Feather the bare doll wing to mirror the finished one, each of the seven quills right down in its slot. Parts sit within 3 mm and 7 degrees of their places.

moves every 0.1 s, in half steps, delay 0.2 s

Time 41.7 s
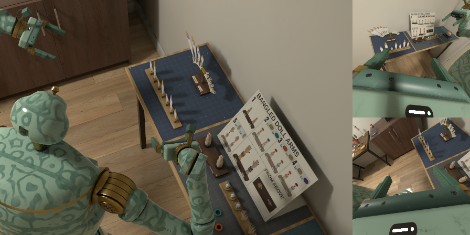C557 R499814432468558575595520525110e523843354 L397798518590542487483505402110e305819489

hold
R499494498e499492493 L499492498
R499480498e499472483 L498478497e496476495
R499462496502500499500e498452478 L499462496502500499500e497458493
R499450496e501440479 L499448496e499446493
R498446497e503436482 L499446496e502446493
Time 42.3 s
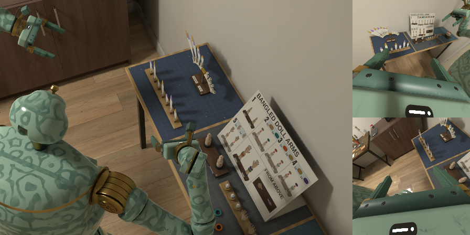C557 R499811432468558575595520525110e523840352 L397794517590542487483505402110e305817488

R500450500e502440483 L500450500e502448493
R500456500e499446486 L501458502e502450493
R500460500e499448486 L500460500e502452493
R501466502e496454485 L498468501e499458493
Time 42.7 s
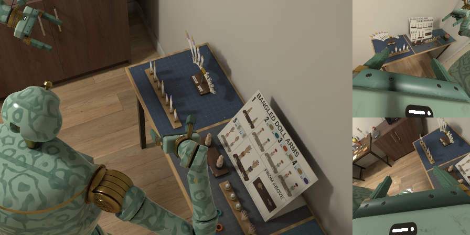C557 R498800432468558575595519526110e524827348 L397783517590542487483505402110e305806487

R501480502498500501500e494468487 L500482503498500501500e498466491
Re495488494
hold
hold
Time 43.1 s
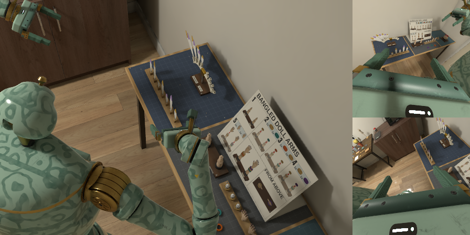C557 R499794432467558574595520526110e523817345 L397777517590542486483505402110e305796485

hold
hold
B501500498
B503501493
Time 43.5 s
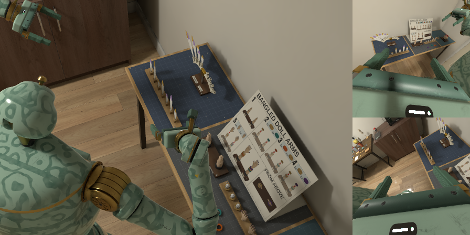C557 R499794432468558574595520525110e523817345 L397778518590542486483504402110e305796485

B507503486
L501500502 B510504478
R500500503 B514505470
B517506463
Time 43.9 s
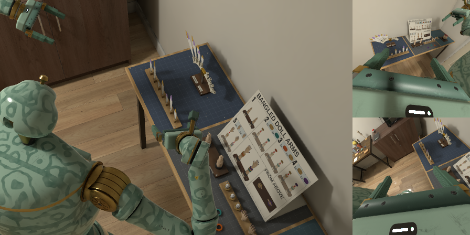C557 R500794431470558576595520522110e522817344 L401777519589542484480505402110e307796488

B520506456
B523507451
B525508446
B527509441
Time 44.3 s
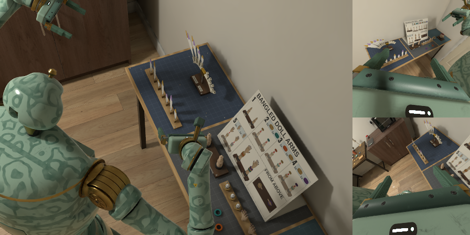C557 R506794427479558579597520511110e518817338 L419778526587542473468505405110e320796505

B529509438
B531510435
B532510432
B532510432
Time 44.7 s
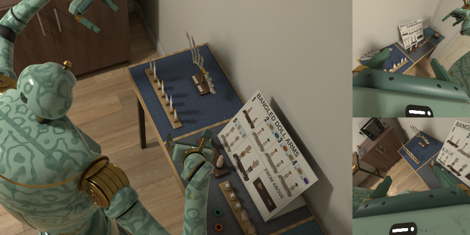C557 R514794419494558581598520493110e510817329 L446778532580542458452505413110e344796529

B531510432
B531510432
B531509434
B530509437
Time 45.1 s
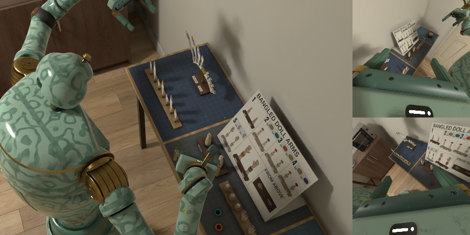C557 R521794408511558581594520473110e498817321 L478778533570542442435504425110e377796550

B528509440
B525508445
B523507450
B520507457
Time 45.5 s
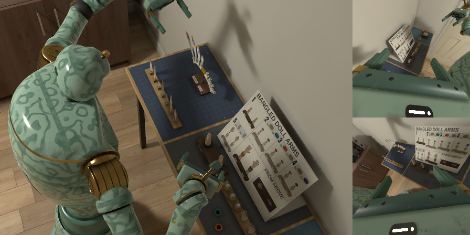C557 R525794397525558577587520456110e487817316 L507778528558542430422504438110e412796564

B518506463
B514505470
B510504477
B507502484
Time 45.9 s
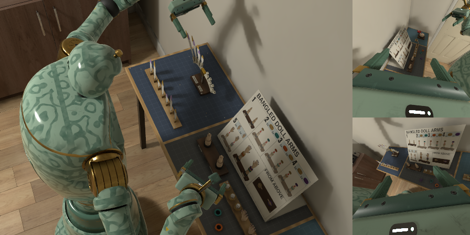C557 R527794389535558573581520445110e478817314 L525778522548542423414504448110e437796570

B504501492
hold
hold
hold
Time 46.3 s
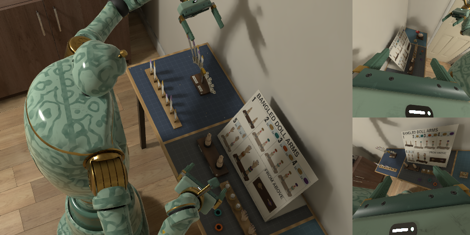C557 R528794387538558572579520442110e475817313 L531778519545542422412504452110e447796571

hold
hold
L487520513501500502460
L472540525504502502460
L459558538504502502460
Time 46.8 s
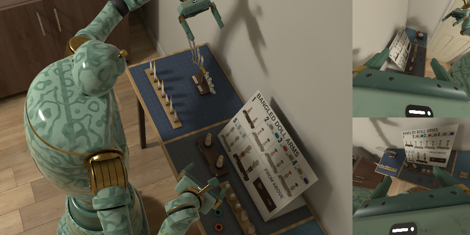C557 R527794387538558572579520442110e475817313 L530778519545542422413505452110e447796571

L451570544505502503460
L448578547507504505500
L448578547507504505500
L449578548505504506500
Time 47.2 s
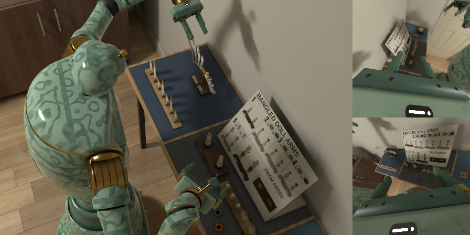C557 R527794387538558572579520442110e475817313 L522790527544545423412505453032e434798574

L448578547505504506500
L446580548507502505500
L448578550507502505500
L448576550507504505500
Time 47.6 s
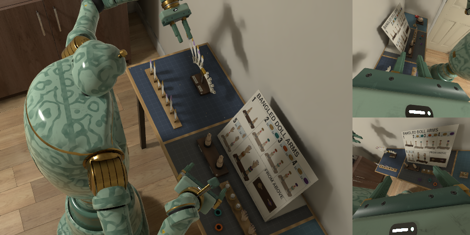C557 R527794387538558572579520442110e475817313 L512807537540550423411503455030e419797575

L448578547508504507500
L448578547508504507500
L446580548507504505500
L448578547507502505500
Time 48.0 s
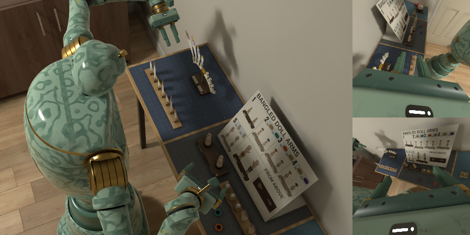C557 R527794387538558572579520442110e475817313 L501824547537555425410502457030e409791575

L448576547507502505500
L448578547507504505500
L449576546507504505500
L460562537507502505500
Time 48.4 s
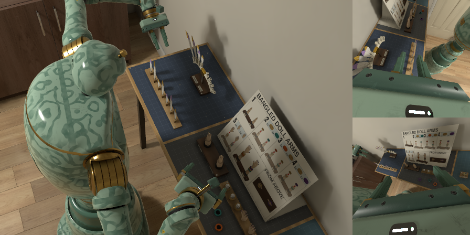C557 R527794387538558572579520442110e475817313 L490841558534559427409501458030e406788575

L470544527504502505500
L483522514
hold
L499500498
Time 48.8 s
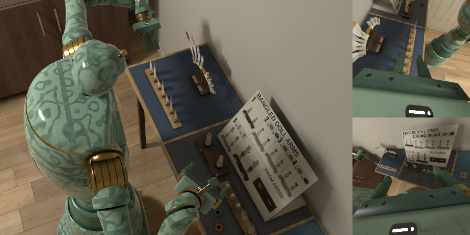C557 R527794387538558572579520442110e475817313 L481854566531562428408500460030e406790574

hold
L500502497
L504518489
L508536478
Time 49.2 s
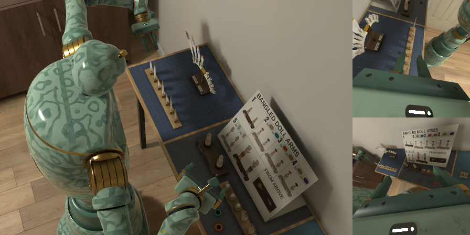C557 R527794387538558572579520442110e475817313 L480855567531563428408500461030e406790574

L510544474
L509546473
L507544474
L507538477
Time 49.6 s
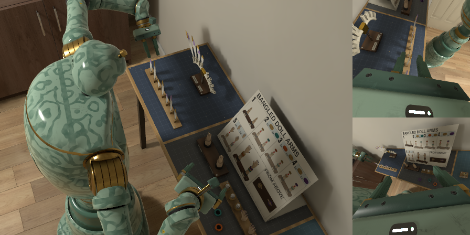C557 R527794387538558572579520442110e475817313 L482862563530563428408500461030e407794574

L504524486
hold
hold
hold
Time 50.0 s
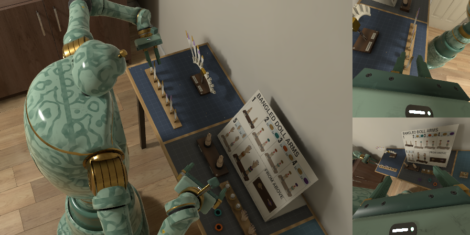C557 R527794387538558572579520442110e475817313 L483870558530562428408500461030e408799574

hold
L500498500499500498470
hold
hold
hold
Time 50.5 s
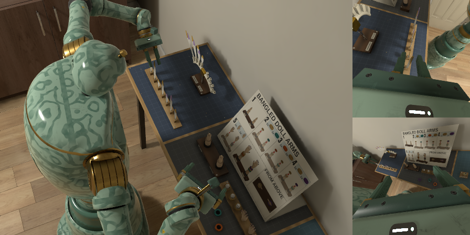C557 R527794387538558572579520442110e475817313 L483870558531562428408500460014e408799574

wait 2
L499488498
L499474498502500499500
L505462493503500500500
L515458483505500503500
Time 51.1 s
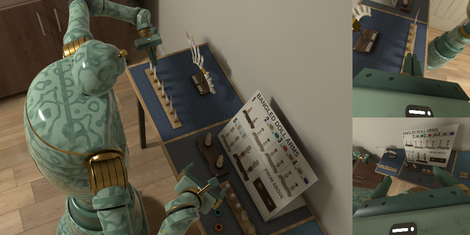C557 R527794387538558572579520442110e475817313 L483869558531562428408500460002e408799574

L536474458512500506500
L558492435520500509500
L568500425526500510500
L568500425525500508500
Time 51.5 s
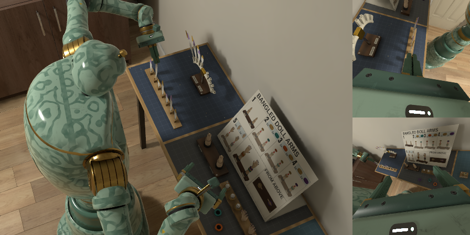C557 R527794387538558572579520442110e475817313 L487862554529567431408500461002e407795574

L570498424525500508500
L568500425526500510500e579544490
L568500425526498510500e593540485
L569498427526498510500
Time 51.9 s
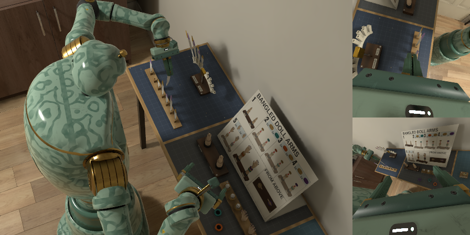C557 R527794387538558572579520442110e475817313 L501862537523580445408500461002e418805573

L567500426526500510500
L567500426526500510500
L567498426526500510500
L567498426526500510500
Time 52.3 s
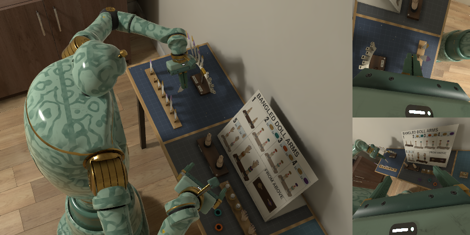C557 R527794387538558572579520442110e475817313 L516863521516591462408500461002e440813568

L567498431529500510500
L572498440529500510500
L579498467527500509500
L582498496525500508500
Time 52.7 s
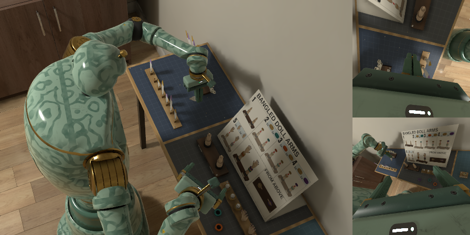C557 R527794387538558572579520442110e475817313 L531863505508598481408500461002e466813555

L571498515521500507500
L553498522515500506500
L528500516
L508500507503500500500
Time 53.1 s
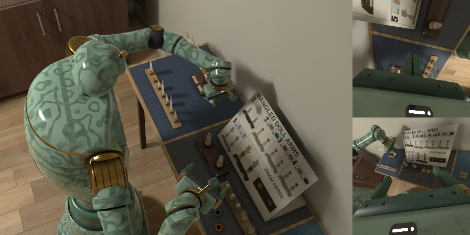C557 R528794387538558572579520442110e475817313 L548863502501600499408500461002e485805538

hold
hold
hold
hold
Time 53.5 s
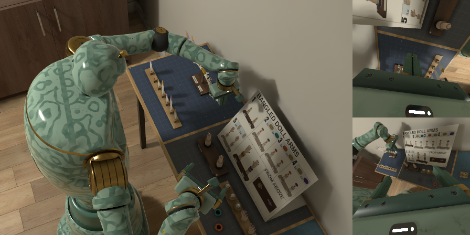C557 R527794387538558572579520442110e475817313 L552862504499600503408501461002e488803534

L513506510
L528512516
L535514518498500501500
L532512518
L518510516
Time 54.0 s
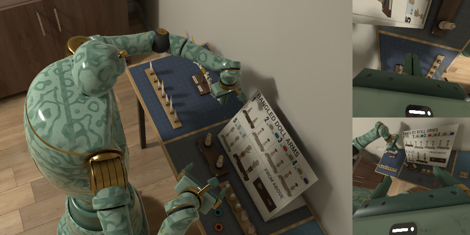C557 R527794387538558572579520442110e475817313 L555864506499600503408500461002e489803532

L504510515502500499500
L496510514
L493508511
L495506509
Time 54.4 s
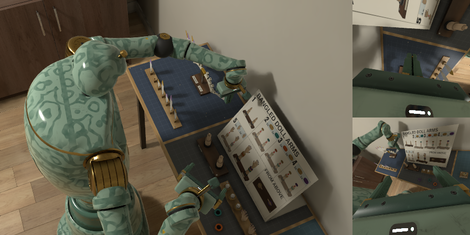C557 R527794387538558572579520442110e475817313 L559867509498600502408499460002e491803527

L493508511
L493510511
L493510511
L495506509
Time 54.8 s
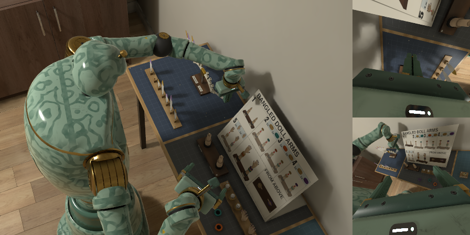C557 R527794387538558572579520442110e475817313 L558868512499600503408500461002e490804529

L497502505
hold
hold
L498502504501500502528
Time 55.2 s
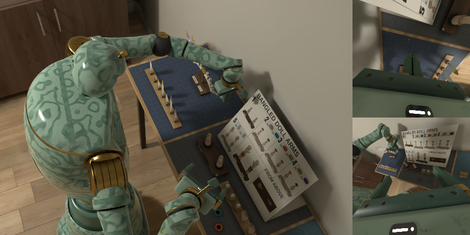C557 R527794386538558572579520442110e475817313 L558869513499600502408500461002e489805530

hold
hold
hold
hold
hold
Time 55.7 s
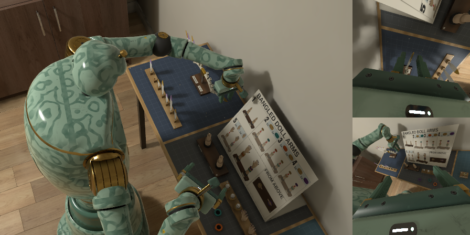C557 R527794387538558572579520442110e475817313 L557870514498600503408499461030e489805530

hold
L499472498
L499444496499498498500
L486432488496498498500e489476532
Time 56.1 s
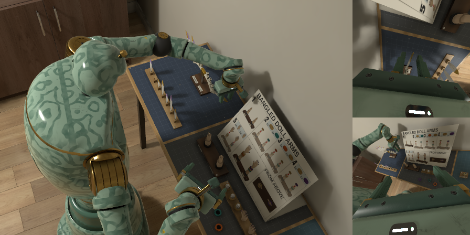C557 R527794387538558572579520442110e475817313 L557870513498600503408499461030e489805530

L467436481490500498500e476486547
L438460473482500494500e452508572
L412488470477500490500e429534585
L399506483470500488500
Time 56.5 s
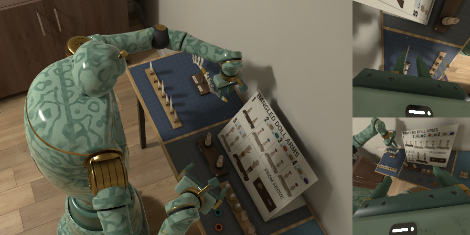C557 R527794387538558572579520442110e475817313 L554857511500600500408500460030e487800537

L406510501466500486500
L414514515464500488500
L422516524464500488500
L424518527463500486500
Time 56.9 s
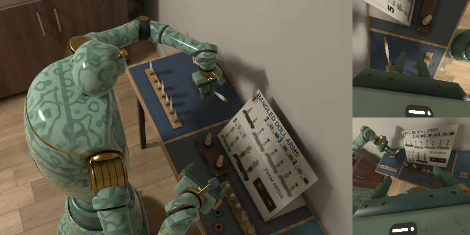C557 R527794387538558572579520442110e475817313 L535856508510597480408501460030e468809556

L426516529463500486500
L425516532463500486500
L425516532465500485500
L426516529465502485500
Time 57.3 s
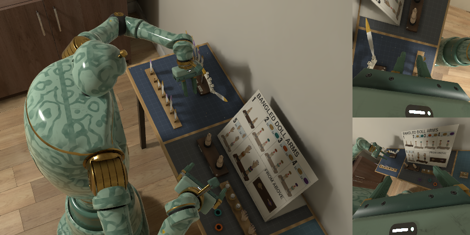C557 R527794387538558572579520442110e475817313 L518859513519587456408500460030e442816567

L430518525466500486500
L455532508476500489500
L482546487487500493500
L500548474493500498500
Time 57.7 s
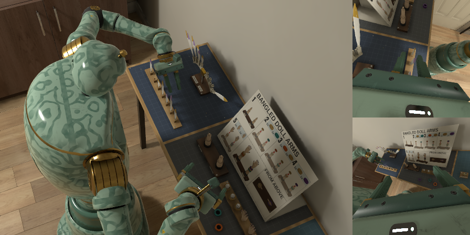C557 R527794387538558572579520442110e475817313 L503863519528570435408500461030e418812571

L506542475
L504524486
hold
L500500500
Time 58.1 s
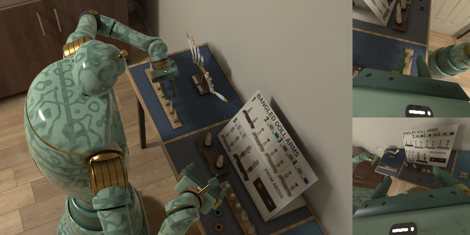C557 R527794387538558572579520442110e475817313 L501872515530565430408500461030e417817569

hold
L500498500500500500470
L500498500
hold
hold
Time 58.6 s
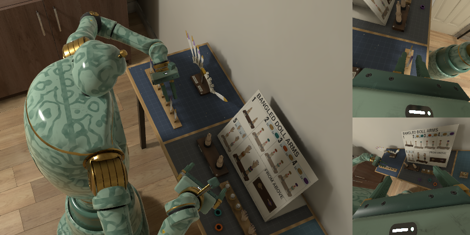C557 R527794387538558572579520442110e475817313 L502874515530565430408500461010e417818569

hold
hold
L500486500
L503472500
L509460498504500502500
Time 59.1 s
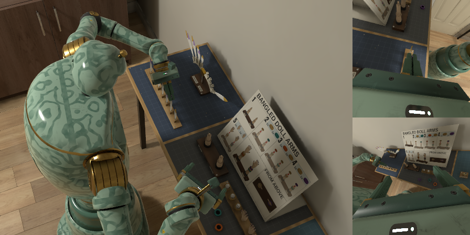C557 R527794387538558572579520442110e475817313 L502873515530565430408500461002e417818569

L519456492511500504500
L540468486520502509500
L559482481528502513500
L566488480535500515500
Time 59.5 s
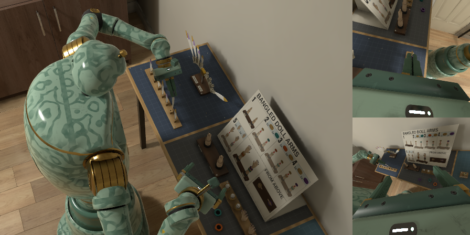C557 R527794387538558572579520442110e475817313 L505865514528570434408500461002e419815570

L565486482535498515500
L566484480535498515500
L566486480537500514500
L567486485537500514500
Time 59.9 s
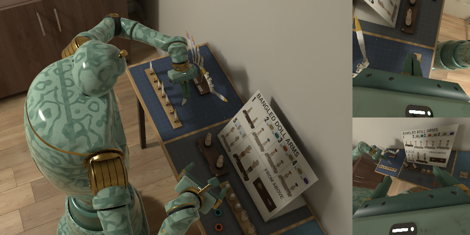C557 R527794387538558572579520442110e475817313 L519862510519586453408499461002e440818566

L569486491534500514500
L578488504531500513500
L581492517529500510500
L571496525522500508500
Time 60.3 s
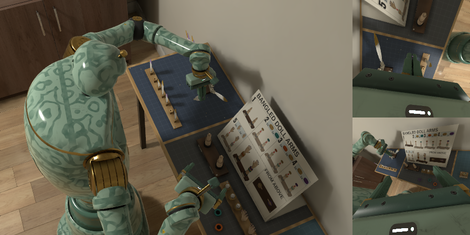C557 R527794387538558572579520442110e475817313 L534860507509597477408499460002e464812557

L556498525514500504500
L530500515507502502500
hold
L498500501
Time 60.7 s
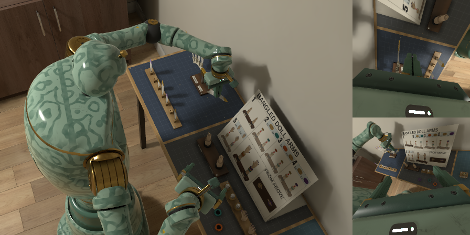C557 R527794387538558572579520442110e475817313 L548859512502600491408499460002e480804545

hold
L501500502
L513504507
L526508513
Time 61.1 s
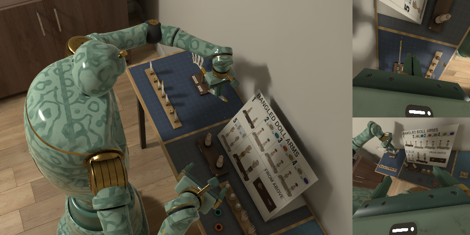C557 R527794387538558572579520442110e475817313 L549859512503600492408499461002e481803545

L528510516
L522512518500498497500
L508510514
L499510511
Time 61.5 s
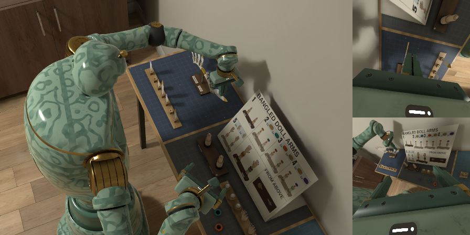C557 R527794387538558572579520442110e475817313 L554861515502600491408499461002e483803541

L496508508
L496508508
L496508508
L495510509
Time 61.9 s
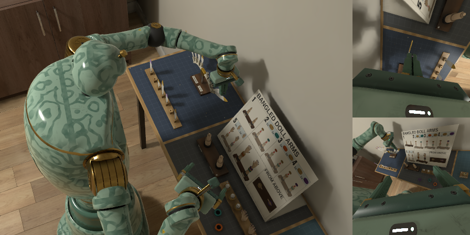C557 R527794387538558572579520442110e475817313 L554863517504600491408500460002e483804541

L495512509
L495510509
L495506507
hold
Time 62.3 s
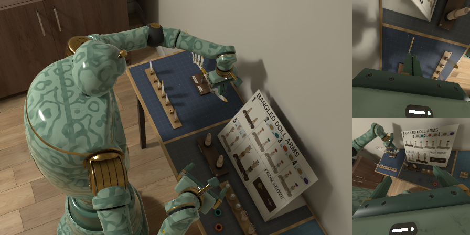C557 R527794387538558572579520442110e475817313 L553866519504600492408500460002e482805542

hold
hold
L498504504501500502528
hold
hold
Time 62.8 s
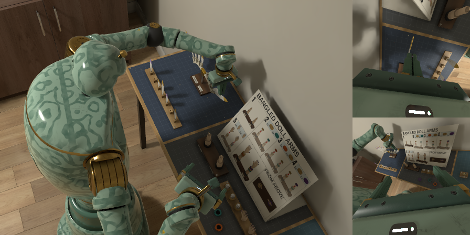C557 R527794387538558572579520442110e475817313 L553866519504600491408500460002e481806543

hold
hold
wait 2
L500472500e500492503
L497442500e499478511
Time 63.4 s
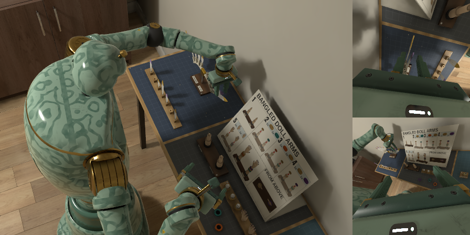C557 R527794387538558572579520442110e475817313 L553866520503600492408500460030e481806542

L483430495496500498500
L463436486492500496500
L435460480486500496500
L410488477479500493500
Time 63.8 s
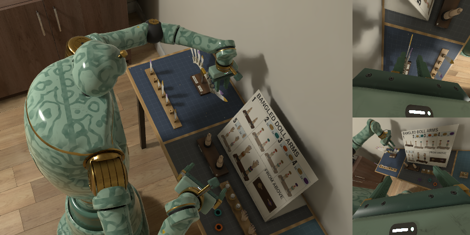C557 R527794387538558572579520442110e475817313 L552856519504599491408500460030e480802546

L398508494474500490500
L398518517470500488500
L406526537467500488500
L415528548467502488500
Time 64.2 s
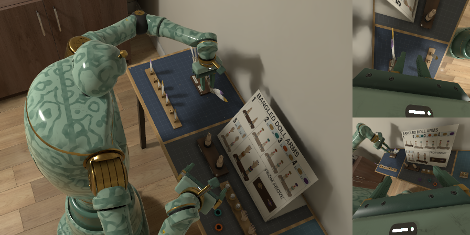C557 R527794387538558572579520442110e475817313 L534852516510597478408501460030e464806560

L416530555467502488500
L416530555467500488500
L416530555467500488500
L417528556469500487500
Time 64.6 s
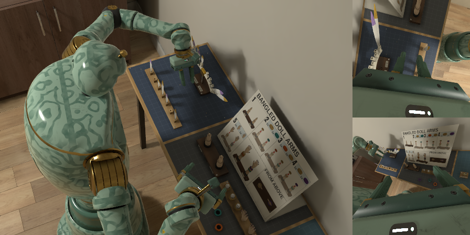C557 R527794387538558572579520442110e475817313 L516858526519588456408500461030e436810571

L418528555469500487500
L423528548470500488500
L449540523478500492500
L478550495488500494500
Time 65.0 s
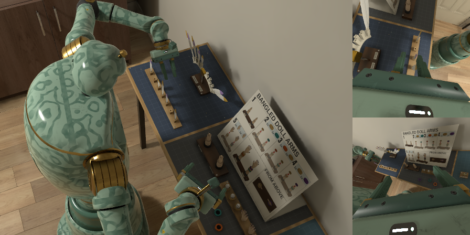C557 R527794387538558572579520442110e475817313 L498864537527573437408500461030e414803574

L500548477
L507538474
L505522483
hold
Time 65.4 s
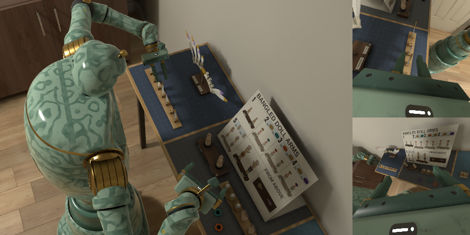C557 R527794387538558572579520442110e475817313 L491873539531564429408501461030e411805573

L500500500
hold
hold
hold
L500500500500500500470
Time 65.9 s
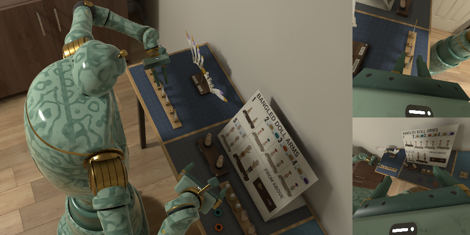C557 R527794387538558572579520442110e475817313 L492876537531564430408500461030e412807572

hold
hold
hold
hold
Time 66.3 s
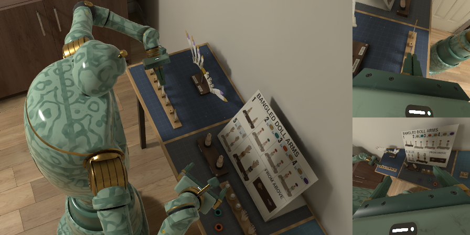C557 R527794387538558572579520442110e475817313 L492876537530564430408500461002e412807572

hold
L500486500
L502472499
L506460495501500502500
L517456489505500503500
L544460472513500507500
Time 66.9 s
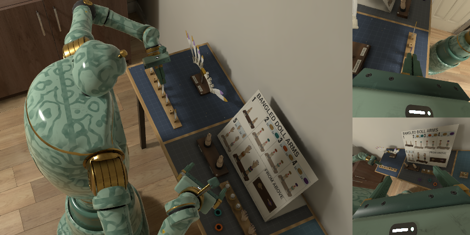C557 R527794387538558572579520442110e475817313 L492874537530564430408500461002e411806573

L570468457523500510500
L582472449528500513500
L581472451530500512500
L584472451530500512500
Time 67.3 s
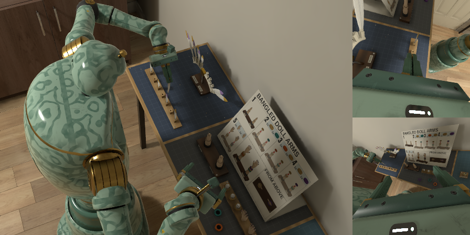C557 R527794387538558572579520442110e475817313 L501866531527573436408500461002e417807573

L582472452530500512500
L583474457530500512500
L583476467530500512500
L587482487526500510500
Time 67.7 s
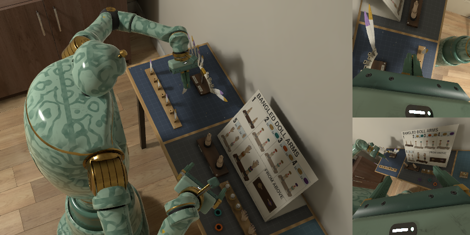C557 R527794387538558572579520442110e475817313 L519860520519587454408499461002e440813568

L585488507522500508500
L571494518517500505500
L553498522512500503500
L527500514
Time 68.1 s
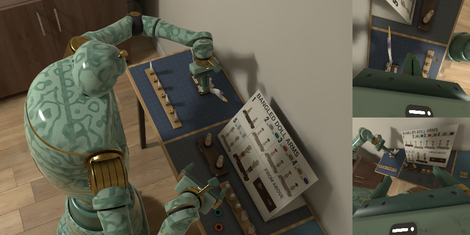C557 R527794387538558572579520442110e475817313 L538856517511595471408499461002e465808559

L508500507
hold
hold
L515504506500500500500
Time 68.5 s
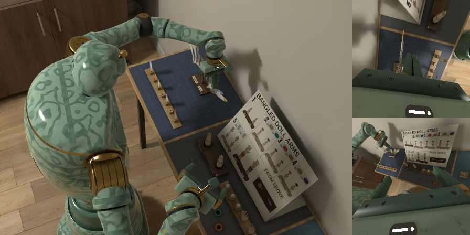C557 R527794387538558572579520442110e475817313 L545856520509597477408499461002e471805554

L531508513
L537510517
L531512516
L516512513
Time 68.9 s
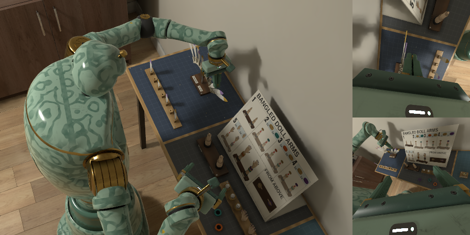C557 R527794387538558572579520442110e475817313 L549857521509597476408499461002e474805552

L502512512
L496510508
L498508507
L495510507
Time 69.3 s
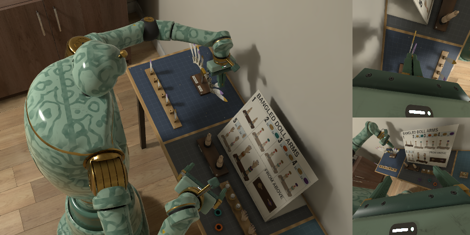C557 R527794387538558572579520442110e475817313 L553859524509597477408499461002e476805549

L495514509
L495518509
L496514508
L497508505
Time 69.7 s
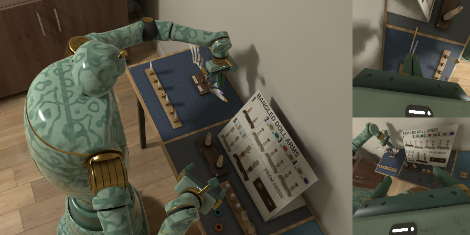C557 R527794387538558572579520442110e475817313 L552862526510597477408500461002e475806550

hold
hold
hold
L497506502501498502528
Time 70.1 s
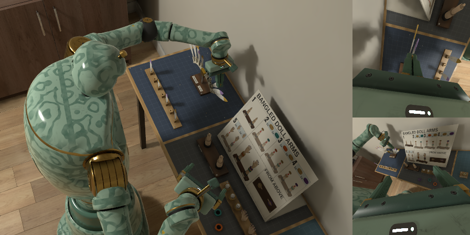C557 R527794386538558572579520442110e475817313 L552863526510597477408500461002e475807550

hold
hold
hold
hold
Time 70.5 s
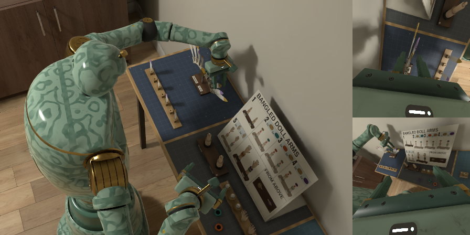C557 R527794387538558572579520442110e475817313 L551864527509597477408499460030e475807550

hold
hold
L498472504
L493444508
L480432503498500497500
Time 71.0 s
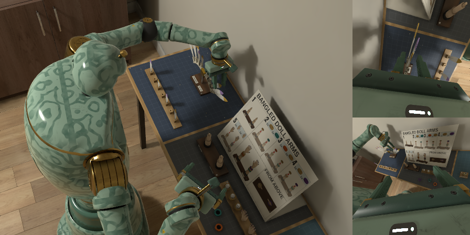C557 R527794387538558572579520442110e475817313 L551863527509597477408499460030e475807550

L461436496495500497500e465486536
L433460487489500496500e439508546
L409488486483502495500
L401508505482502494500
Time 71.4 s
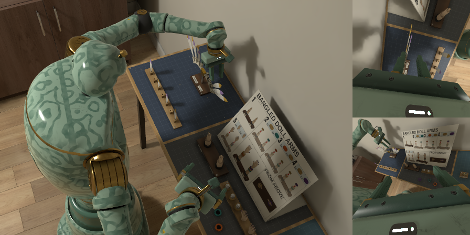C557 R527794387538558572579520442110e475817313 L545849527512596475408501460030e470802556

L404518528479500493500
L412524550479500493500
L419526565479500493500
L424528568481500492500
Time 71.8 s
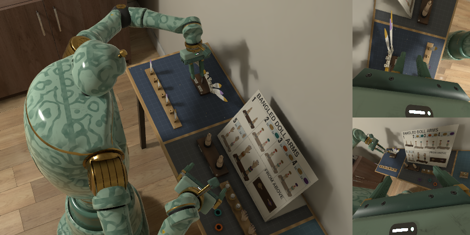C557 R527794387538558572579520442110e474817313 L525851530517591463408501460030e449806567

L425528570482500494500
L427526569482500494500
L427526569482500494500
L426526567482500494500
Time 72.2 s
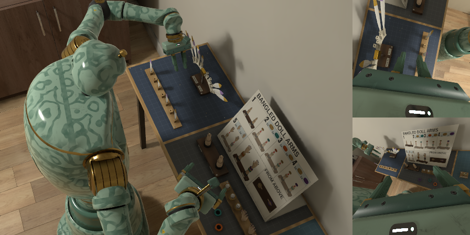C557 R527794387538558572579520442110e474817313 L509857545522584450408500460030e427805573

L424526568482500494500
L424528568484502493500
L424528568483502491500
L426526567481500492500
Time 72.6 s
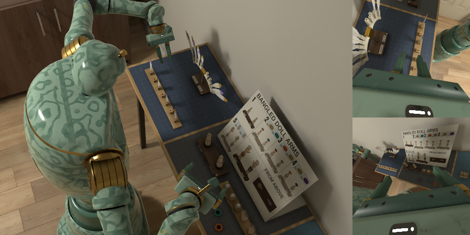C557 R527794387538558572579520442110e475817313 L493863560526575440408500460030e413799574

L432528562483500495500
L455540531489502496500
L482552497495502497500
L501552479
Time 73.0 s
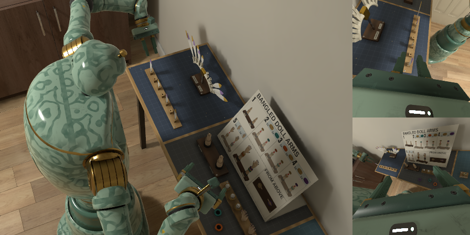C557 R527794387538558572579520442110e474817313 L478869574530565431408500460030e410798574

L507542477
L506522485
hold
hold
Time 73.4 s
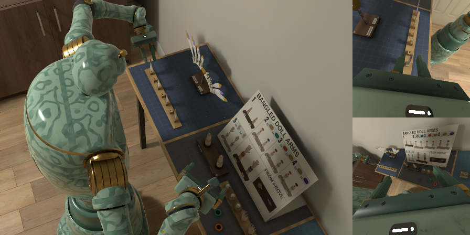C557 R527794387538558572579520442110e475817313 L478879570531564429408501461030e412805573

hold
L500498500500500500470
hold
hold
hold
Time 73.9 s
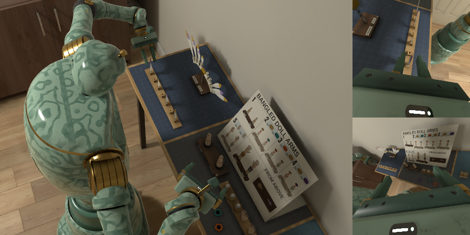C557 R527794387538558572579520442110e475817313 L478879570531564429408501461016e412805573

hold
hold
L500488500
L502474499
L507460492501500502500
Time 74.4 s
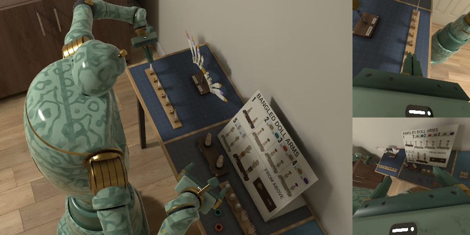C557 R527794387538558572579520442110e475817313 L478879570531564429408501461002e412805573

L516454485
L538460462507500502500
L561468441512500506500
L570472431515500506500
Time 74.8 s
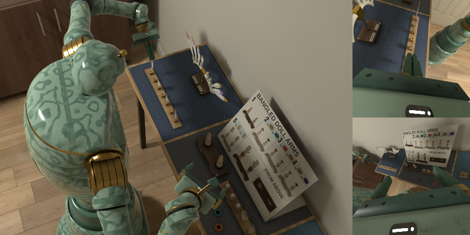C557 R527794387538558572579520442110e475817313 L481871567530565431408500461002e410800574

L572474433515500506500
L573474431515498506500
L572474430515498506500
L570474431515500506500
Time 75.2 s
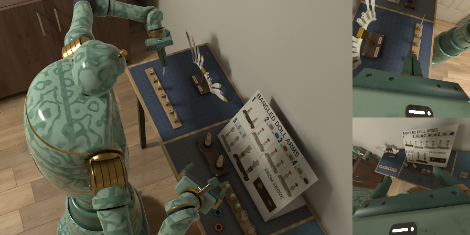C557 R527794387538558572579520442110e475817313 L496865553526574438408500461002e413800574

L570474431515500506500
L570476431515500506500
L570474431515500506500
L571474435515500506500
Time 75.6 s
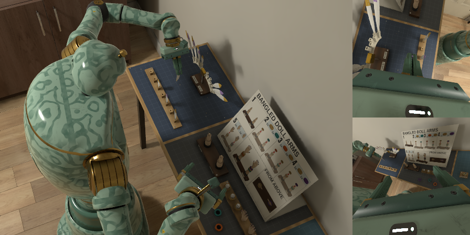C557 R527794387538558572579520442110e475817313 L511860537522582447408500461002e425806573

L576478444515500506500
L583484469515498506500
L583490498514498504500
L570494513511500504500
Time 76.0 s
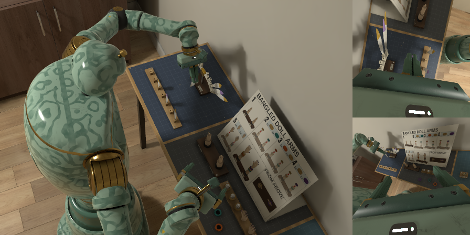C557 R527794387538558572579520442110e475817313 L527855525518589457408499461002e445810568

L552498520510500502500
L530498515
hold
hold
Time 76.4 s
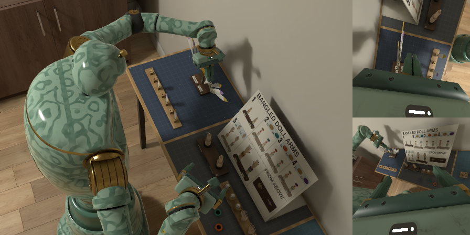C557 R527794387538558572579520442110e475817313 L541854527515592464408499461002e461807561

hold
L515504506
L530508512
L531512513
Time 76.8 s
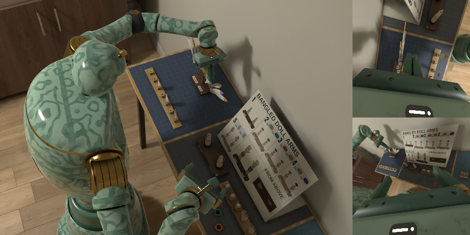C557 R527794387538558572579520442110e475817313 L542854528515592464408500460002e462807560

L523512512
L510512510
L501512507
L498512504
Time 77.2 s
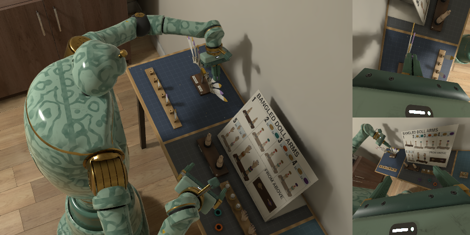C557 R527794387538558572579520442110e475817313 L548857530515592464408500460002e468807557

L497510505
L497510505
L497512505
L497512505
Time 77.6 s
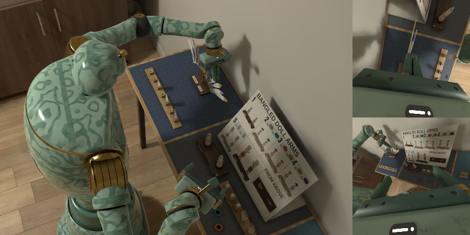C557 R527794387538558572579520442110e475817313 L548859531515592464408500460002e467808556

L495514507
hold
hold
hold
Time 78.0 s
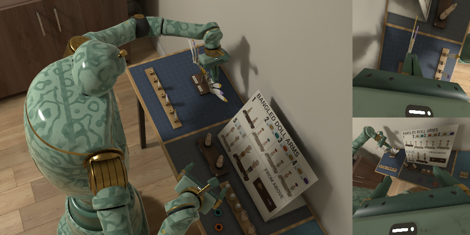C557 R527794387538558572579520442110e475817313 L547861532516592464408500460002e467809556

L498506504501500502528
hold
L498504501
hold
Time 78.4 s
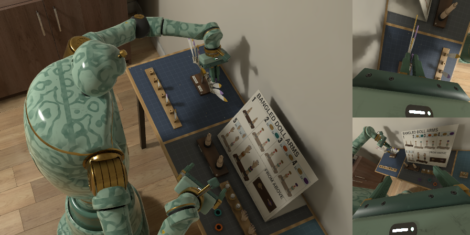C557 R527794387538558572579520442110e474817313 L547862533515592465408500460025e467809556

hold
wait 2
L498474507
L493450513
L480436513497500500500
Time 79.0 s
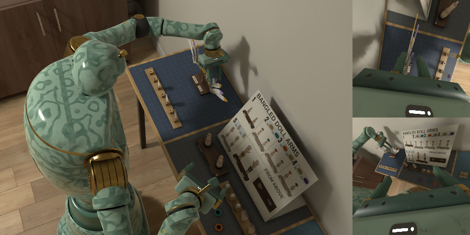C557 R527794387538558572579520442110e475817313 L547862533515592465408500460030e467809556

L465436505496500498500
L442460485492500496500
L420490464486500496500
L413516455482500494500
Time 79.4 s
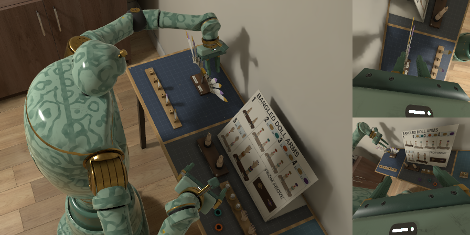C557 R527794387538558572579520442110e475817313 L543850535516592464408500460030e462804561

L416532452478500492500
L424546453475502492500
L430556454474502490500
L434562456473500488500
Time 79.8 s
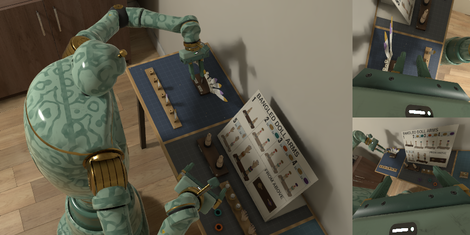C557 R527794387538558572579520442110e474817313 L526852526521586453408501460030e444808569

L434564456471500490500
L439562456474500490500
L451562458477500490500
L473558460485500494500
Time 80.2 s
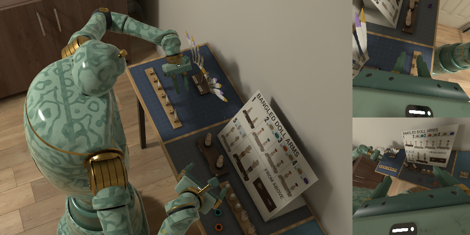C557 R527794387538558572579520442110e475817313 L511865517527573437408500461030e427814570

L495550465493500498500
L506546469
L508536475
L504520486
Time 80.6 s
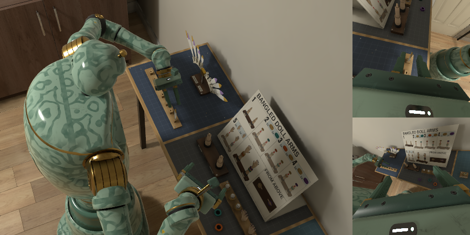C557 R527794387538558572579520442110e474817313 L505877508530564429408500461030e422821567

hold
hold
hold
hold
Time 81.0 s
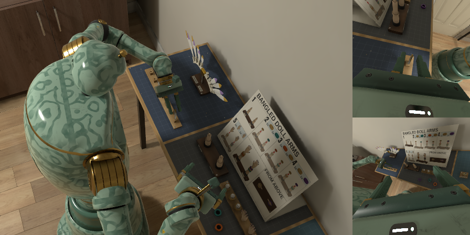C557 R527794387538558572579520442110e475817313 L506882505530564429408500461030e424825565

L500500500500500500470
hold
hold
hold
hold
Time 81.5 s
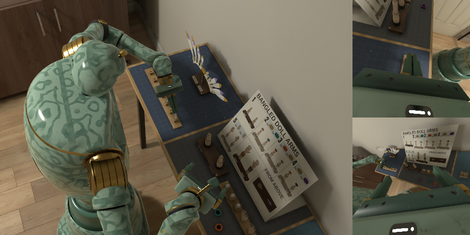C557 R527794387538558572579520442110e475817313 L506882505530564429408500461002e424825565

hold
L500486500
L500472500
L504458505502500499500
L510450512504500502500
L526446533509500505500
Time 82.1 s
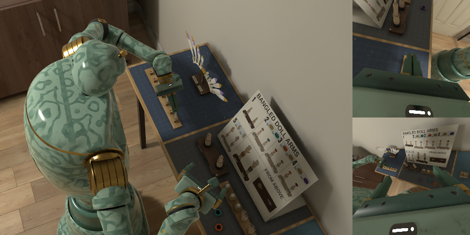C557 R527794387538558572579520442110e475817313 L506880505530564429408500461002e424824566

L542442553516500507500
L550440565520500509500
L552440568522500508500
L555446566520500509500
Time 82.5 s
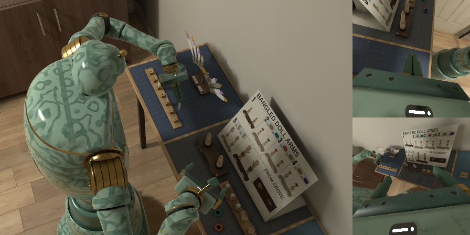C557 R527794387538558572579520442110e474817313 L512868512528570434408500461002e428818569

L558452563519500508500
L567464559518500506500
L570480549515500506500
L564492536511500504500
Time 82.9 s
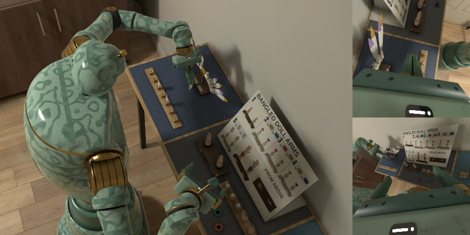C557 R527794387538558572579520442110e474817313 L524856526523581445408500461002e440811569

L551498526507500502500
L528500513
hold
hold
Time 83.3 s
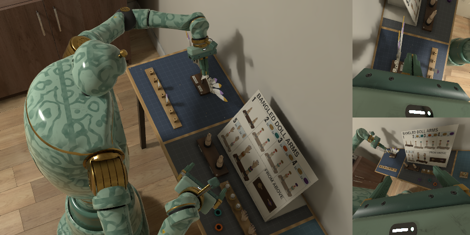C557 R527794387538558572579520442110e475817313 L537853535520585452408499461002e454808565

hold
L517504505
L533506509
L538508513
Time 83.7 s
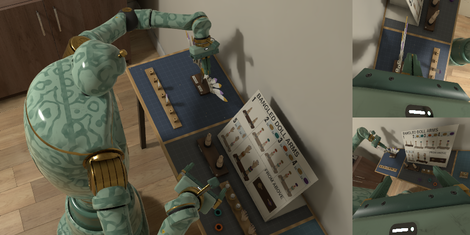C557 R527794387538558572579520442110e475817313 L538853535520585452408500461002e455808564

L531510513
L517512509
L505514506
L499514506
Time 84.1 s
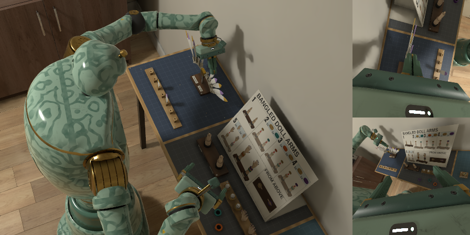C557 R528794387538558572579520442110e475817313 L546855538520585452408499461002e463807560

L498512504502500499500
L497512502
L495514504
L497516505
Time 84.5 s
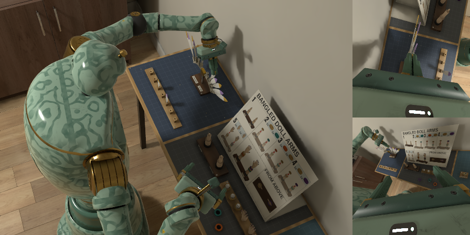C557 R527794387538558572579520442110e475817313 L547858539521585452408500461002e463808559

L497514505
L498508501
L498506501
hold
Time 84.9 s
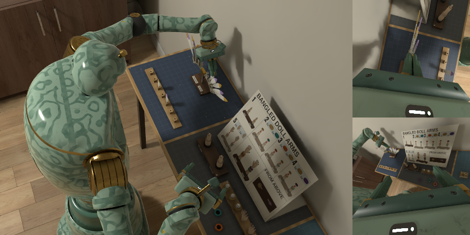C557 R527794387538558572579520442110e475817313 L546861540521585452408500461002e463809559

hold
L498506501501500502528
hold
hold
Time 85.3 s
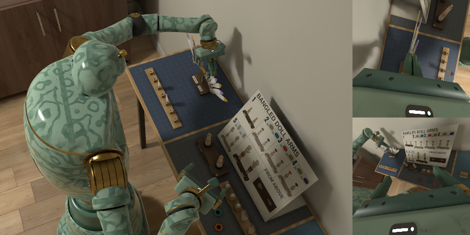C557 R527794387538558572579520442110e474817313 L546861540521585452408501461002e463810559

hold
hold
hold
hold
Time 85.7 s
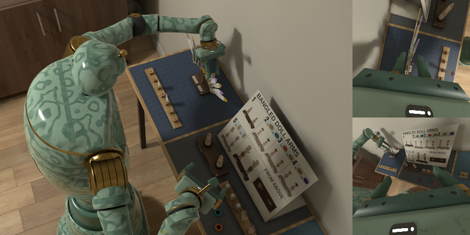C557 R527794387538558572579520442110e475817313 L546862540520586453408500461030e463810559

L495474509
L489450519
L474438518497500500500
L459442510
L434464491496500498500
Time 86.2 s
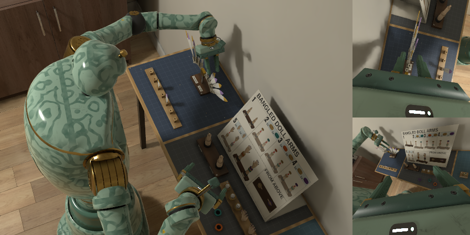C557 R527794387538558572579520442110e475817313 L545857542520586453408500461030e462807561

L413494472492500496500
L405518468489500496500
L406534473486500496500
L414548479483502495500
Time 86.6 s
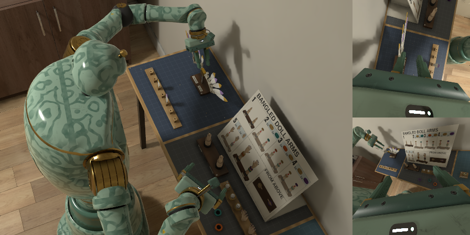C557 R527794387538558572579520442110e475817313 L532850541522584450408501460030e447805568

L415560483482502494500
L418564487482500494500
L420562490485500494500
L426564488486500496500
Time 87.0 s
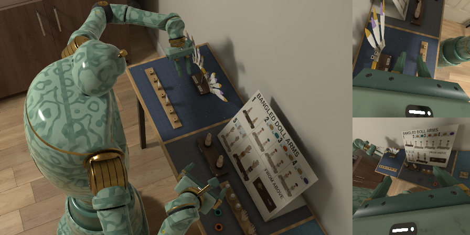C557 R527794387538558572579520442110e475817313 L513860536525577442408501461030e427807572

L433566484486500496500
L463560479
L489554473496500498500
L503548472
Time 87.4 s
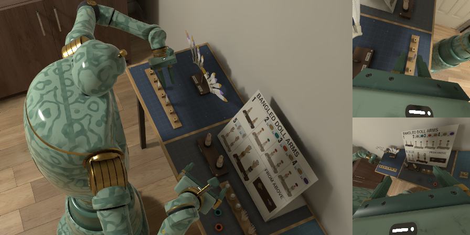C557 R527794387538558572579520442110e474817313 L497874533529569434408500460030e415807573

L507540477
L504522486
L502506496
hold
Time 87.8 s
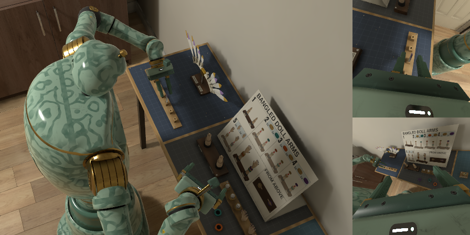C557 R527794387538558572579520442110e475817313 L496884527529568432408500461030e416814571

hold
hold
L498500501500500500470
hold
hold
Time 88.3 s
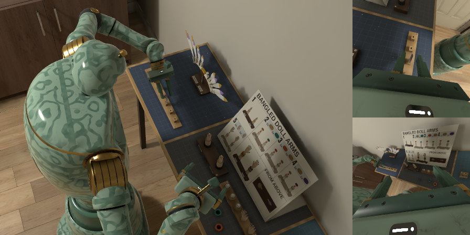C557 R527794387538558572579520442110e475817313 L497885527529568433408500460030e417814570

L500498500
hold
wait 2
L500488500
L502474499
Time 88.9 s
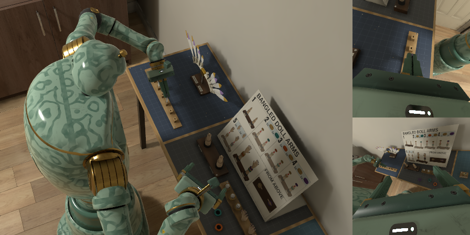C557 R527794387538558572579520442110e475817313 L497885527529568433408500460002e417814570

L503460500
L511450504501500502500
L536442512505500503500
L557436521508502504500
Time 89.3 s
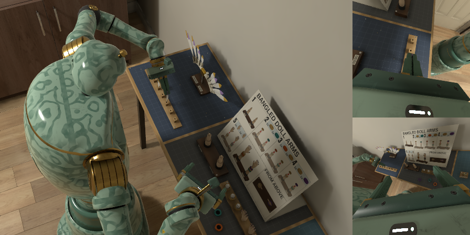C557 R527794387538558572579520442110e475817313 L497879527529568433408500460002e416811571

L568434525511502504500
L572434527512500506500
L575440527511498504500
L577448528511500504500
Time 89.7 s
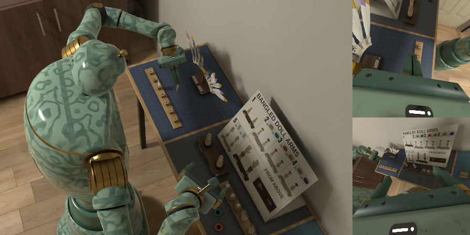C557 R527794387538558572579520442110e475817313 L510865532526574437408500461002e423810572

L578462530510500502500
L576478531508500501500
L567490529507500502500
L552496523
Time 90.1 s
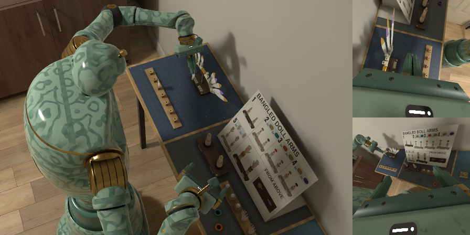C557 R527794387538558572579520442110e475817313 L526855538524578443408500461002e439809570

L527500512
L508502504
hold
hold
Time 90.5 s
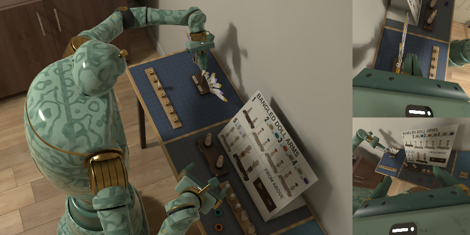C557 R528794387538558572579520442110e475817313 L536854542523580445408500461002e451808566

L515502506
L530506509
L532510508
L525514508
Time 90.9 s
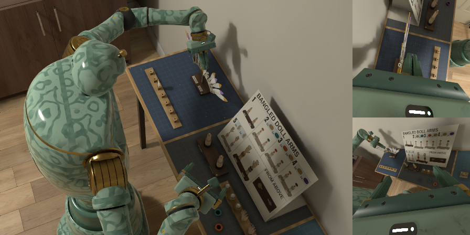C557 R527794387538558572579520442110e475817313 L538854543523580444408500461002e452808565

L512514506
L502512503502498499500
L500512503
L497510502
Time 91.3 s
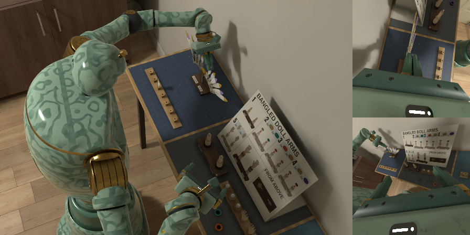C557 R527794387538558572579520442110e475817313 L542858544523580445408500461002e458809562

L498512501
L498514501
L498516501
L498514501
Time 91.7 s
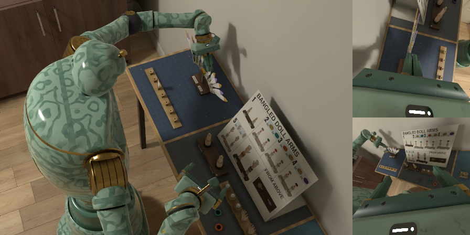C557 R527794387538558572579520442110e475817313 L542860545524580445408500460002e458810562

L498508501
hold
hold
L500504500500500500528
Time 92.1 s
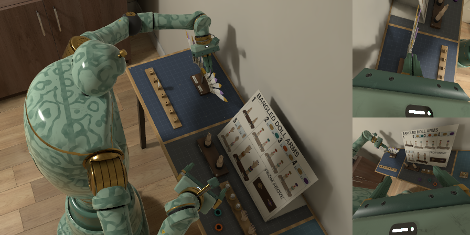C557 R527794387538558572579520442110e475817313 L542862545524580445408501460002e458811561

hold
hold
hold
hold
hold
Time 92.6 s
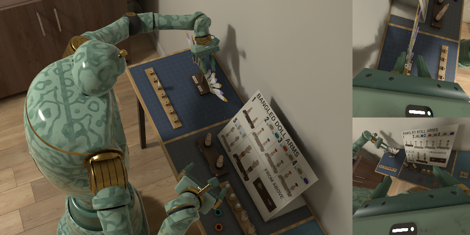C557 R527794387538558572579520442110e475817313 L542863545524580445408501461030e458811561

hold
L494476512
L485452522
L468440521
L450446512
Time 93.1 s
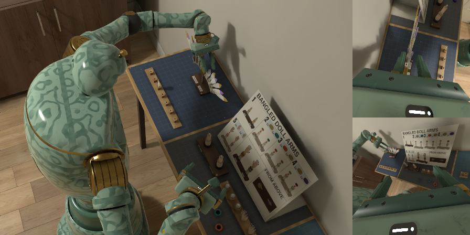C557 R528794387538558572579520442110e475817313 L541859547524580445408501460030e458810562

L428470493
L407498480
L401520485497502500500
L399536496
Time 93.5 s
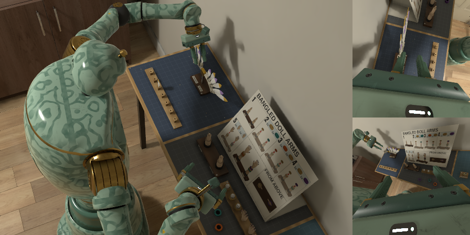C557 R527794387538558572579520442110e475817313 L529851548525580446408501460030e446806569

L405550509
L410558518496500501500
L412560524
L412562524
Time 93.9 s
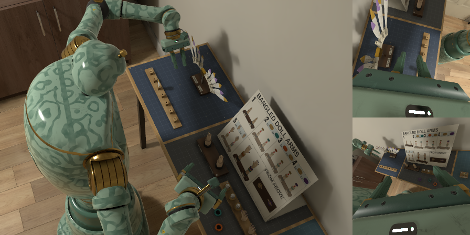C557 R527794387538558572579520442110e475817313 L508860548524580445408501461030e425804574

L415562519
L424564514
L454562501
L484560487
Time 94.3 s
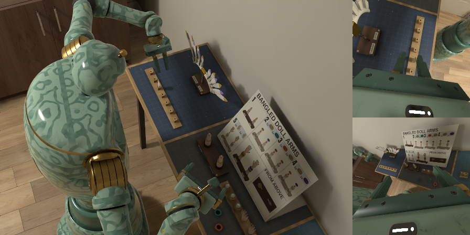C557 R527794387538558572579520442110e475817313 L490873553525579443408500461030e413799574

L502554480
L507544479500500500500
L503524488
hold
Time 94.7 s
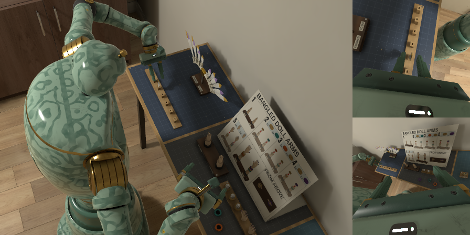C557 R527794387538558572579520442110e474817313 L487886550524579443408500461030e412803573

hold
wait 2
L500498500500500500470
hold
L500500500
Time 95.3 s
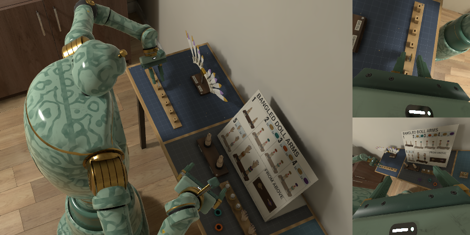C557 R527794387538558572579520442110e475817313 L487888549525579443408500461030e413805573

hold
hold
hold
L500486500
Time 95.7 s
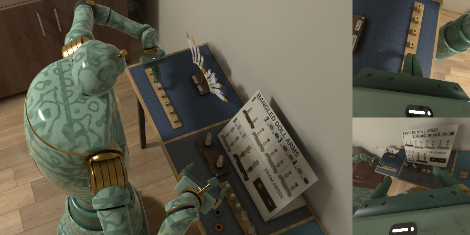C557 R527794387538558572579520442110e475817313 L487887549524579443408500461002e413805573

L502472499
L507458499
L517448496
L544440491
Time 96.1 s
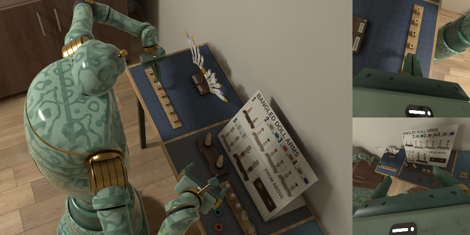C557 R527794387538558572579520442110e475817313 L487884549524579443408500460002e412804573

L572436484501500502500
L585436481
L587438481503500500500
L588440486
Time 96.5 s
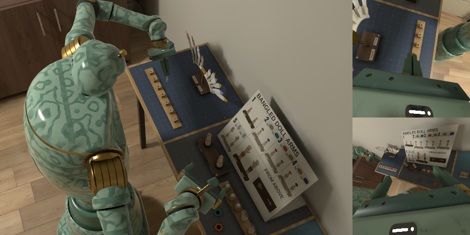C557 R527794387538558572579520442110e474817313 L499871547524579444408500461002e416803574

L588446491
L591458504503500500500
L588474514
L575488520
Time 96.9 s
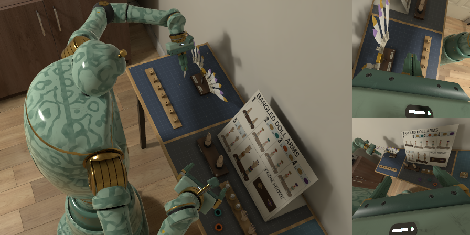C557 R527794387538558572579520442110e475817313 L518858544523580445408500461002e431807572

L555496520
L530500515
hold
hold
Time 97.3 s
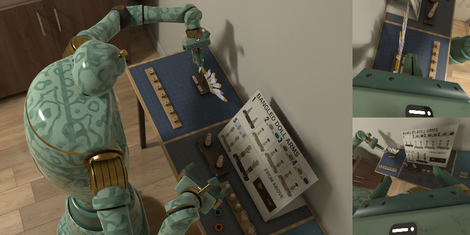C557 R527794387538558572579520442110e475817313 L532856548523580445408500461002e447808568

L498500501
L503500500
L517502505
L532504511
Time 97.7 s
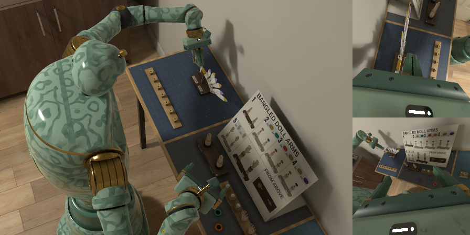C557 R527794387538558572579520442110e475817313 L533856549523581446408500461002e448808567

L539506510
L533510509
L521512507
L508514504
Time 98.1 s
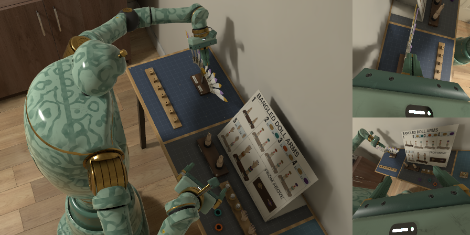C557 R527794387538558572579520442110e474817313 L540857550523580445408500461002e456808564

L498514501
L497512500
L500512500
L500514500
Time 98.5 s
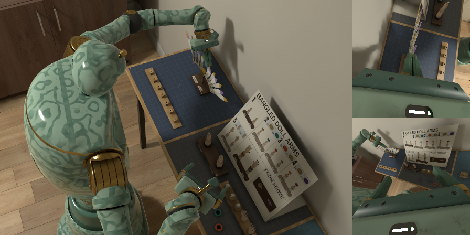C557 R527794387538558572579520442110e475817313 L541860551523580445408500461002e459809562

L500516500
L498516501
L497510500
hold
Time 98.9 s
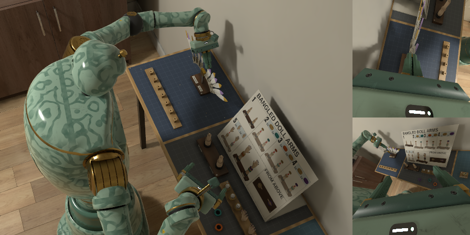C557 R527794387538558572579520442110e475817313 L541864551524580445408500461002e460810561

L497506500501500502500
hold
L498506501501500502528
hold
hold
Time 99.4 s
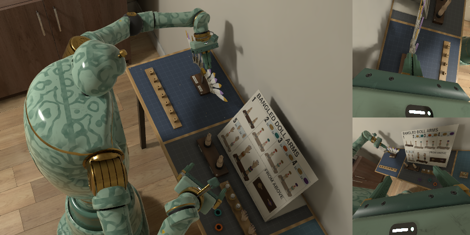C557 R527794387538558572579520442110e474817313 L541864551524580446408501461002e459810561

L499498498
hold
L500498500
hold
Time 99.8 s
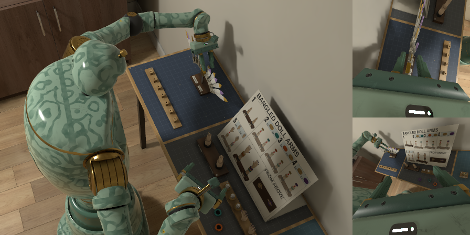C557 R527794387538558572579520442110e475817313 L541864551523581446408500461030e459810561

hold
hold
L493478511500500500540
L488456520500500500540
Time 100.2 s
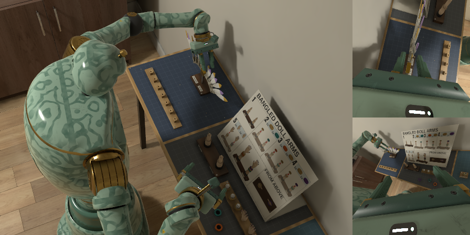C557 R527794387538558572579520442110e475817313 L541864551523581446408500461030e460810561

L478442523500500500540
L463438517499500498540
L439452498497500500500
L420468477494500499500
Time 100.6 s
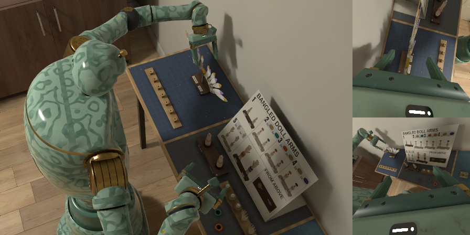C557 R527794387538558572579520442110e475817313 L538855555524581446408501461097e457807564

L411472472489500496500
L409468476482502494500
L408462481477502490500
L412460486474500490500
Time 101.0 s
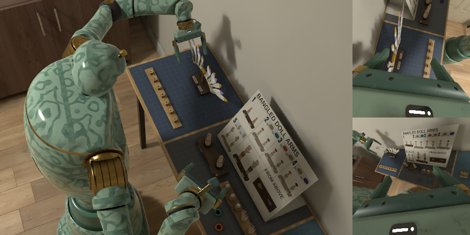C557 R527794387538558572579520442110e475817313 L520847551526578442408501460110e438804572

L428466491478500492500
L449476494483502495500
L473486496490502498500
hold
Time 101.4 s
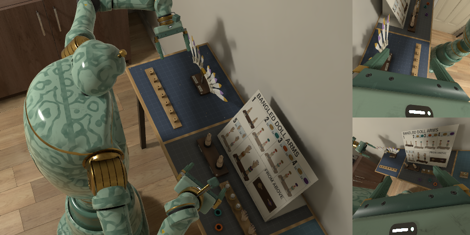C557 R527794387538558572579520442110e475817313 L504840549530566432408501460110e417797575

hold
hold
hold
hold
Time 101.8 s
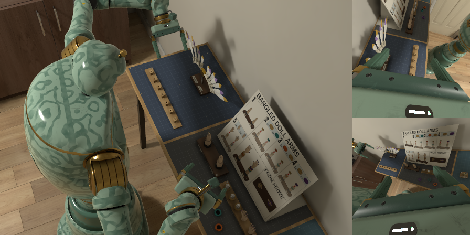C557 R527794387538558572579520442110e474817313 L501839548530564429408500461110e414795575

hold
hold
hold
hold
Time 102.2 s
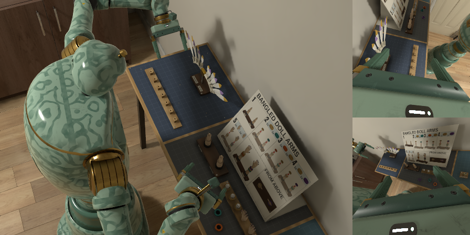C557 R527794387538558572579520442110e475817313 L501839548530564429408500461110e414795575

hold
hold
hold
hold
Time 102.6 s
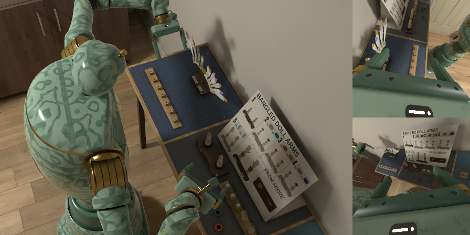C557 R527794387538558572579520442110e475817313 L501839548530564429408500461110e414795575

done
